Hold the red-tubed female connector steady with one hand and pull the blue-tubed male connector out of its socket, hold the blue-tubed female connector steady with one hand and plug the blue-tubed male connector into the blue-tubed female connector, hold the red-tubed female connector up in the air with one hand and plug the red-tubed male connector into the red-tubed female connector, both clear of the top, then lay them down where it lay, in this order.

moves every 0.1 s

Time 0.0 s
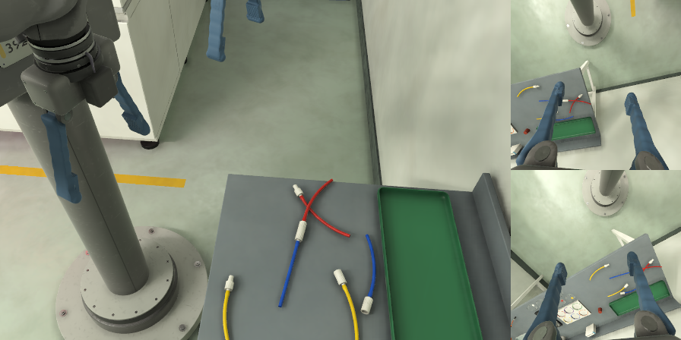C549 R451615353500600500547500588124e388560299 L492614427500600500547500588124e522573502

hold
R502502500500501500500 L502501499500499500500
R506505501500503500500 L504503498500497501500
R513512502500508500500 L510508494500493502500
R522519503500513500500 L517512491500488503500
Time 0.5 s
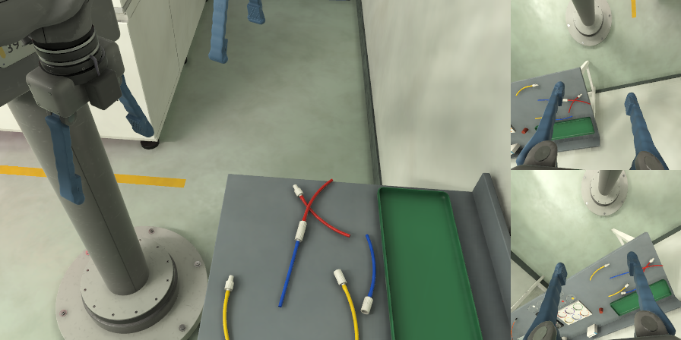C549 R453617354500600500550500586124e390561299 L493615426499600500545501590124e522573502

R530526503500517500500 L523516487500483504500
R536531504500520500500 L527520485501480505500
R539534505500523500500 L529522484501478505500
R541536505500524500460 L530523483502477505460
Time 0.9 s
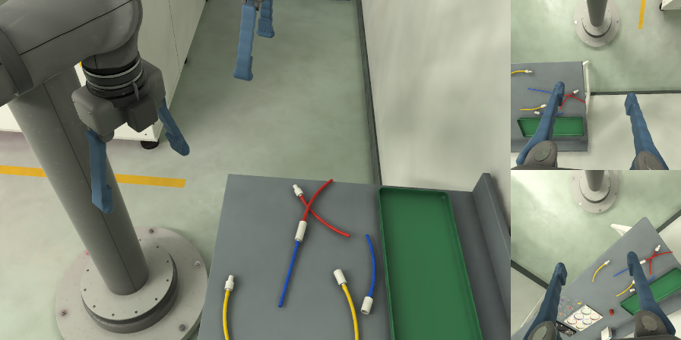C549 R463626355499600500567500574124e399566301 L501621422493600500525501597124e522578500

R542536505500524500460 L531522483502477505460
R542536505500524499460 L531522483502477505460
R542536505499524499500 L531522483502477505500
R541536505499524499460 L531522483502477504500
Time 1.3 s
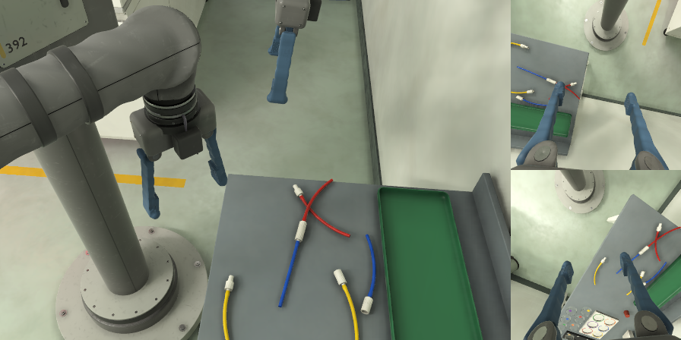C549 R477638356499600500585501553085e411574306 L511628416487599501499499600115e523582497

R541535505500523499460 L531523483503477504460
R541535505500523499460e528530521 L531523483503477504460
R541535505500524499462 L530523482504477505460
R542536505499524499500 L531522483504477505460
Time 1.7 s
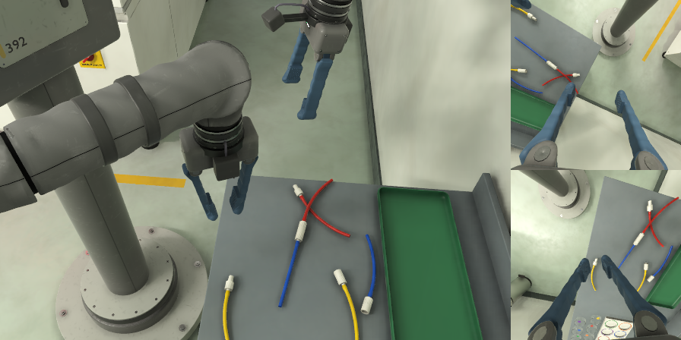C549 R490649358498600501596502528017e420583313 L521635410481598500473494596083e524586492

R542536505499524499500 L530522483504477505460
R542536505499524499500 L531522483505478505460e501515477
R542535505500524499500 L531523483505478505474
R542535505500524499500 L531522482506478505500
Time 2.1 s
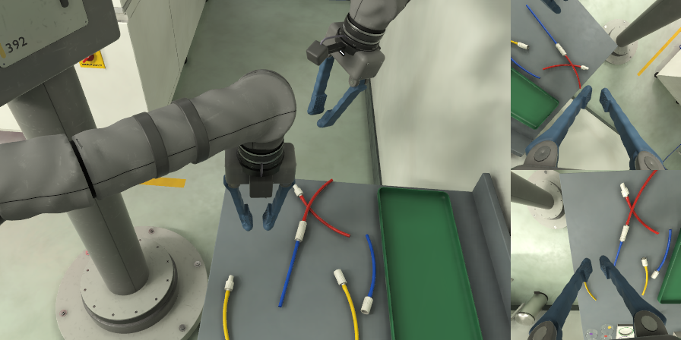C549 R504661359498600500600502501017e430591323 L531643404474597500450486586017e525591484

R540534504500523499500 L529521483506478504500
R537532504499521499500 L527520484506480504500
R531526503499518499500 L522516487505483503500
R523519503499513499500 L517512491503488502500
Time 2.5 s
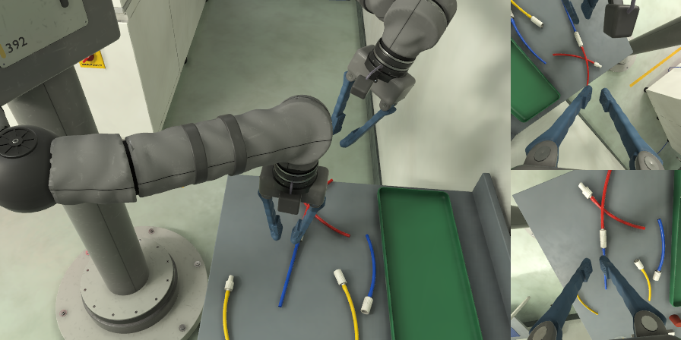C549 R516672361498600501597503477017e438598336 L540649399468595501433477571017e525593474

R514512502499508499500 L510507494502493500500
R507506501 L505504497
R503502500
hold
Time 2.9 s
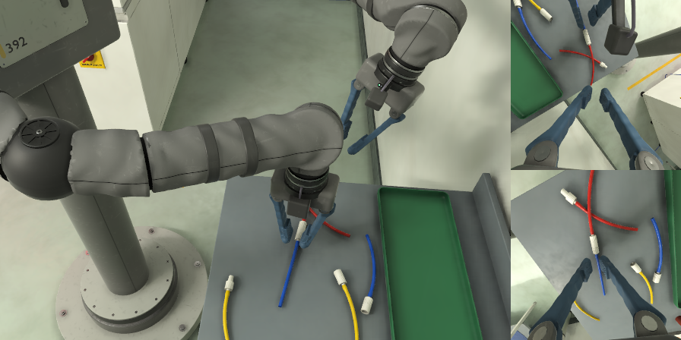C549 R519675361498600500596502470017e440599340 L543651398468595501429476566017e524594471

hold
hold
R501502500
R501506500
R502512500500500499500
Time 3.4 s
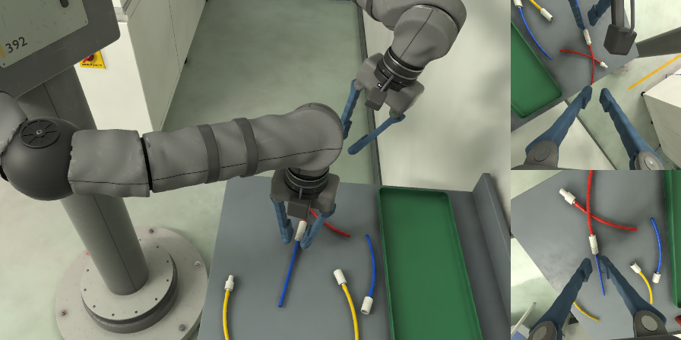C549 R520675361498600500596502470017e440600341 L543651398468595500429476566017e524594471

R502517499
R502519499
R501518499
R501513500
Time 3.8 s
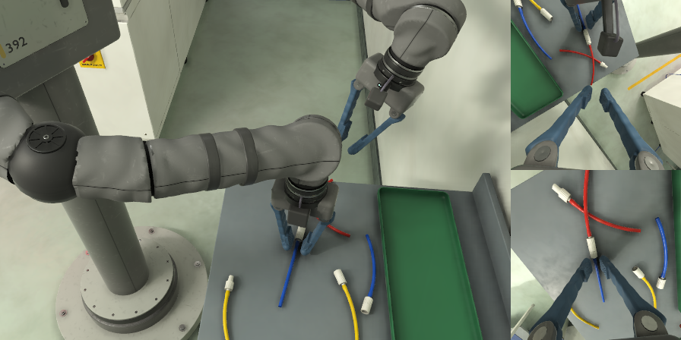C549 R520681361499600500595501470017e440603342 L543651398468595500429476566017e524594471

hold
hold
R500502501
R500502501501500500500
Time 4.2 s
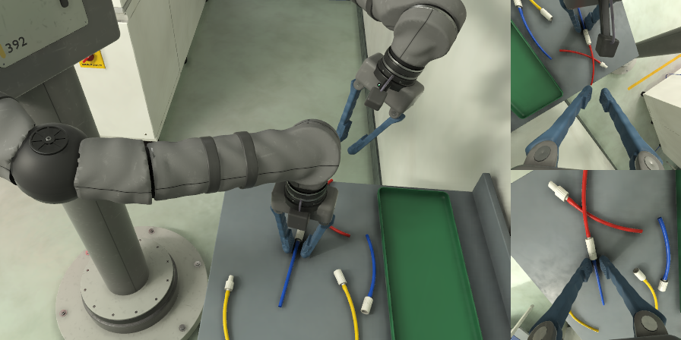C549 R521682361499600500595501470017e440604342 L543651398468595500429476566017e524594471

hold
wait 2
R500502501500500500484
hold
hold
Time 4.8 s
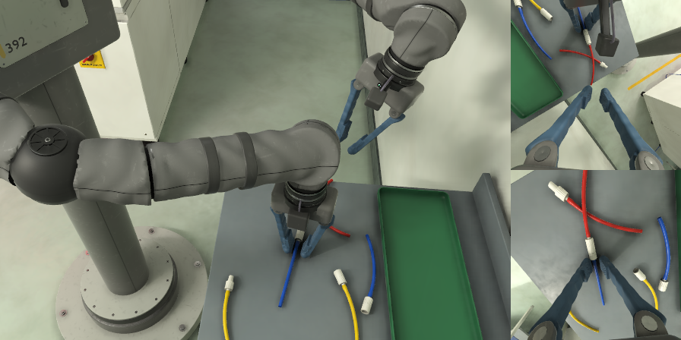C549 R521682361500600500595500470017e440604342 L543651398468595500429476566017e524594471

hold
hold
hold
hold
hold
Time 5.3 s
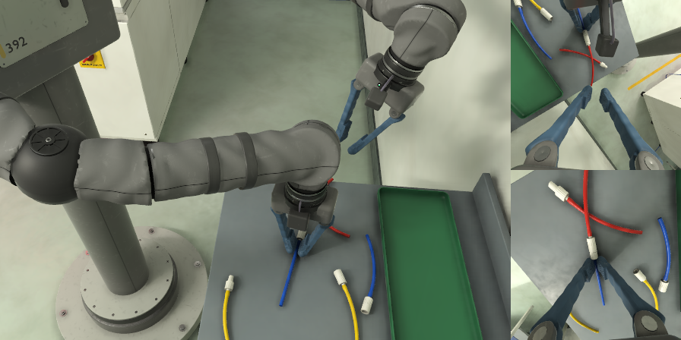C549 R521683361500600501595500470006e440604342 L543651398468595500429476566017e524594471

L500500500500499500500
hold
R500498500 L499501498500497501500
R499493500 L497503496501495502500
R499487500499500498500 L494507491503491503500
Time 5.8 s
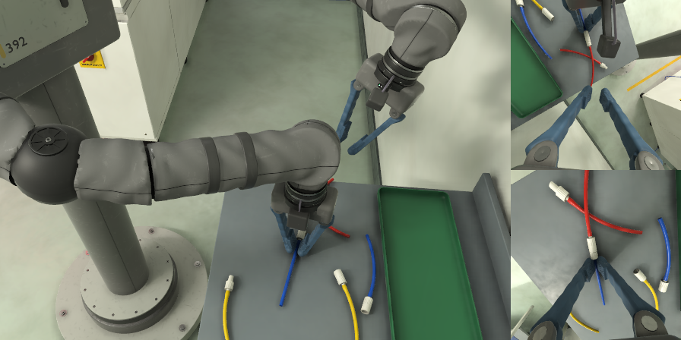C549 R520682361500600501595501470006e440604342 L543651397468595500427475564017e524594471

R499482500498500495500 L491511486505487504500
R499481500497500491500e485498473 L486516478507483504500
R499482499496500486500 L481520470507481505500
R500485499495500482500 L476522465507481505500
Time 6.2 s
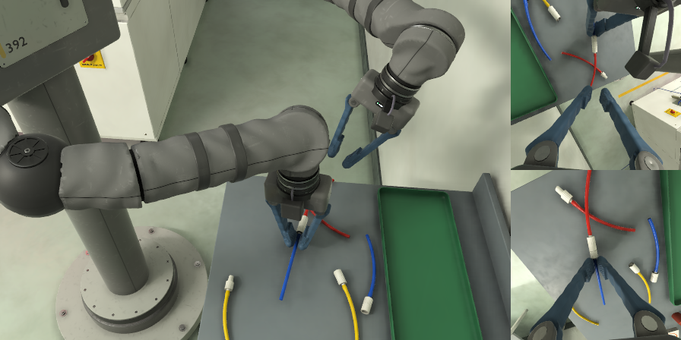C549 R520676361508600497595491470007e437602335 L539656391463593500419468549017e523598464

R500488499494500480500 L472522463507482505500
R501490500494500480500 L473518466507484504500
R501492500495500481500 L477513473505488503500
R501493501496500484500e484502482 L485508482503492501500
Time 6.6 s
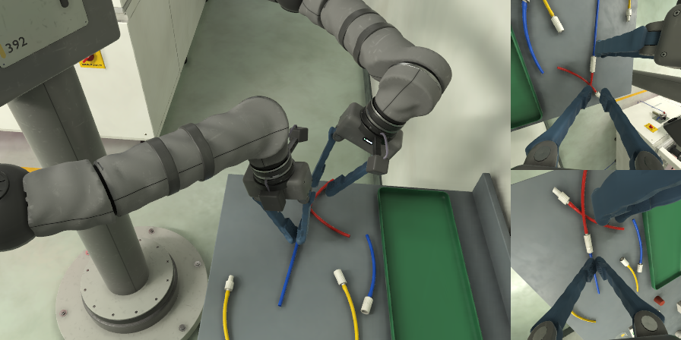C549 R520673361530595490591468472000e429604325 L530662380458591500414460531017e520603455

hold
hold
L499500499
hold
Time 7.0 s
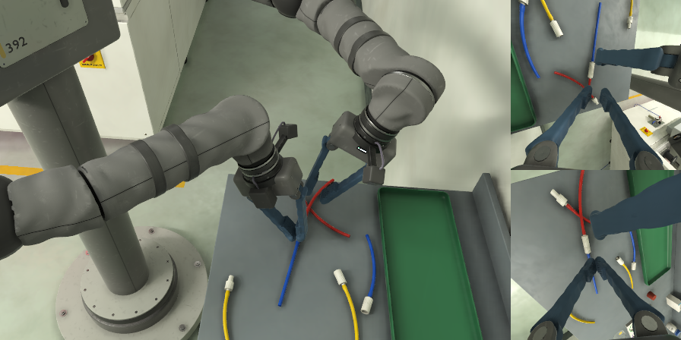C549 R521672361538592488587460472000e427604322 L528663378458591500413460527017e519604453

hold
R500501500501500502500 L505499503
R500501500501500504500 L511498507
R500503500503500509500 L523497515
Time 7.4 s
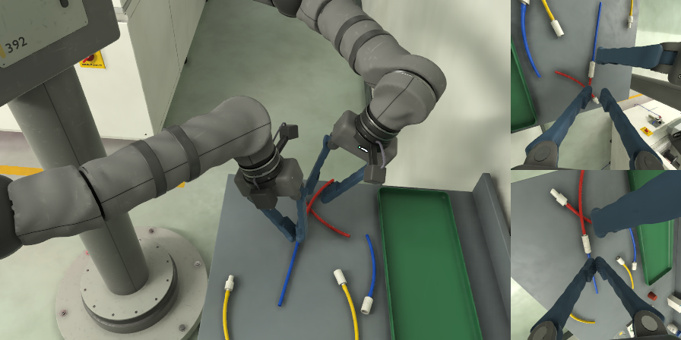C549 R520672361537592489588462472000e427604323 L529663379458591500413460527017e520603454

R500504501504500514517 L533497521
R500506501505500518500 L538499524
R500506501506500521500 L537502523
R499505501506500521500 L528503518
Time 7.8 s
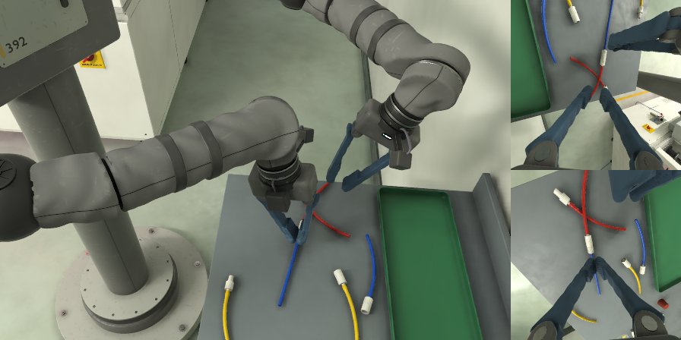C549 R520674361520598494593479471000e433601329 L540662385458591500413460527017e521600455

R499504501506501519500 L518503512
R499503501505501515500
R499502500503500510500
R500501500
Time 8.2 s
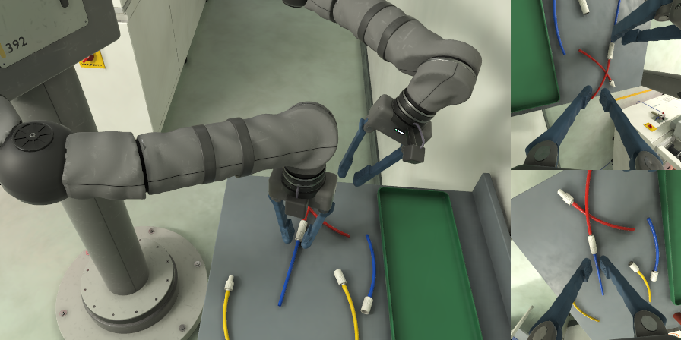C549 R520675361501600500595499469017e440599339 L545663388458591500413460527017e521599454

hold
R500500500500500501500
hold
hold
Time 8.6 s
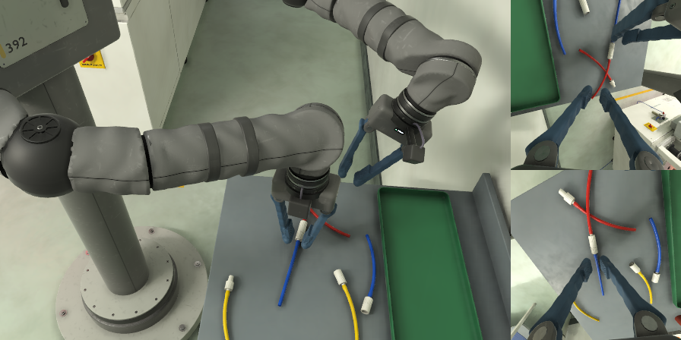C549 R520675361499600500595501470017e441599341 L545663388458591500413460527017e521599454

hold
R500503500
R500506500
R500512500
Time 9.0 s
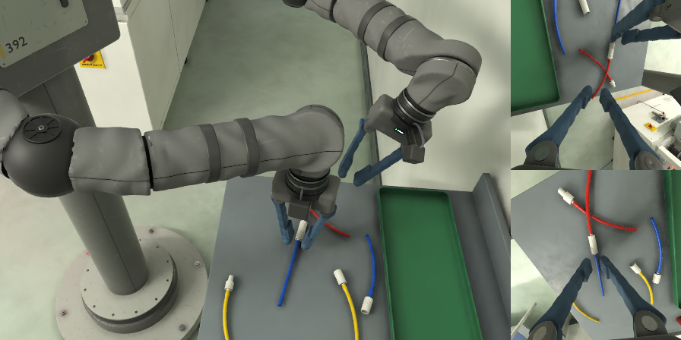C549 R520676361498600500595502470017e441599341 L545663388458591500413460527017e521599454

R500516500
R500518501500500499500
R500517501
R500513500
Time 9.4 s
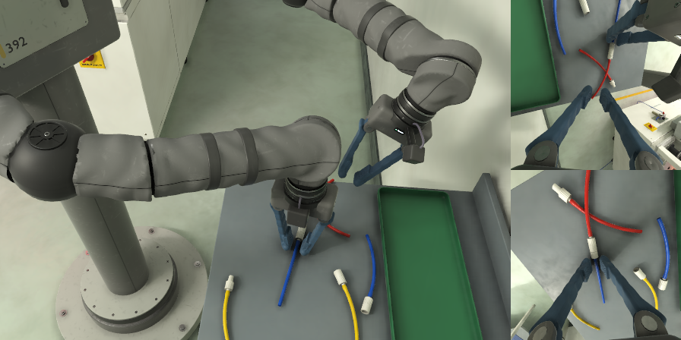C549 R520682361499600500595501470017e441602342 L545663388458591500413460527017e521599454

hold
R501503500
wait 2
R500502500500500500484
hold
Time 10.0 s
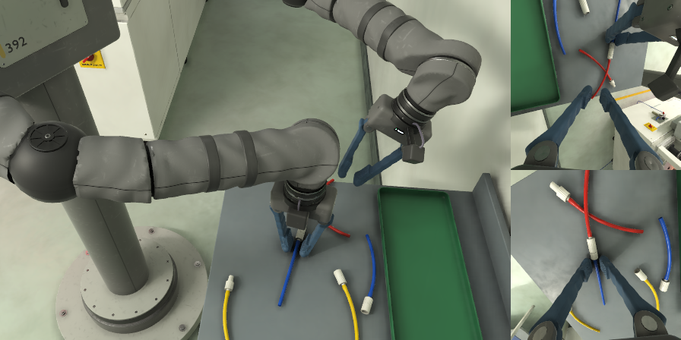C549 R520682361499600500595501470017e441603342 L545663388458591500413460527017e521599454

hold
hold
hold
hold
hold
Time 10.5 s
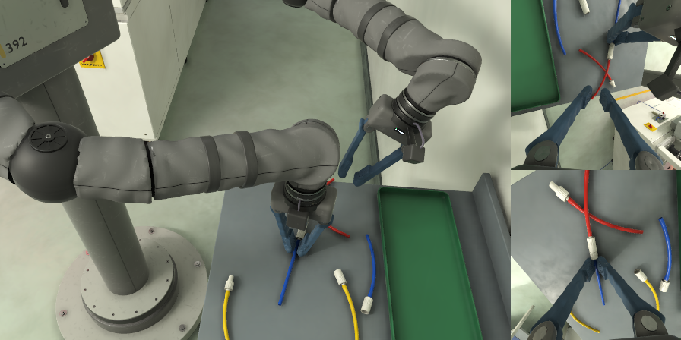C549 R520683361499600500595501470006e441603342 L545663388458591500413460527017e521599454

hold
R500498500
R500494500
R500487500499500498500 L499500499
R500480499498500495500 L497499498
R500479499497500490500 L489498493
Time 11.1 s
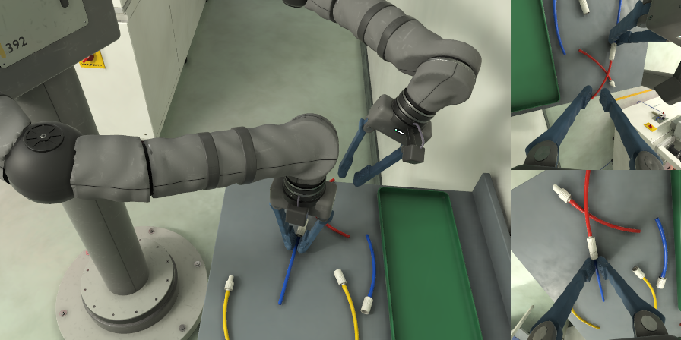C549 R520679361501600499595498470006e440601340 L545663388458591500413460527017e521599454

R500480499496500486500 L479497487
R500485499495500482500e476504464 L467498479
R500487499494500479500 L460499475
R500490499494500478500 L462502477
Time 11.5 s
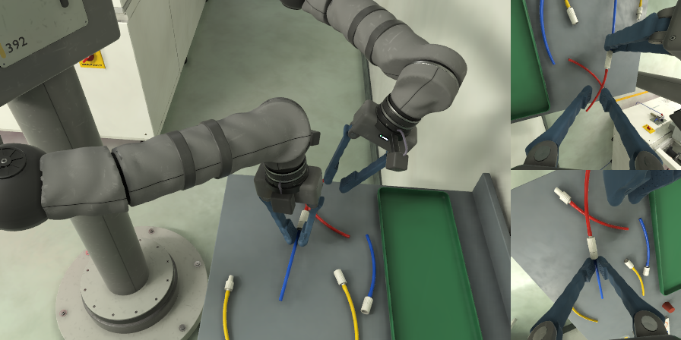C549 R520674361519598493593480470006e433601329 L536662383459591500412460527017e520601455

R500491500494499480500 L470503482500501501500
R501493501496499484500 L482503489
R501495501497500489500e490500488
R500498501499500494500e495498494
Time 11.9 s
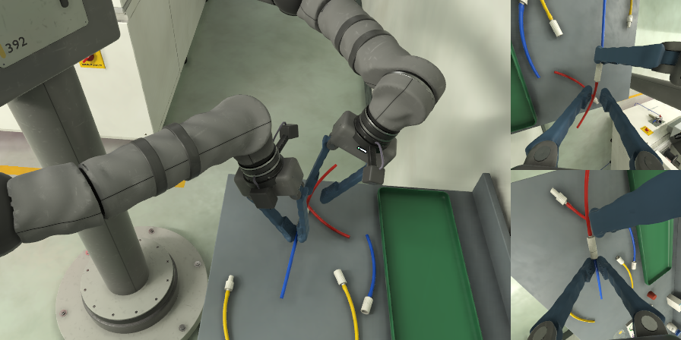C549 R520671361538592488587460472006e427603322 L528663378458591500413460528017e520603453

R500499500
hold
hold
hold
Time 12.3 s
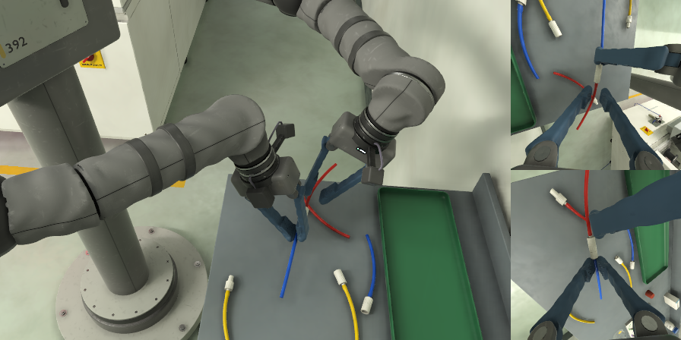C549 R520671361540591488586458473006e426602321 L528663378458591500413459528017e520603453

hold
hold
hold
hold
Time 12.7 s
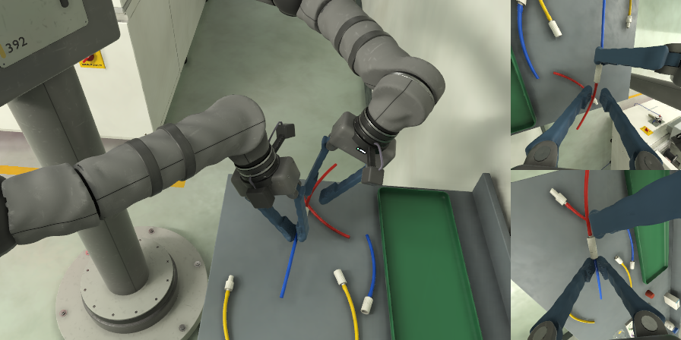C549 R520671361540591488586458473006e426602321 L528663378458591500413459528017e520603453

hold
hold
L499502501
L498505501501500500500
L496511501e498510500
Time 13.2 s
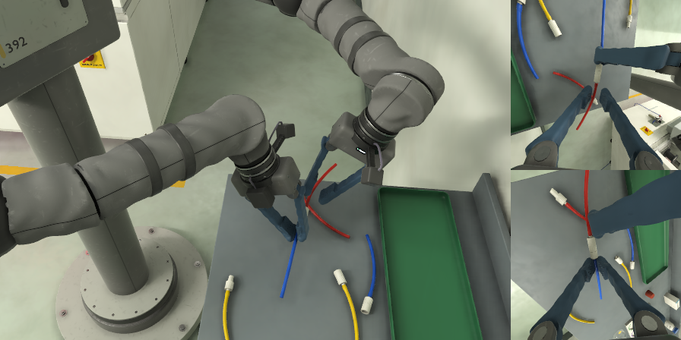C549 R520671361540591488586458473006e426602321 L528664378458591500413459528017e520603453

L494516501501500499500
L493518501501500499500
L493517501
L495513501
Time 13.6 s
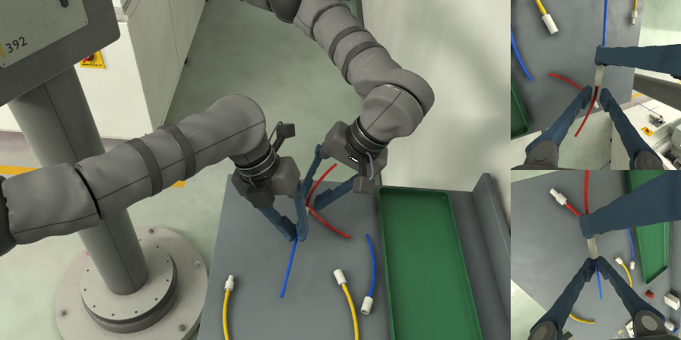C549 R520671361540591488586458473006e426602321 L526669379459591502413460527017e519607454

L496508500
hold
hold
hold
L500501500
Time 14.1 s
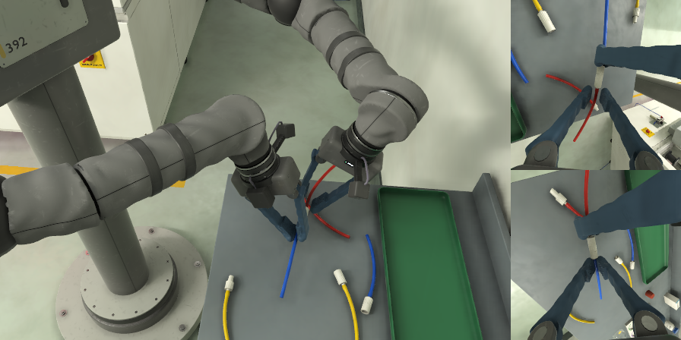C549 R520671361540591488586458473006e426602321 L525671379459591502413460527017e518609454

L500501500500500500483
hold
hold
hold
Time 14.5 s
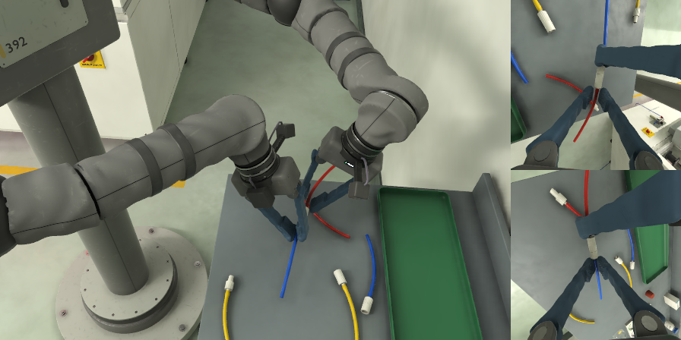C549 R520671361540591488586458473006e426602321 L525671379459591502413460527006e518609454

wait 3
R500500499
R499500497
R498500494
R497500491 L501500500
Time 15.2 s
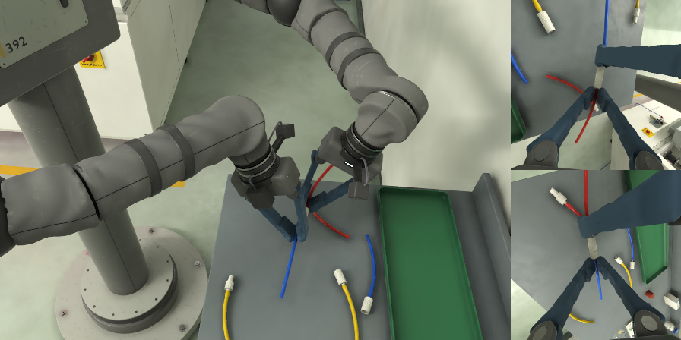C549 R520671360540591488586458473006e426602321 L525671378459591502413460527005e518609454

R497501488
R496501486499501500500
R495501484
R495501483
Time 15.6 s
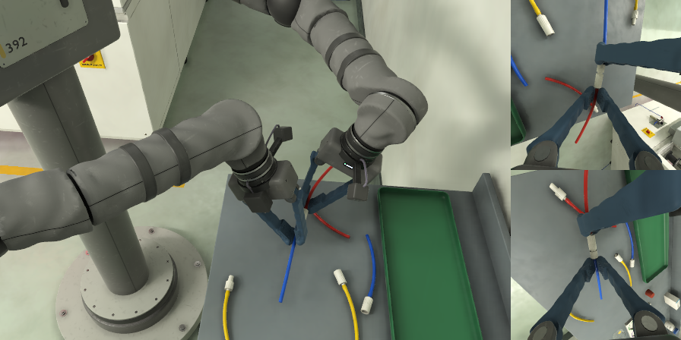C549 R519671358541591488586458473006e424602319 L524671378458591501413460528005e518609453

R496501486
R498500494
hold
R500500498
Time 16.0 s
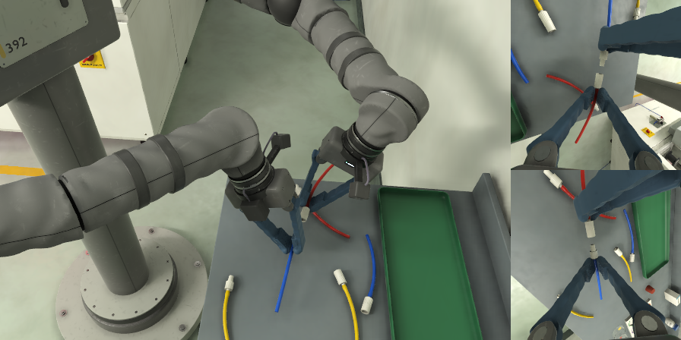C549 R518671355540591487586458472006e423602317 L525671378459591502413460527005e518609454

hold
hold
R499499496500499499500 L498500500500499499500
R498498491499499498500 L497501499499497497500
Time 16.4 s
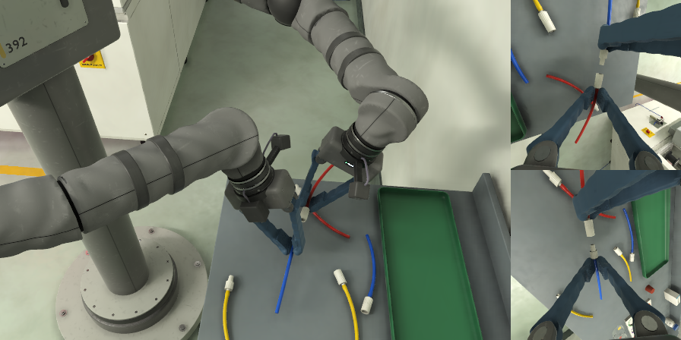C549 R518671354541590487586457473006e422602317 L525671378459591501412460527005e518609454

R497496479498498494500 L494502498498493493500
R497494467497497490500 L491503497497489490500
R496492453496496486500 L488504497497486487500
R496491445495495483500 L487504496497484486500
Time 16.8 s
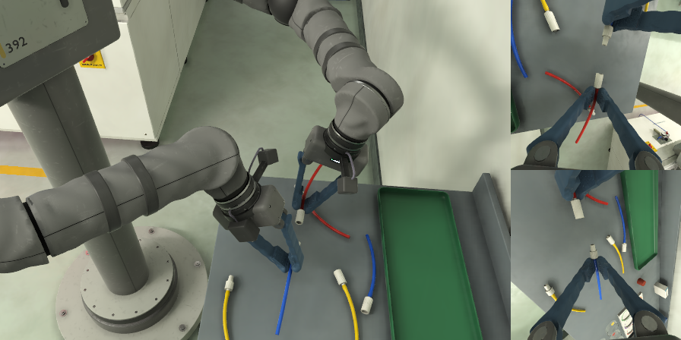C549 R517669343551585486582447477006e415603311 L522673378470595495406472517005e519612460

R496493445495494482500 L486504496497484485500
R496496451495495484500 L486503495498483484500
R497498465497496488500 L486504495498484484500
R498499478498498492500 L487506495499484485500
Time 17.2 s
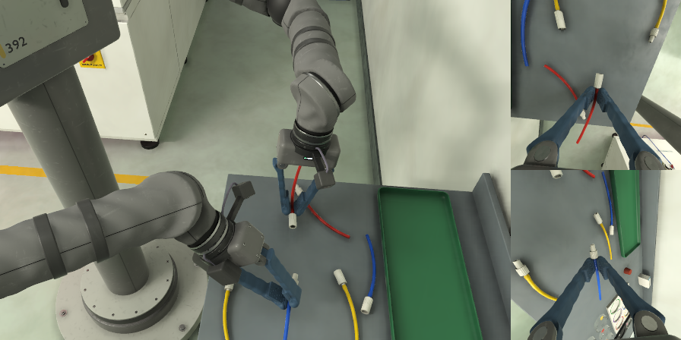C549 R516667328565574485573433485006e400606303 L517674376490599488401490499005e518617466

R499500489 L489511496500487488500e499504501
L492516497500490491500e500499499
L495519498e501497499
L498518499500497497500
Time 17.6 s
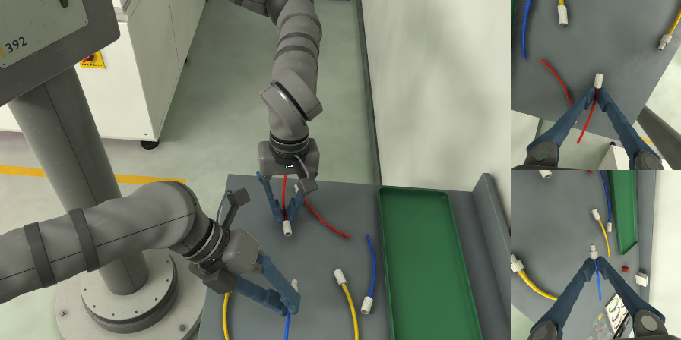C549 R516668326567573485571431485006e397608302 L515679375501599488401499488005e518618466

L499514500
L500509500500500500511
L500505500500500500500
hold
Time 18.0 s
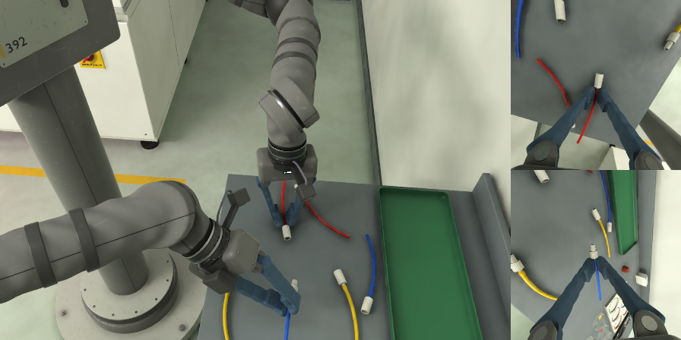C549 R516668326567573485571431485006e397608302 L515682375501599488401500488005e518619466

hold
hold
hold
hold
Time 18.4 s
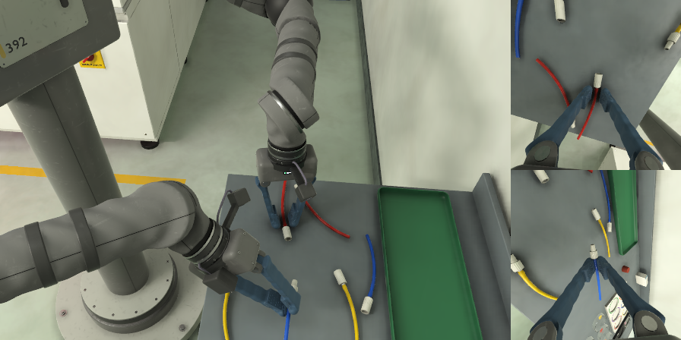C549 R516668326567573485571431485006e397608302 L515682375502599488401500488017e518619466

hold
hold
hold
hold
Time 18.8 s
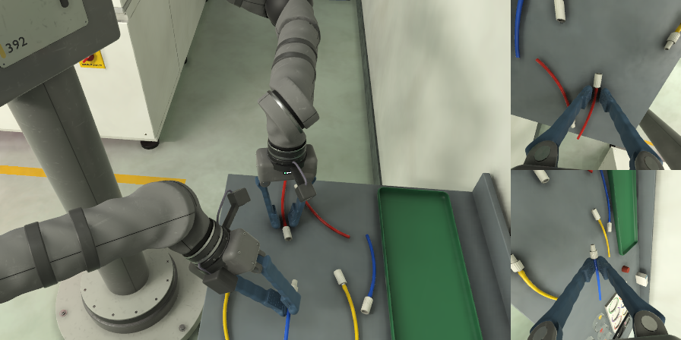C549 R516668326567573485571431485006e397608302 L515682375501599488401500488017e518619466

hold
hold
hold
hold
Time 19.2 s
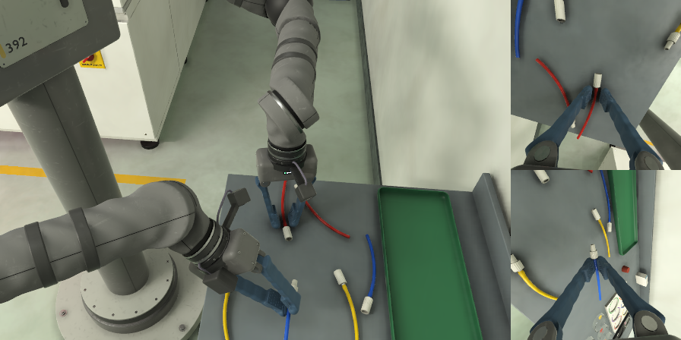C549 R516668326567573485571431485006e397608302 L515682375501599488401500488017e518619466

hold
hold
hold
hold
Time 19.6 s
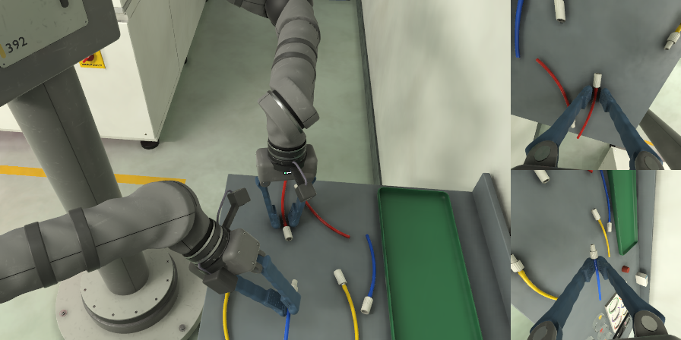C549 R516668326567573485571431485006e397608302 L515682375502599488401500488017e518619466

hold
hold
hold
hold
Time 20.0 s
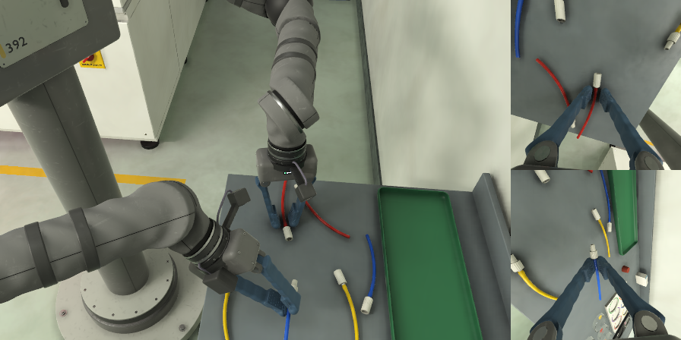C549 R516668326567573485571431485006e397608302 L515682375502599488401500488017e518619466

hold
L500496500
L501492499
L504485495499502500500
L508480489498505499500
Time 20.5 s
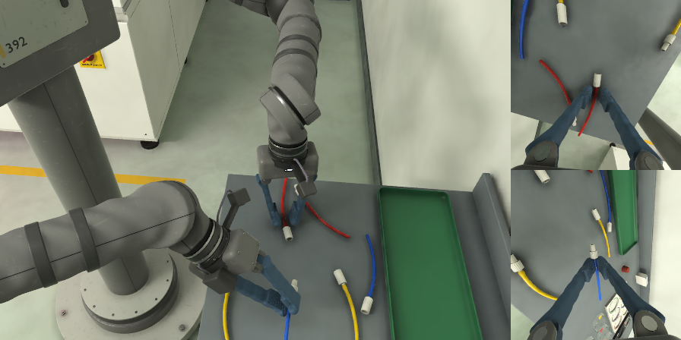C549 R516668326567573485571431485006e397608302 L515679374501599487401500489017e518618466

L516478477497509499500
L524478467496512499500
R502499500 L531481457495515498500
R506499501 L535484452494517497500
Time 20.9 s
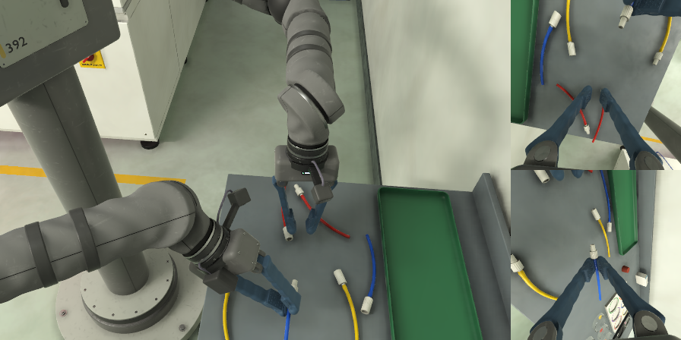C549 R516668326567573485571431485006e397608302 L523672364501599483400501502017e519613460

R514498504 L537489449493519496500
R523497507 L538494448492519496500
R530498509 L538500448492519495500
R533499510500500499500 L538505448492519495500
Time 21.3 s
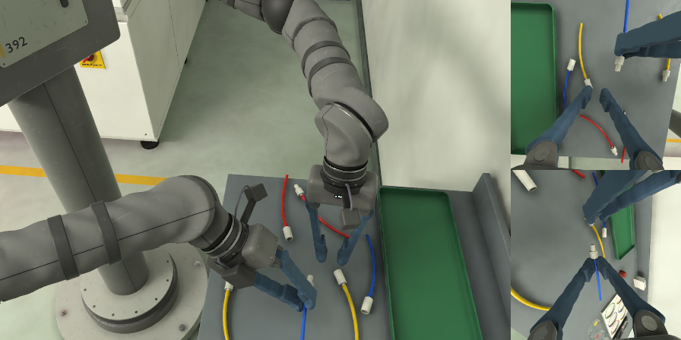C549 R523667328567573485571431485006e402608305 L535670347500597476403506523017e516608446

R528501508 L536508450493518495500
R520502506 L533509455493516495500
L525507465494512495500
L517506477496508496500
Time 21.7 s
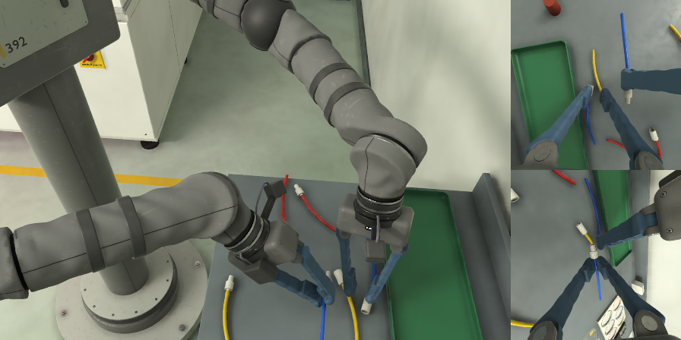C549 R530667330567572485571431485006e409608309 L545673333498595469409511539017e507605428

L510503487497504497500
hold
hold
hold
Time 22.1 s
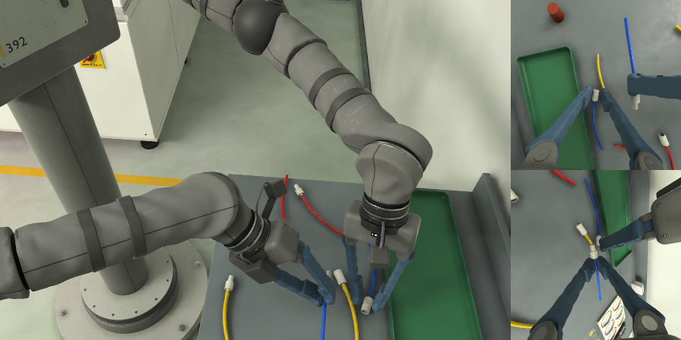C549 R530667330568572485571431485006e409609309 L547673331499595467410514541017e503604423

R500500500
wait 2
L501503501500500500503
L502506502
L503513502
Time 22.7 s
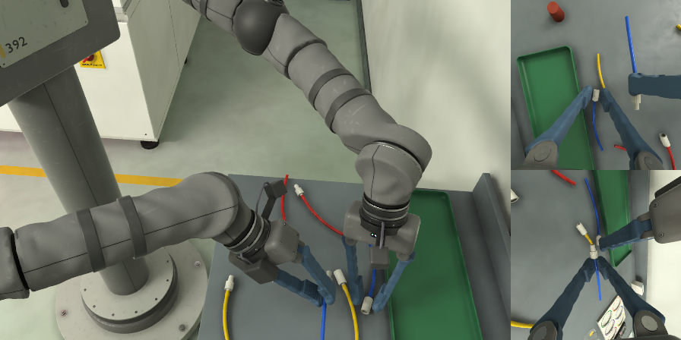C549 R530667330568572485571431485006e409609309 L547674331500595467410514541017e503604423

L504517502
L504519501
L503518501
L501513500
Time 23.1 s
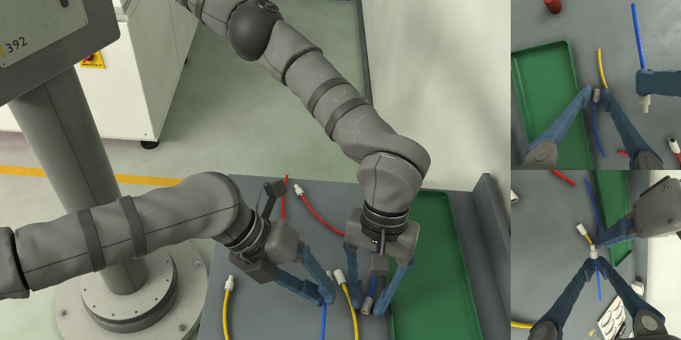C549 R530667330568572485571431485006e409609309 L548680331499594467410514541020e501606420

L501509500
hold
L501504500501500499500
hold
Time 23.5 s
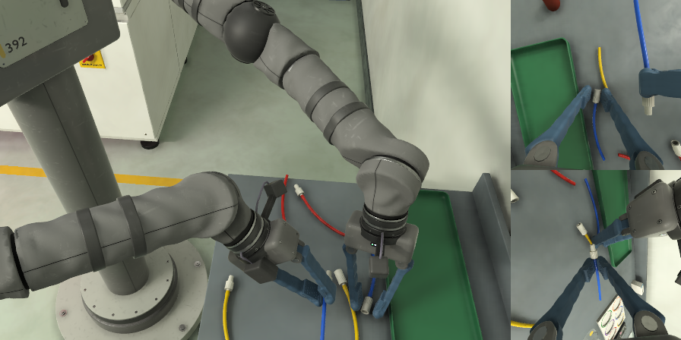C549 R530667330568572485571431485006e409609309 L548681331499595467410514541020e499606419

hold
hold
hold
hold
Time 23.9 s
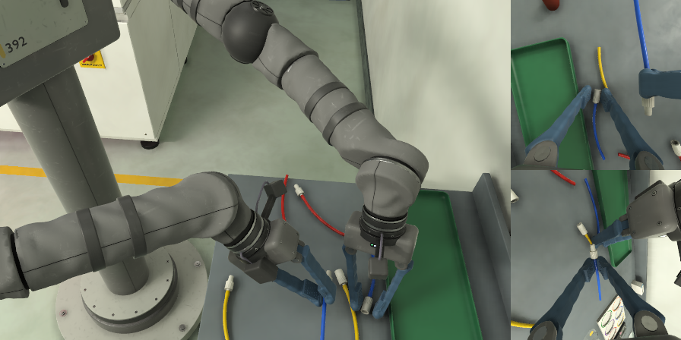C549 R530667330568572485571431485006e409609309 L548681331500595468410514542020e499606418

hold
L501504500500500500480
hold
hold
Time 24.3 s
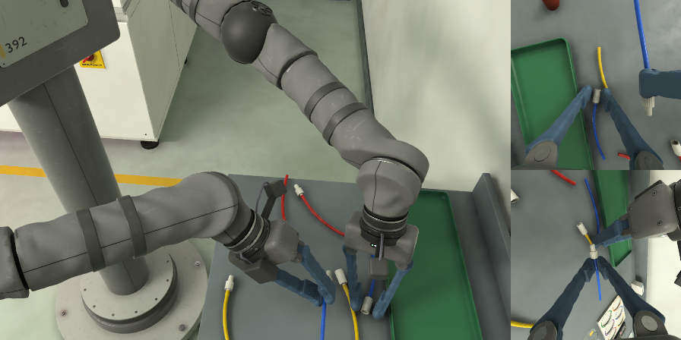C549 R530667330568572485571431485006e409609309 L548681331499595468410513542020e498605417

hold
hold
hold
hold
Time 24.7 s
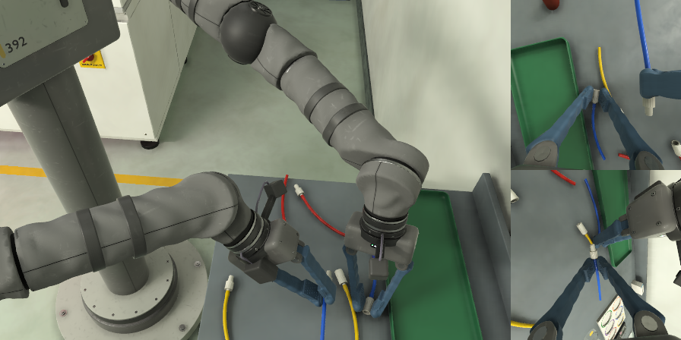C549 R530667330568572485571431485006e409609309 L548681331500595468410514542012e498605417

L500501500
L500500500
L499494502
L498488506500500502500
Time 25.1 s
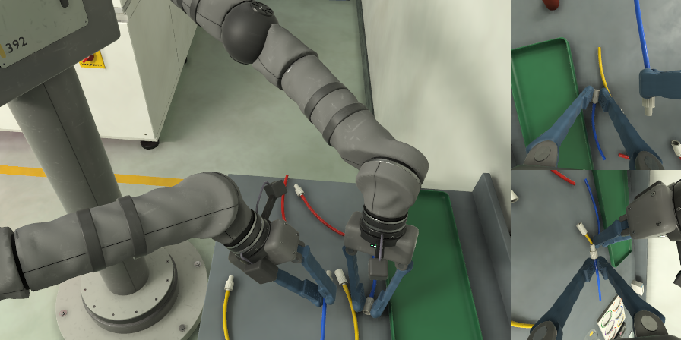C549 R530667330568572485571431485006e409609309 L548681331500595468410514542012e499606418

L495484516501500504500
L491484527503500508500
L488493533504501509500e523508536
L488503534504501510500
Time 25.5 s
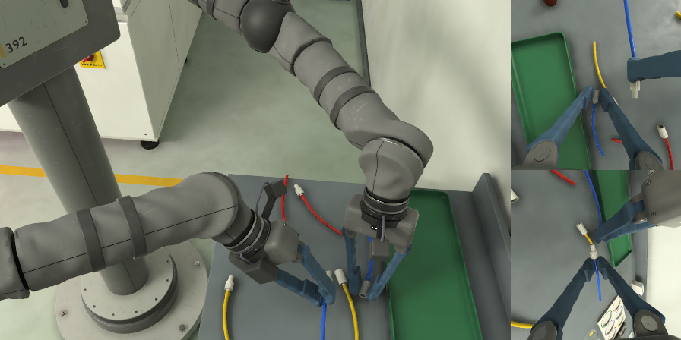C549 R530667330568572485571431485006e409609309 L546676338495595470409508542012e507607429

L490513526503501508500
L494517516
L497516507501500503500
L499512502501500501510
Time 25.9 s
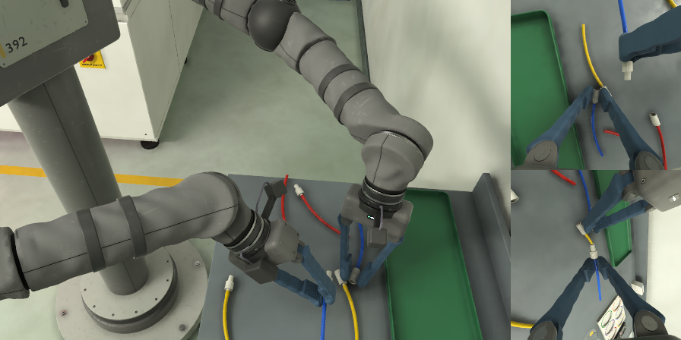C549 R530667330568572485571431485006e409609309 L544680344488595472409501542012e509610434

hold
L499510501
hold
hold
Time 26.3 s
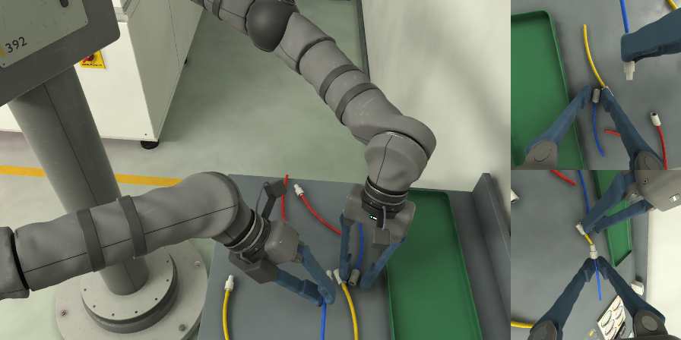C549 R530667330568572485571431485006e409609309 L544680344487595472409500542021e509609433

L497509502
L497507503
L498503505503500498500
L500498507506500497496
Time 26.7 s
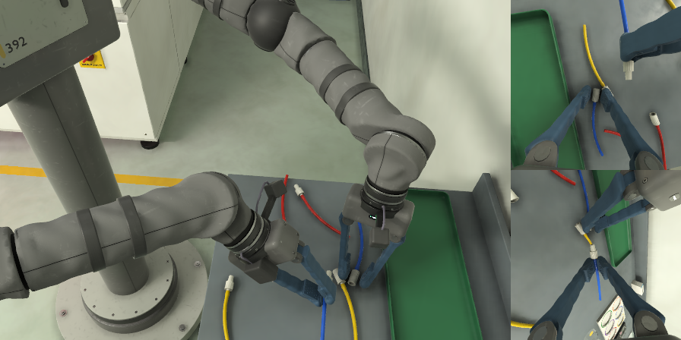C549 R530667330568572485571431485006e409609309 L544680345487595473409500542021e509609434

L503495511510500495500
L506492514514500493500
L508490516516500492500
L508491516516500492500
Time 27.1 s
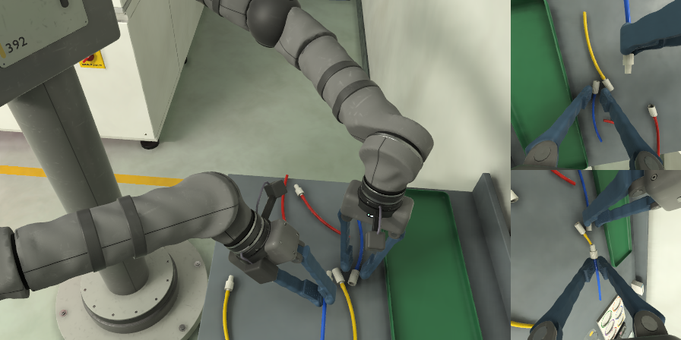C549 R530667330568572485571431485006e409609309 L545678349494599485409500542017e509605431

L507493514514500494500
L505495510510500496500
L504497507506500497500
hold
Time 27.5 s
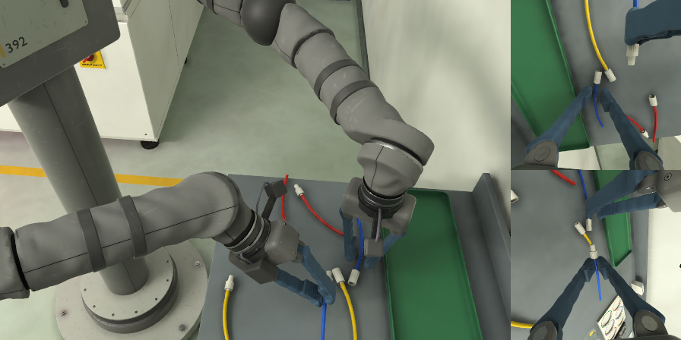C549 R530667330568572485571431485006e409609309 L547676352500600498409500542017e507601426

hold
hold
L500502500
L500505499
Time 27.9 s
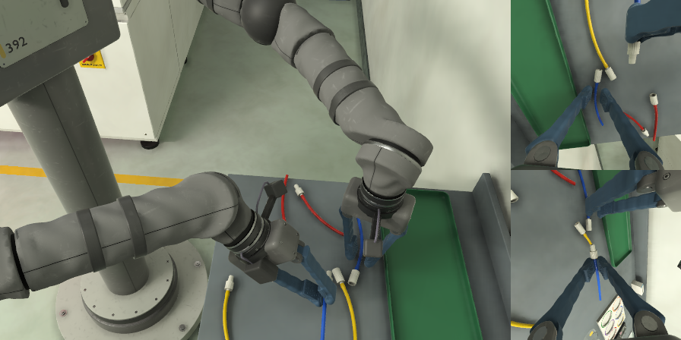C549 R530667330568572485571431485006e409609309 L547676353500600499409501542017e507601426

L500510499501499500500
L500514499
L500516499
L501515500
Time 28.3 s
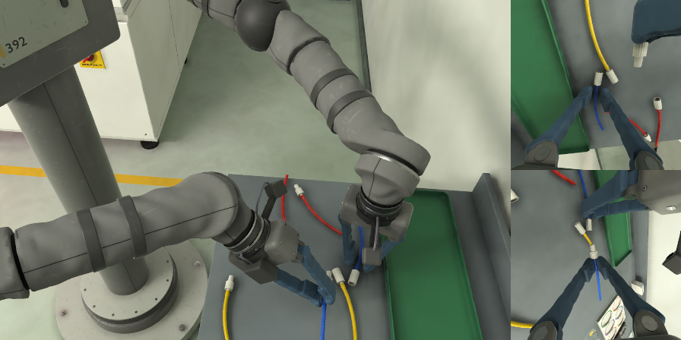C549 R530667330568572485571431485006e409609309 L548681353500600500409500542017e504603423

L501511500
hold
L500503499
hold
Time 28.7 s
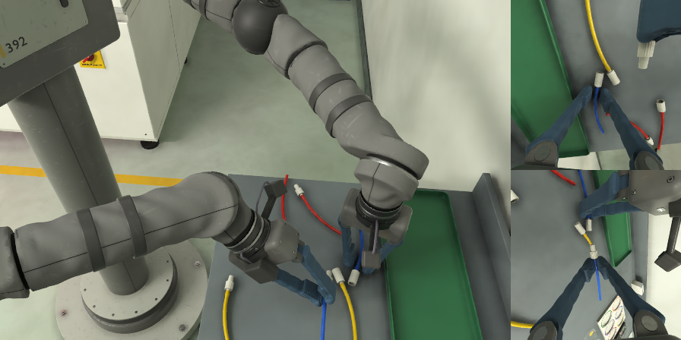C549 R530667330568572485571431485006e409609309 L548682353500600500409500542017e503604422

hold
hold
L500503499500500500492
L500503499500500500492
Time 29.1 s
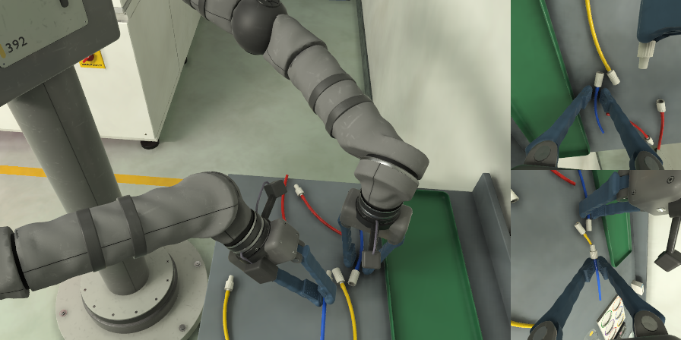C549 R530667330568572485571431485006e409609309 L548682353500600500409500542017e503604422

L500503499500500500492
hold
hold
L500502500500500500491
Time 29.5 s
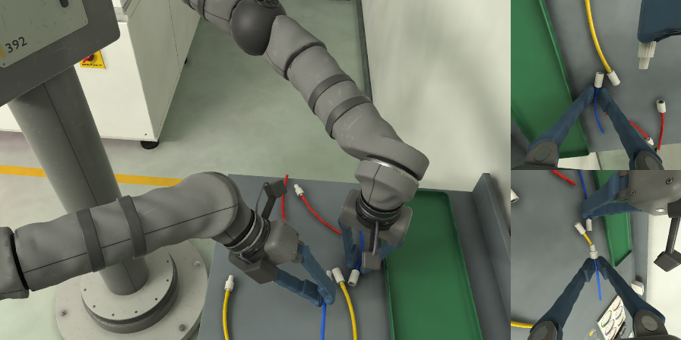C549 R530667330568572485571431485006e409609309 L548683353500600500409500542009e502604421

hold
hold
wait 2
L500501500
R502500500
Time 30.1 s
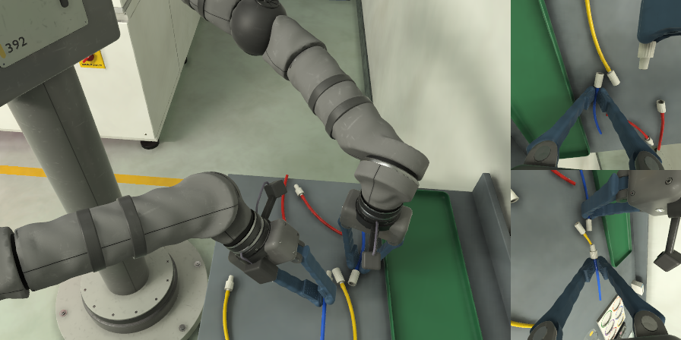C549 R530667330568572485571431485006e409609309 L548683353500600500409500542005e502604421

R504500501 L500499500
R510499504 L500494501
R516499508 L499488502500499500500
R520500511 L497479504500495501500
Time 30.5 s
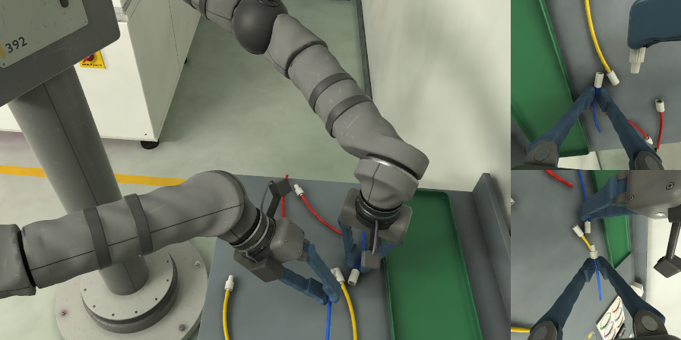C549 R532667331568572485571431485006e411608310 L547681353500600500409500541005e504603423

R521501512499499501500 L493474507500491502500
R516501511 L489472510501488503500
R510501508 L486474512501486504500
R504501505500500500500 L488480510501487504500
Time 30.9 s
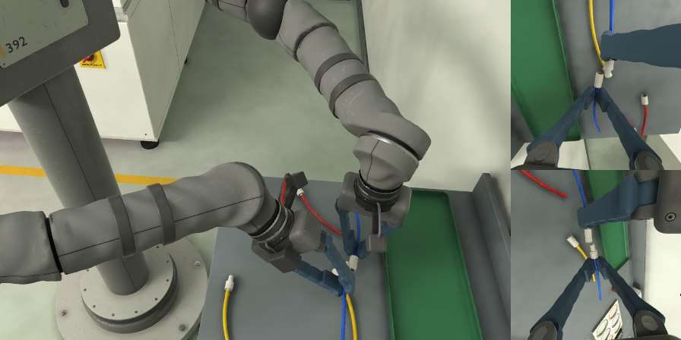C549 R538667334567573485571431486006e417608315 L545674355499600500405499532005e510600430

L491486508500490504500
hold
R500500500 L497496502
hold
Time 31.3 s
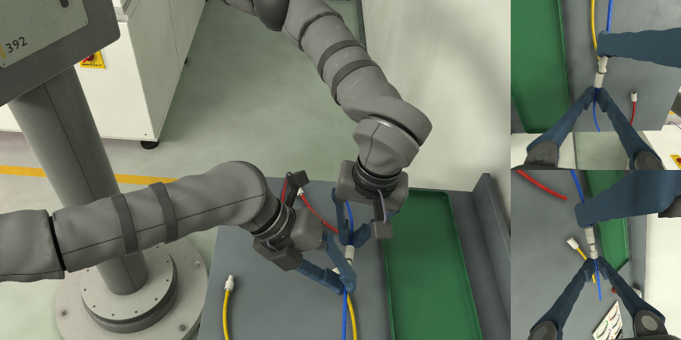C549 R538668335567573485571431486006e417608315 L543669357495600500403495522005e512599434

hold
hold
R500500500499501500500
R500500501498501500500
R501500503498501500500
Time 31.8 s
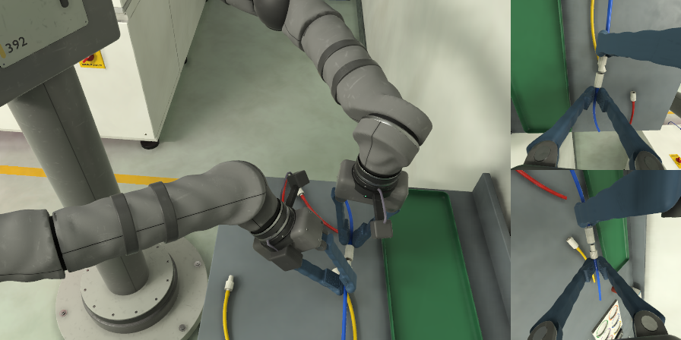C549 R538668335567572484571431486006e418608315 L542669357495600500403495522005e512599434

R501501504
R501501505499501500500
R501501505
R501500505
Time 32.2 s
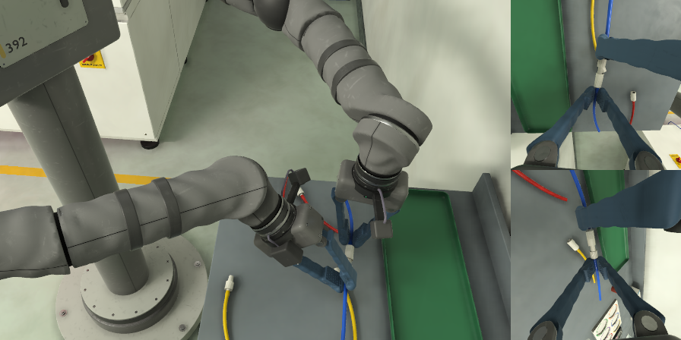C549 R539668336567572482571431486006e419608316 L542669357495600500403495522005e512599434

R501500505
L500500499500500500500
hold
hold
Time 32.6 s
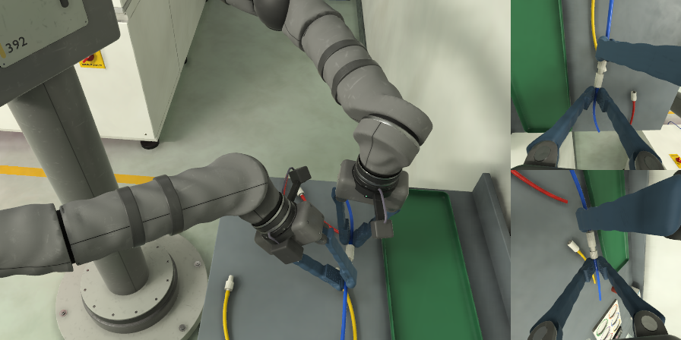C549 R539668337567572482571431486006e419608317 L543669358495600500403495522005e512599434

hold
R501500504
R501500506
R502500509
R502500512
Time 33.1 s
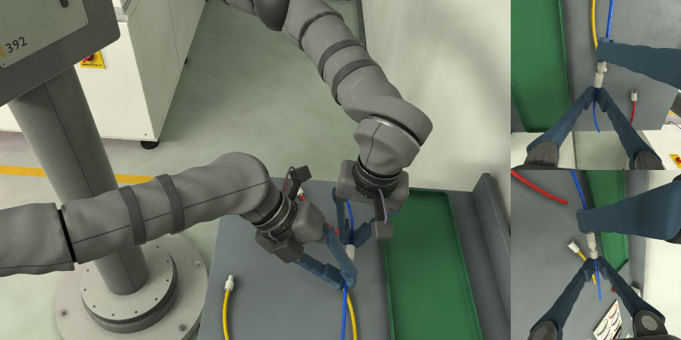C549 R539668338567572482571431486005e420608317 L543669358495600501403495522005e512599433

R503500514
R503500516
R503500518
R503500518e507496505
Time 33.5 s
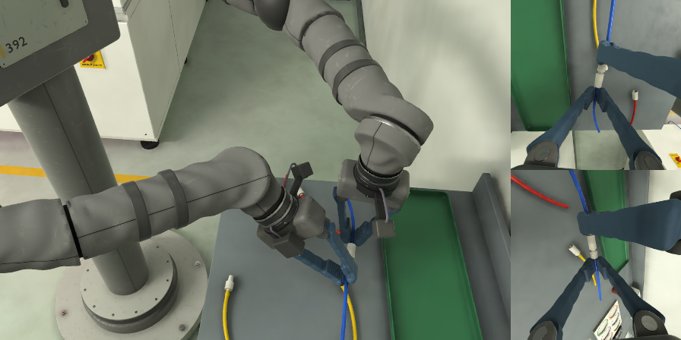C549 R540668339566572480571431486005e421608318 L543670359495600501402495521005e512599434

R503499515501498500500e506493503
R501499509e504491501
R500499502 L496498494
R498499496
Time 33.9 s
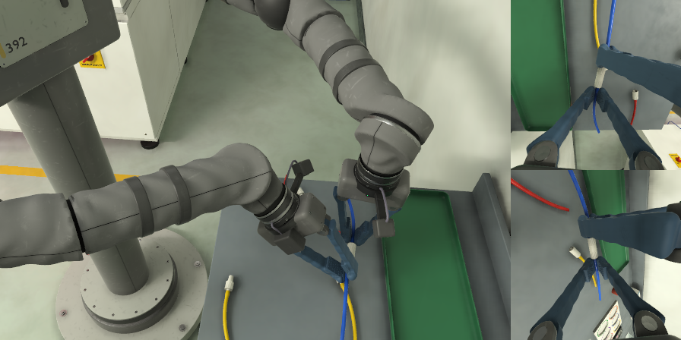C549 R540668340566572481571431486005e422606318 L543670359495600501402495521005e512599434

R498499493
R498500492
R499500493
hold
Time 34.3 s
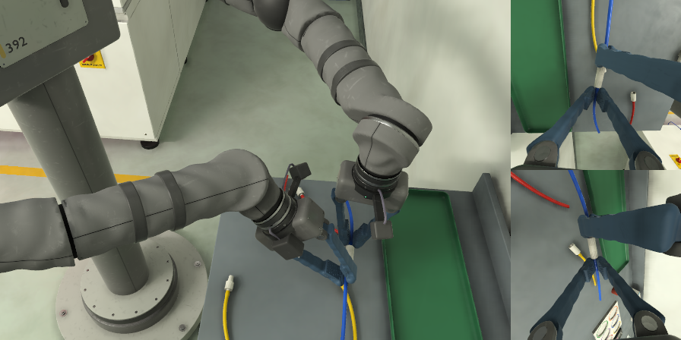C549 R539668339567572483571431487005e420606317 L542669357495600500403495522005e512599433

hold
hold
R500500500500500500500
hold
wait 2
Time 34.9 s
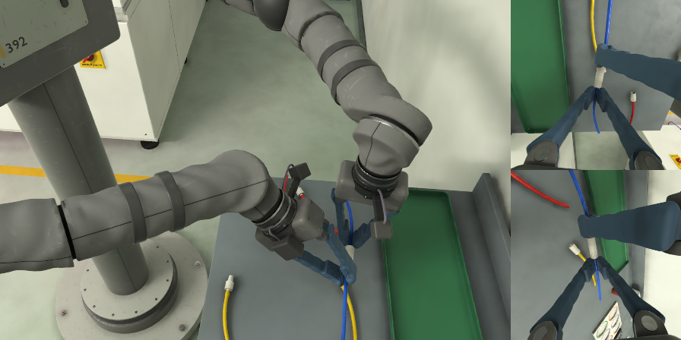C549 R539668339567572483571431487005e420606317 L542669357495600500403495522005e512599433

R500500499500500500511
hold
hold
hold
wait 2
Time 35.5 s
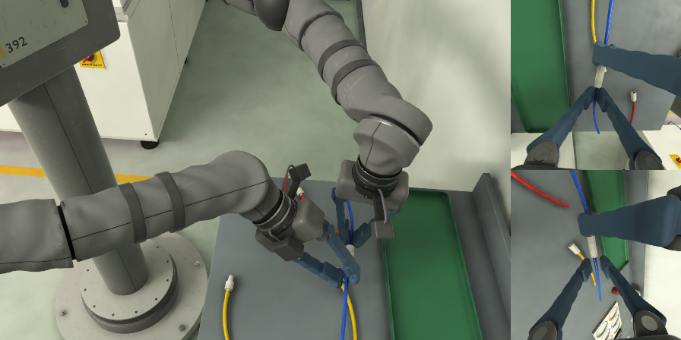C549 R539668338567572483571431487017e420606316 L543669357495600500403495522005e512599433

hold
R500500499
R499500498
R496496498499501500500
R491492500
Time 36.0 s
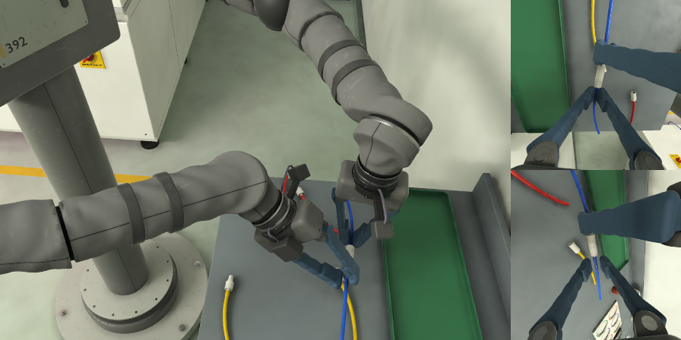C549 R539668338567572483571431487017e420606316 L543669357495600500403495522005e512599433

R484488503499500502500 L501501497500500499500
R478487504500498505500 L504502493500500497500
R471491505500497509500 L508505483499501492500
R466498504500496514500 L513508474498501488500
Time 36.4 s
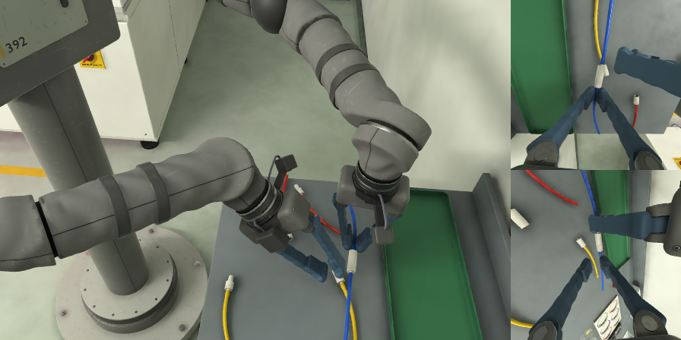C549 R531664339563576483575435488017e417601313 L544670354499600500403499522005e511599431

R463504504500494517500 L517512466497501484500
R462509502500493520500 L520515463496501483500
R460512502501492521500 L517519467496501484500
R460513503501492522500 L513522475497501488500
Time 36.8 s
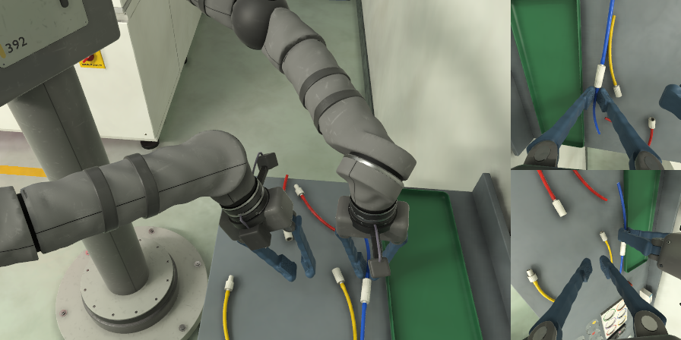C549 R519666340547588487588452494017e416595310 L549675343516599496404516523005e503600421

R461513503502492521500 L508522485498501492500
R464511502502492520500 L505519492
R470509501502494517500 L502514497
R478507501501495513500 L501509499500500499511
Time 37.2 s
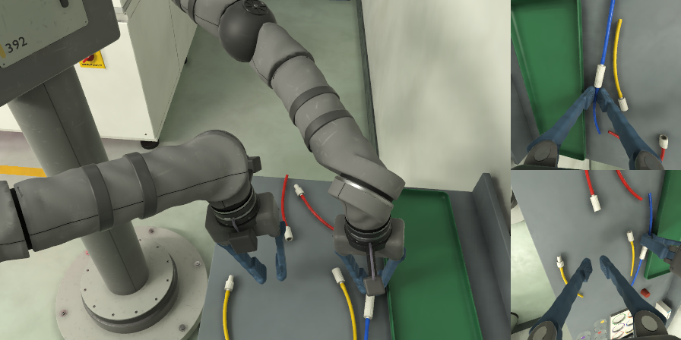C549 R507670341529596492596472501017e415591309 L551681341521598495405521523005e498604416

R487504501501497508500
R493503501
hold
hold
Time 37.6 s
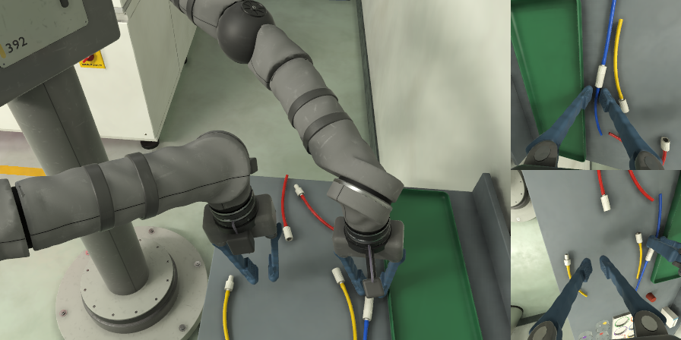C549 R505671341524597494597476503017e416590310 L551682341521598495405522523017e497604416

hold
R500500500
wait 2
L499497500
L499492502
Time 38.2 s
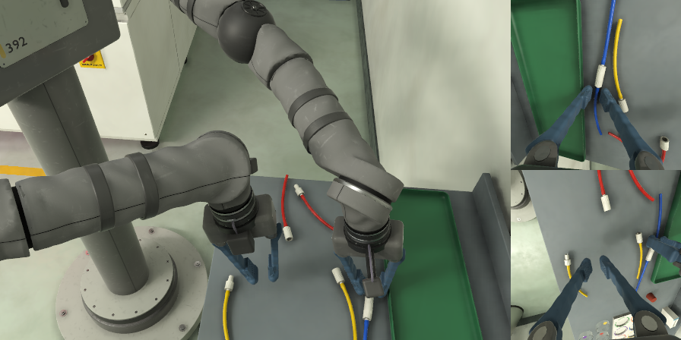C549 R505671341524597494597477503017e416590310 L551681341521598495405522523017e497604416

L500484509499498501500
L500478519499494502500
R500500502 L500477535499489504500
R501499505500499502500 L498478549498485506500
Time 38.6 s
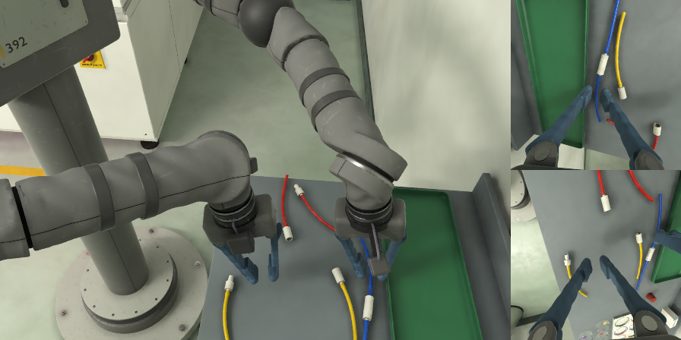C549 R505671341524597494597476503017e416590310 L551675347520598495403520516017e506602425

R504499514500498505500 L498481561498482508500e540498570
R509498526501496508500 L497484568498480509500e535500572
R514500542502494512500 L497490570499479509500e527503570
R518502554503493515500 L497496571500479509500
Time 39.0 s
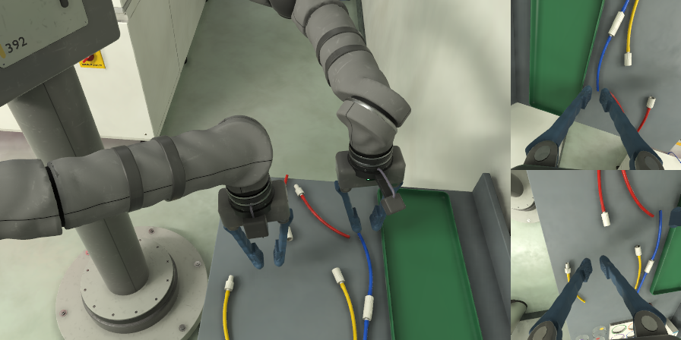C549 R508671350515599496599486507017e423589315 L550670368512599496401512494017e518602448

R520505562503493515500 L497504571500478509500
R520508563503494512500 L497510570501478509500
R516510555502496508500 L497514567501479508500
R513510544 L497514561501481507500
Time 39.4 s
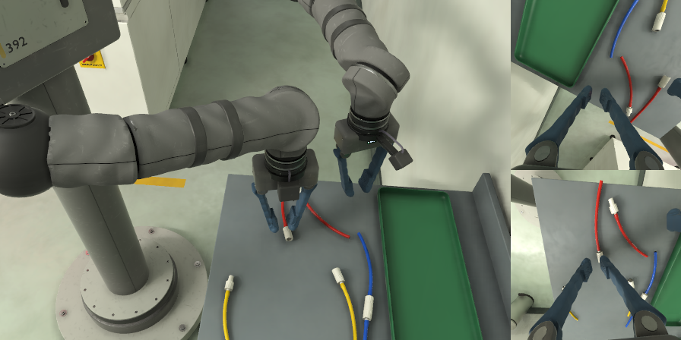C549 R514673368502600499599498513017e438590334 L550672388505600498404504473017e522604469

R508508528 L498511548501485506500
R505505516 L499507534501490504500
R502502506500500500500 L499505519
hold
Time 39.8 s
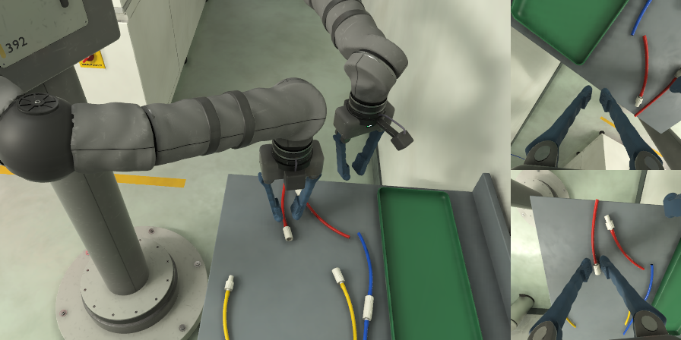C549 R516675375500600500599500514017e442591341 L549675402500600499408500460017e523606481

L500501503500499501500
hold
L500500500
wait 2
R500503500
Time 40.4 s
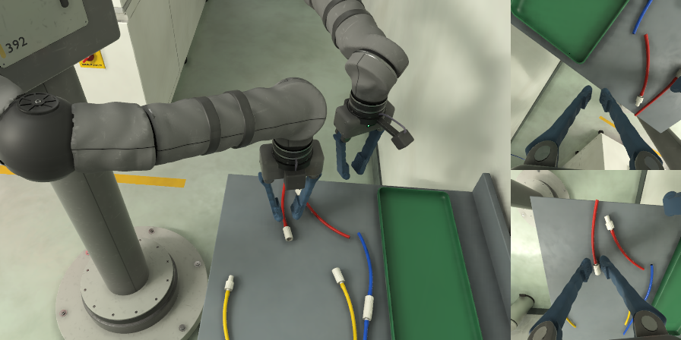C549 R516675375500600500599500514017e442591341 L549676402499600499409499459017e522606482

R499507500500499500500
R499512501
R498516501501498500500
R499518501
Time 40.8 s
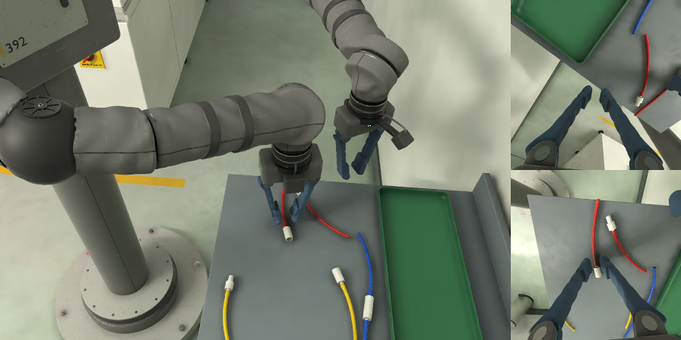C549 R515678375500600500599500515017e442593341 L549676402499600499409499459017e523606481

R499517500500498500500
R500513500500499500500
R500508500
hold
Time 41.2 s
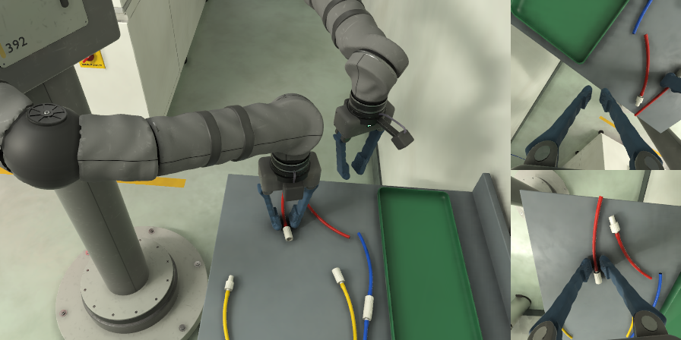C549 R515682375500600500599500516017e442596342 L549676402499600499409499460017e522606481

hold
R500503500500500500492
R500503500500500500492
R500503500500500500492
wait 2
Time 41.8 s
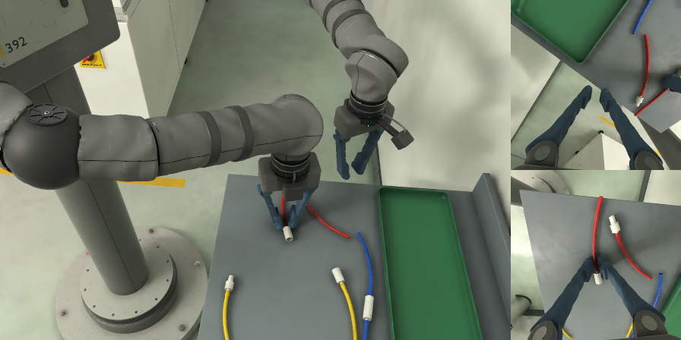C549 R515683375500600500599500516009e442596342 L549676402499600499409499460017e522606481

R500502500500500500495
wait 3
R500501500
R500499500
R499494500500500499500 L496499497
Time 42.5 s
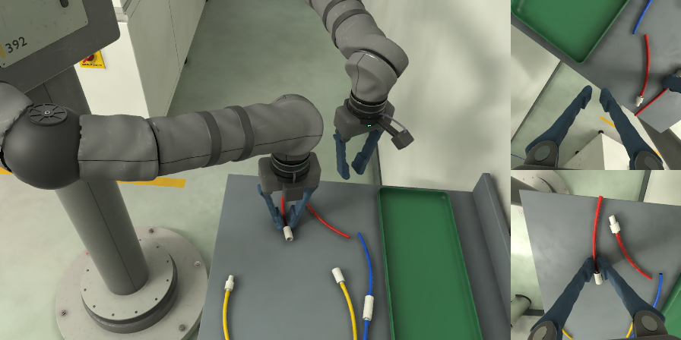C549 R515683375500600500599500516006e442596342 L549676402499600499409499459017e523606481

R498488499500500498500 L491498494
R494478498501501495500e489491477 L479495487501500500500
R488471497502502492500 L469493480
R481466495502503487500 L458494474
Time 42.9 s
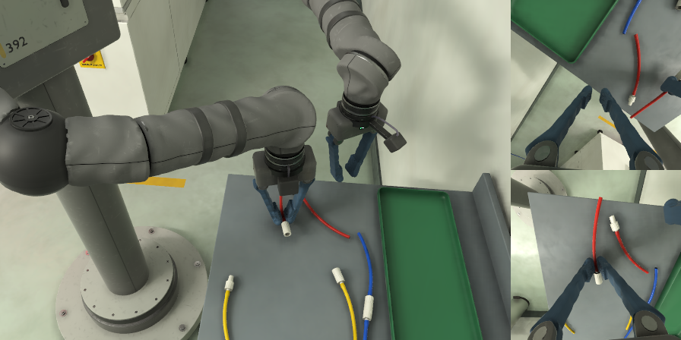C549 R514677375505600501599495515006e439593336 L544674399500600500409500459017e523606480

R475463495503504483500 L452497471e498508480
R473463497503504481500 L455502473
R474466498503504482500 L462505477
R479474499502503486500 L474505485
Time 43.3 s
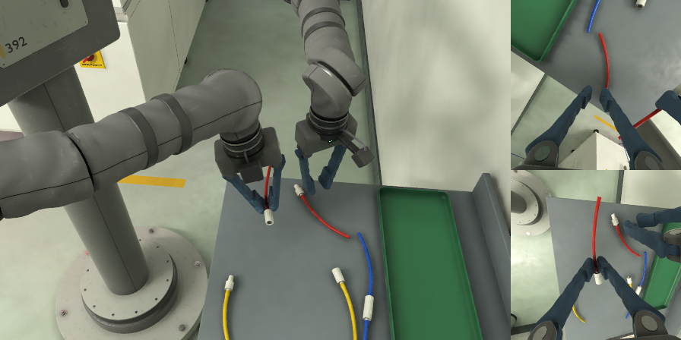C549 R506665373525597502596475511006e426589319 L530674390500600500409500460017e522609473

R486482499502502491500 L485504492
R492490499501501495500 L493502496500500500500
hold
hold
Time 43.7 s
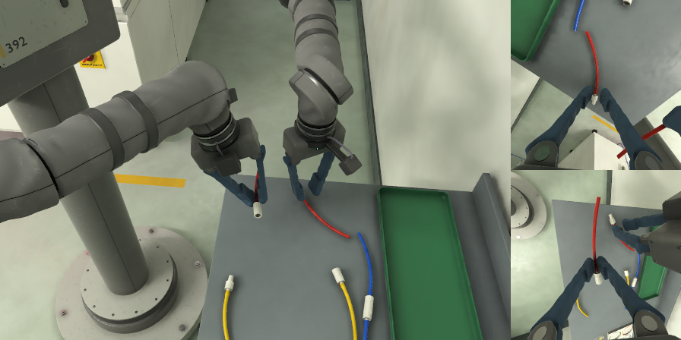C549 R502661373533594503594467509006e421588314 L526675388500600500409500459017e521610471

hold
hold
L500503500
L500506501
L499512501
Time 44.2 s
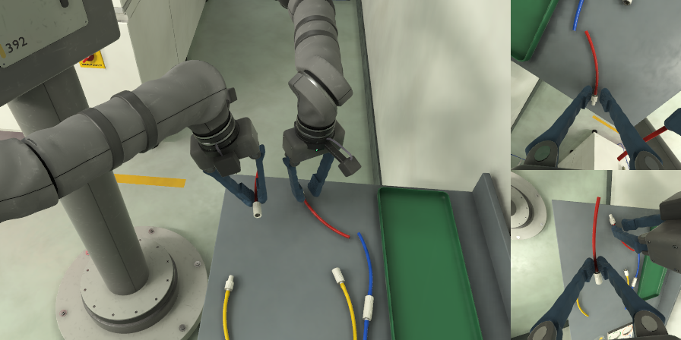C549 R502661373533594503594467509006e421588314 L526676388500600500409500459017e521610471

L499516501
L499518501
L499517501
L499512501
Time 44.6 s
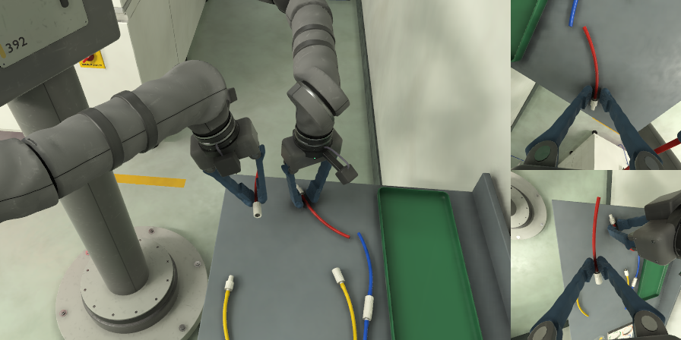C549 R502661373533594503594467509006e421588314 L525682388500600500409500459017e520613471

L500508500
L500504500
hold
R500500500
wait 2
L500503500500500500492
L500503500500500500492
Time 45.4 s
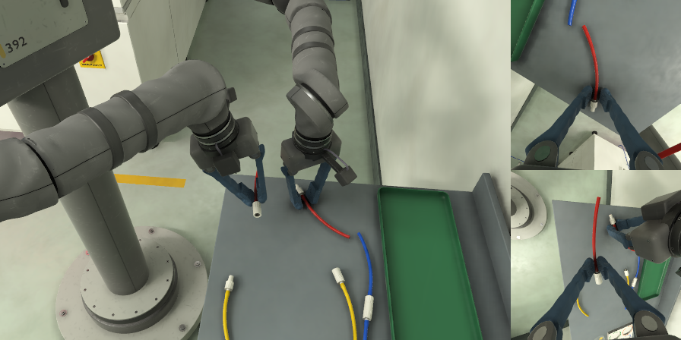C549 R502661373533594503594467509006e421588314 L525682388500600500409500459017e520613471

L500503500500500500492
hold
L500502500500500500492
hold
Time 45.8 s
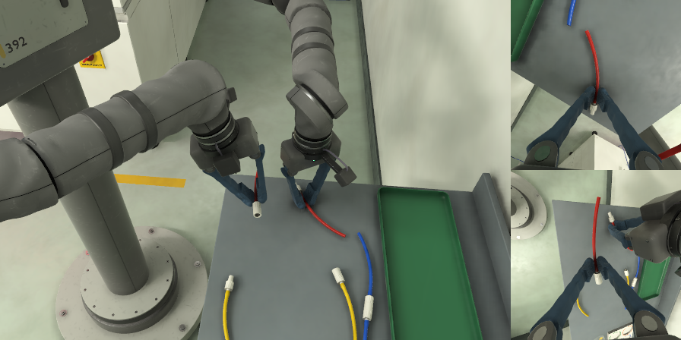C549 R502661373533594503594467509006e421588314 L525683388500600500409500460005e520614471

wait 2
L500501501
L500500501
L500495499500500501500
L500489497500501501500
L499482489499503503500
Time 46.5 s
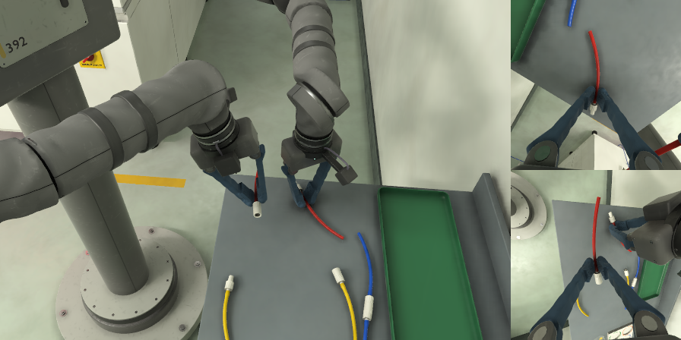C549 R502661373533594503594467509006e421588314 L525681388499600500408499460005e520613471

L496477479497505506500
L494475468496507510500
L491474457495510513500
R503499500 L491475451495512515500
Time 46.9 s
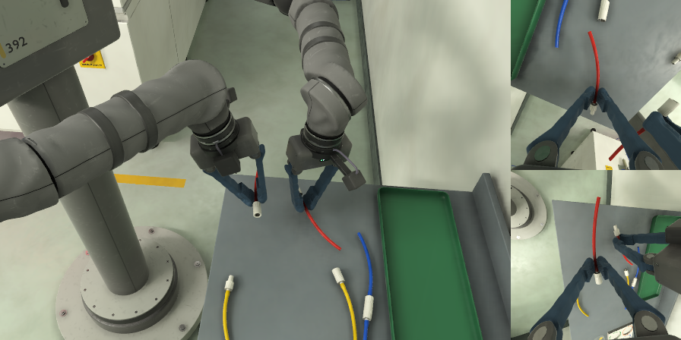C549 R502661373533594503594467509006e421588314 L523673377488599497406487468005e520610464

R508498501 L490475447494513517500
R518497502 L490475447494513517500
R529497504 L490475448495513518500
R535498504 L490477454496512516500
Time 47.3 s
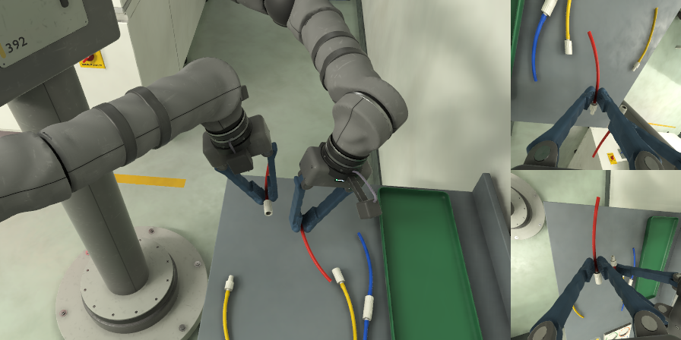C549 R508660374533594503594467509006e424587316 L520665360467594495407467484005e517604446

R535500505 L491481463497510514500
R527501504500500500500 L494486477497507509500
R517501503 L497492489498504505500
hold
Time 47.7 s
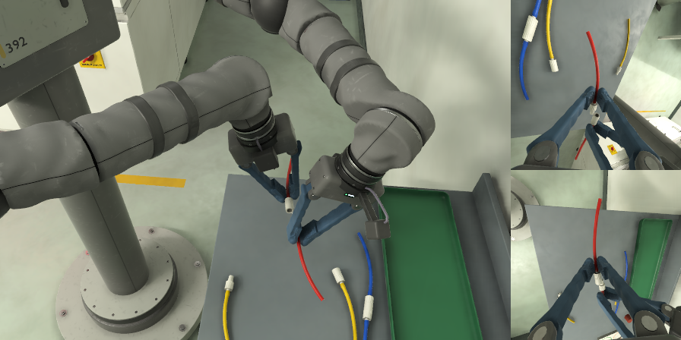C549 R516660375532595503594468509006e429588322 L518661353457590496410457492005e511599432

L498499499
hold
hold
hold
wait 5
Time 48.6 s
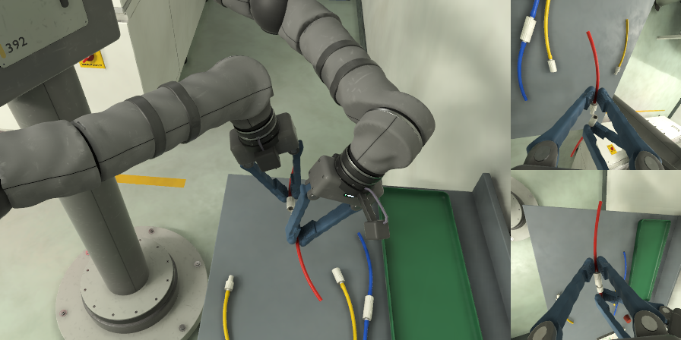C549 R517660375533594503594467509006e430588323 L517661353457590496410457492005e511599431

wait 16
R501500501 L500500501
R501500503501500500500 L500500501500501501500
R501500507503501500500 L499499503500502502500
R500499510506501499500 L497499504500503504500
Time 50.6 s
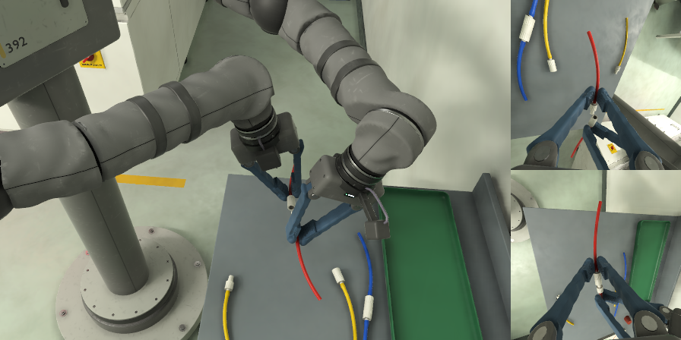C549 R517660376533594505594467508006e430588323 L517661353456590496411456493005e510599431

R500499514510502499500 L495498507499504505500
R500498515513503498500 L494498510499506507500
R500499514515503498500 L494498511499507507500
R500498512513503498500 L494498511499507508500
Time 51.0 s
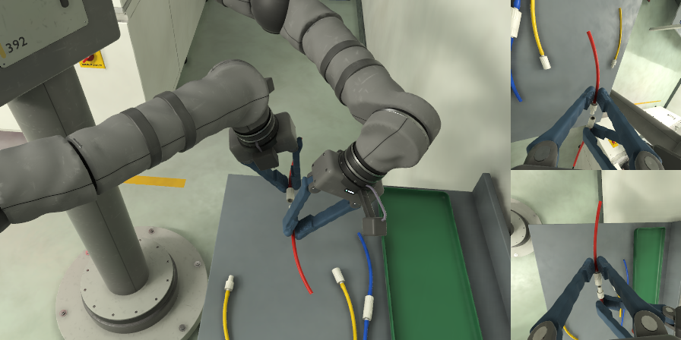C549 R517659381535592517593465500006e428593321 L516660356449586498414449499005e511599432

R500499507510502498500 L494498508499505506500
R500499505506501499500 L496499506500504504500
R500500503
hold
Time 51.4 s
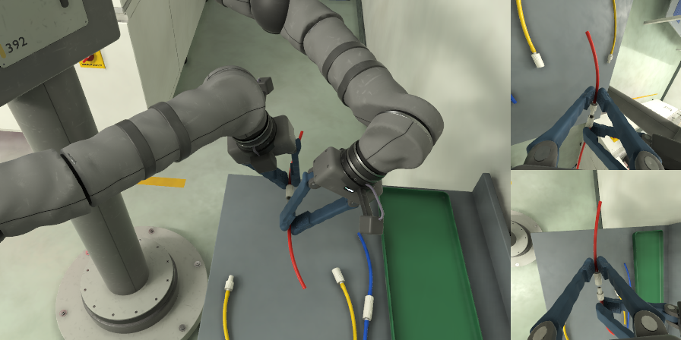C549 R517659383536591522593464496006e426596319 L514660358445584500416445503005e511599432

hold
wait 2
L500500502
L500500503499500500500
L500500505
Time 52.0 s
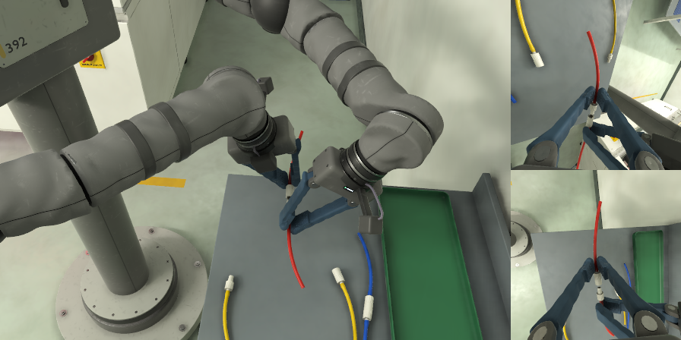C549 R517659383536590522593464496006e426597319 L514660358446584500416446503005e511599432

L500500506
L500500507
L500500507500500501500
L500500505
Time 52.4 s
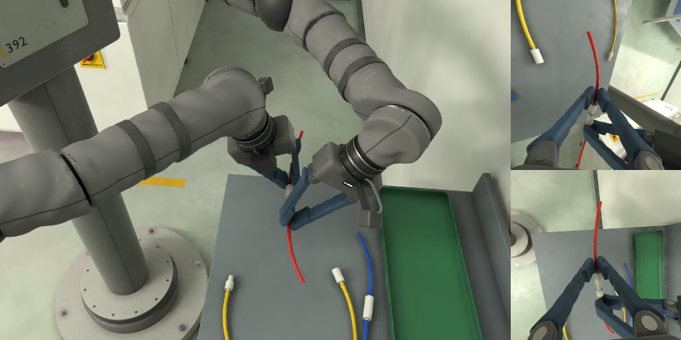C549 R517659383536590523593464496006e426597319 L514660361445584500416445504005e513600435

L500500504
hold
hold
R501500498500501500500
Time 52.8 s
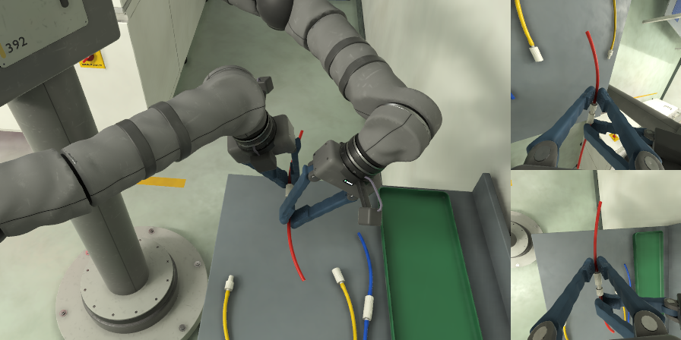C549 R517659383536590523593464496006e426597319 L514660361445583500417445504005e513600436

hold
hold
hold
L500500503
L501500505
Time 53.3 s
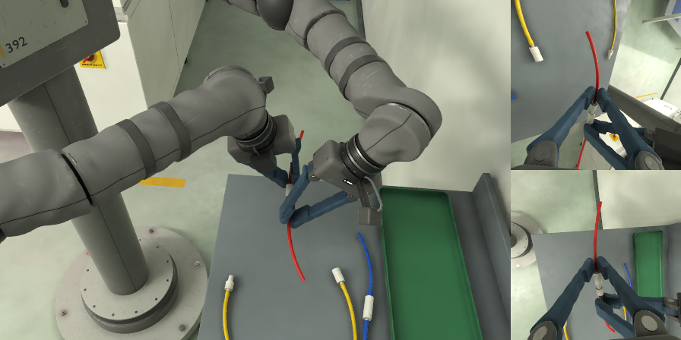C549 R517659383536590523593464496006e426597319 L514660361445583500417445504005e513600436

L501500508e504505509
L501500510
L501501511
L501501510
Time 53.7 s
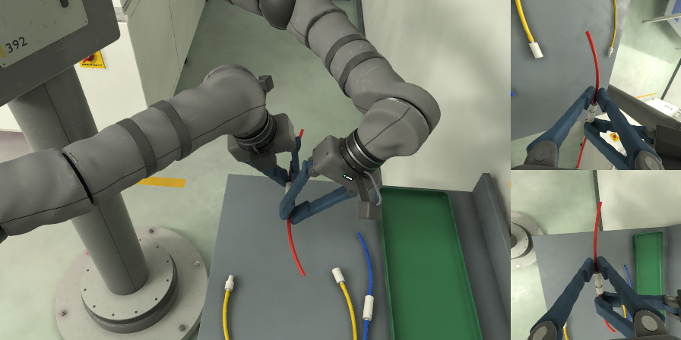C549 R517659384536590523593464496006e426597320 L514659363445583499417445504005e514602439

hold
L501501506
hold
hold
hold
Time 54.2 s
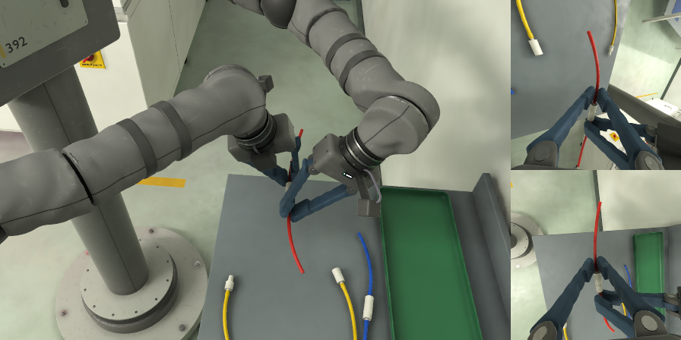C549 R517659384536590523593464496006e426597320 L515659364445583499417445504005e515602441

L501501505
L501501507
L501501508
hold
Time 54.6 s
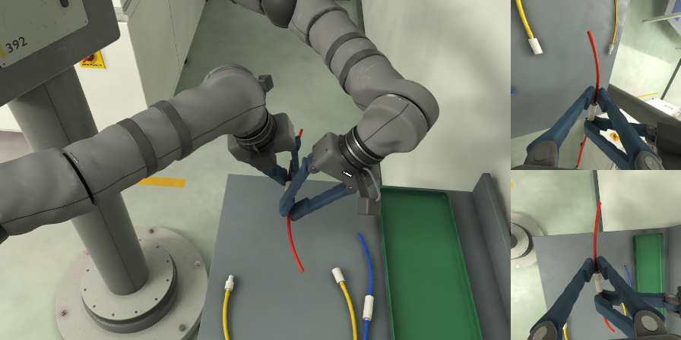C549 R517659385536590524593464496006e426597320 L514659365445583499417445505005e515602441

L501501503
L501501498
L501501494
L500501492
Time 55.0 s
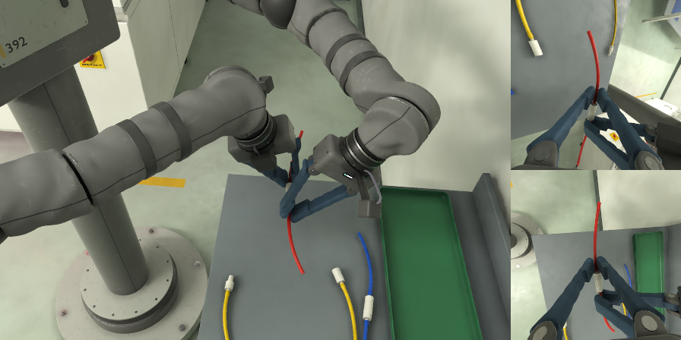C549 R517659383536590523593464496006e426597320 L515659364445583499417445504005e515602440

hold
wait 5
L500500499
hold
hold
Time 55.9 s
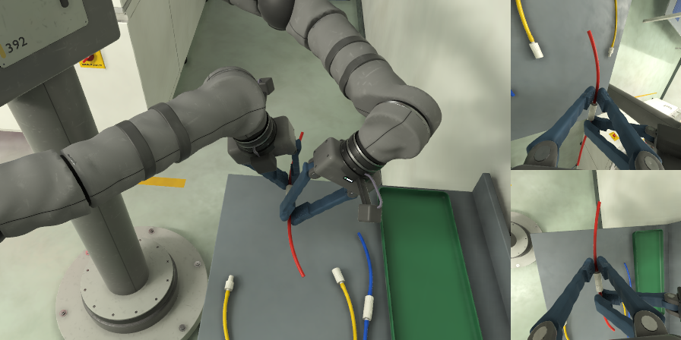C549 R517659382536590522593464495006e426597319 L515660363445583500417445504005e514601438

L499501499
hold
hold
hold
L499500499500500500511
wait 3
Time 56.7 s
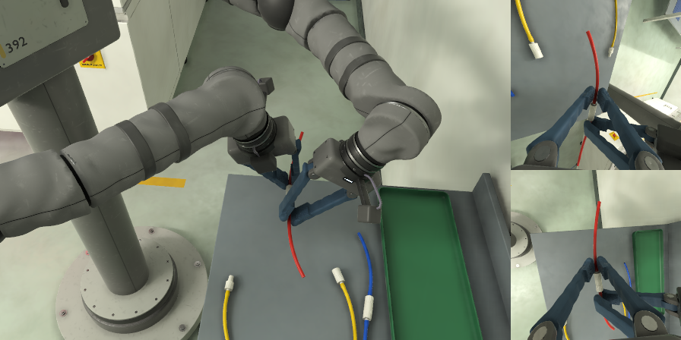C549 R517659383536590522593464495006e426597319 L514660363445583500417445504015e514601437

L500500499
hold
hold
L501499500
L503495500
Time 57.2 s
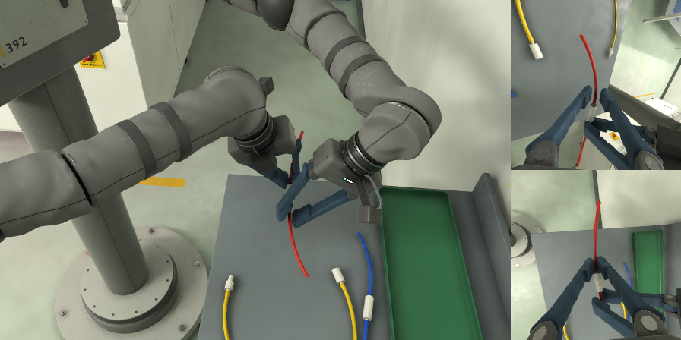C549 R517659383536590522593464496006e426597319 L515660363445583500417445504017e514601437

L508489501
R500501500500501501500 L515483504
R500504501500502503500 L524478511
R502509501501505507500 L532478521
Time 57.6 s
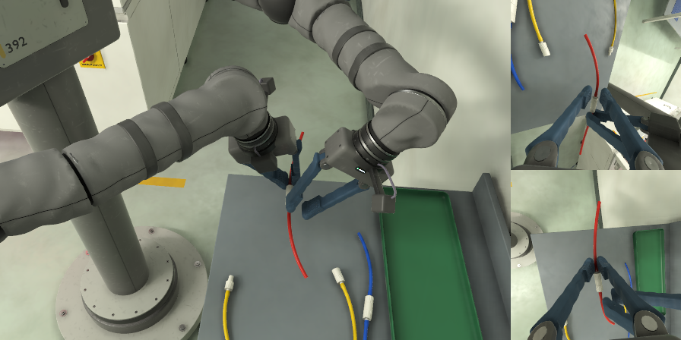C549 R517660383535591522594465494006e426597320 L520654364445583500417445504017e514597437

R505516500502508512500 L540481533
R509524497502511515500 L543484542
R515532493503512517500 L544485548
R518536491503512517500 L543484551
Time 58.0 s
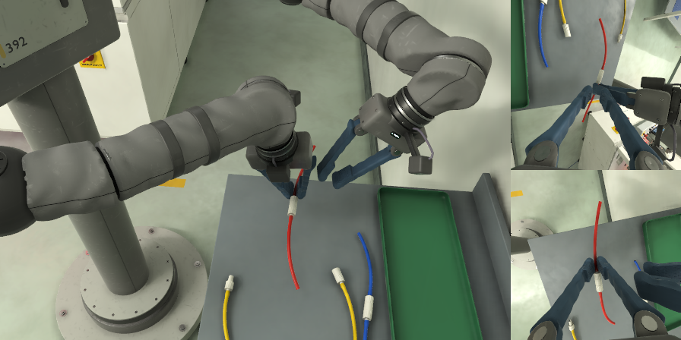C549 R521668381522595521597482482006e432598327 L534649378445583500417445504017e517591442

R518538490503510515500 L541483552
R514535492502508510500 L538484549
R509529494501505506500 L533486542
R505522497 L525489531
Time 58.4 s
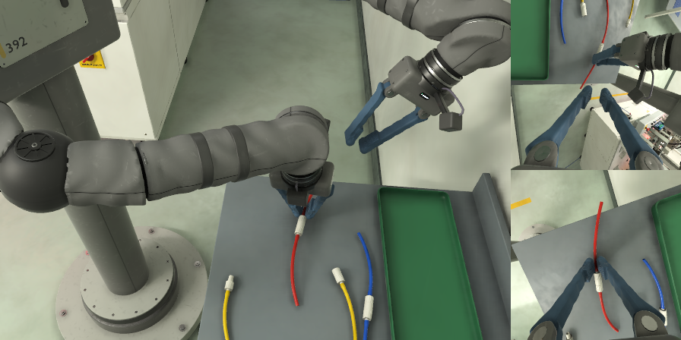C549 R525679379512597523596494474006e438602338 L546644393445583499417445504017e520586449

R502514499 L515493519
R501507499500500500511 L508496510
R500503500 L503499504
hold
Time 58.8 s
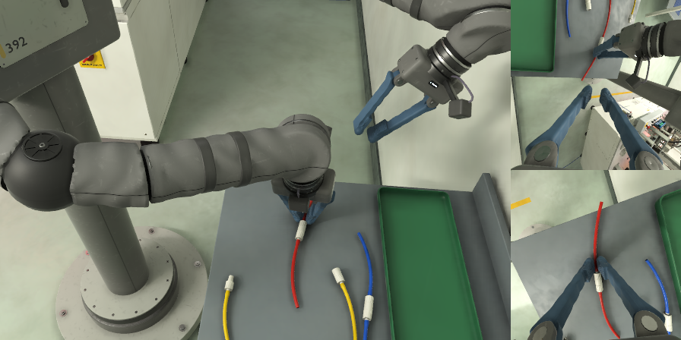C549 R525682379511597523596495474006e439604340 L549642396445583500417445504017e521584450

hold
R500500500
hold
hold
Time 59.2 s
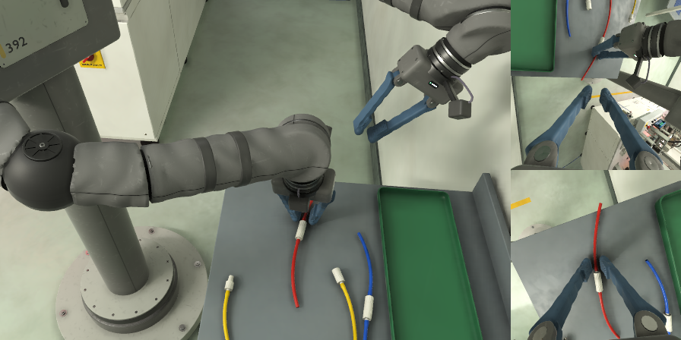C549 R525681379512597523596495474017e439604340 L549642396445583500417445504017e520584449

hold
R500497500
R500493500
R500483500
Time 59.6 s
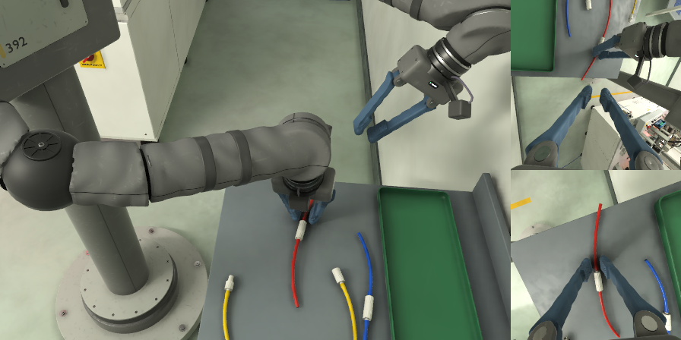C549 R525680379511597523596495474017e439604340 L549642396445583500417445504017e520584449

R500473500
R500460500e499481491
R500452500
R500450500
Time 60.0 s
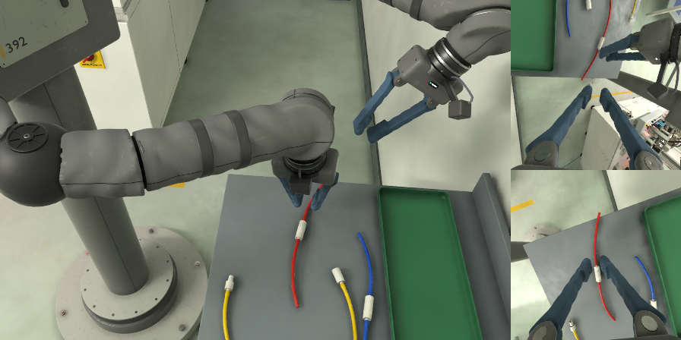C549 R525668379512597523596494474017e439598337 L549642396445583500417445504017e520584449

R500453500500500500500
R500463501
R499475500
R499486500
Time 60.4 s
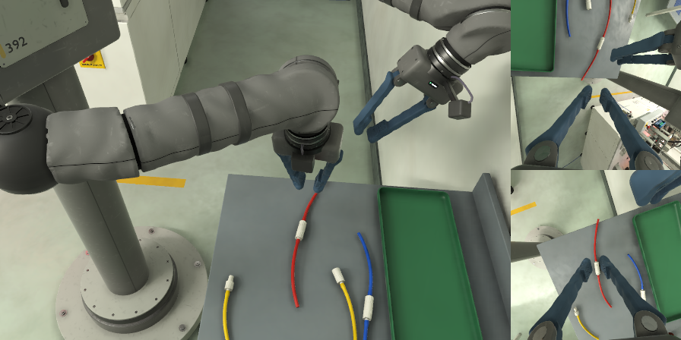C549 R525656379512597523596494474017e439590335 L549642396445583500417445504017e520584449

hold
hold
hold
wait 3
L500500501
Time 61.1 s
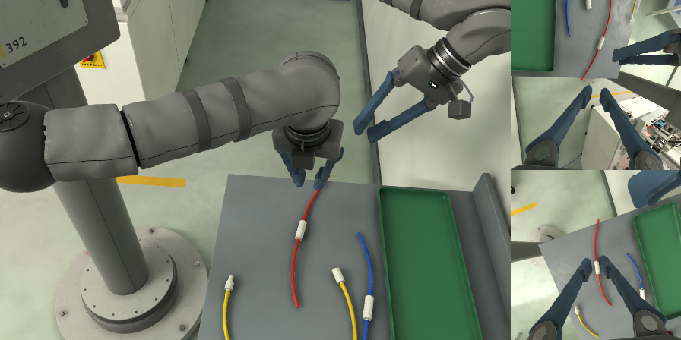C549 R525655379512597523596494474017e439589335 L549642396445583500417445504017e520584449

hold
hold
hold
hold
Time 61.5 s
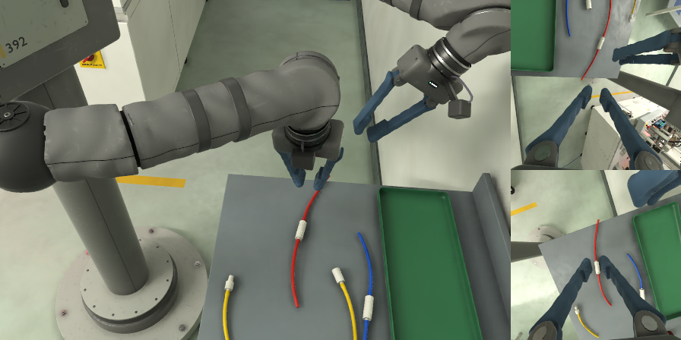C549 R525655379512597523596494474017e439589335 L549642397445583500417445504017e521584450

hold
hold
hold
hold
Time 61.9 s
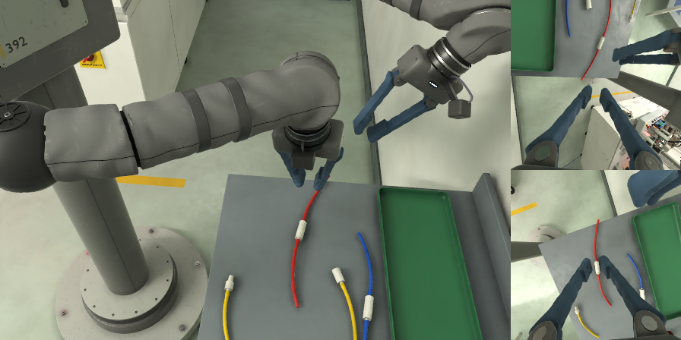C549 R525655379512597523596494474017e439589335 L549642397445583500417445504017e521584450

hold
hold
hold
hold
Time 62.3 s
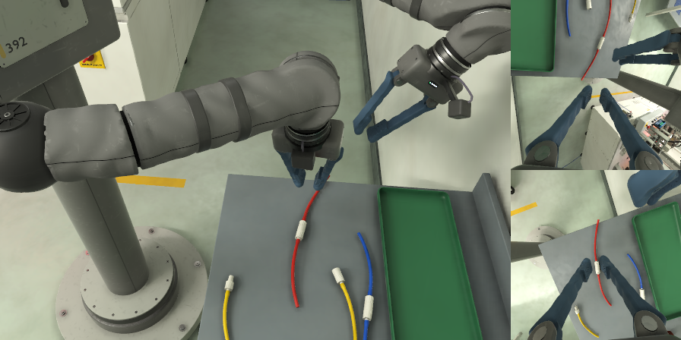C549 R525655379512597523596494474017e439589335 L549642397445583500417445504017e521584450

done
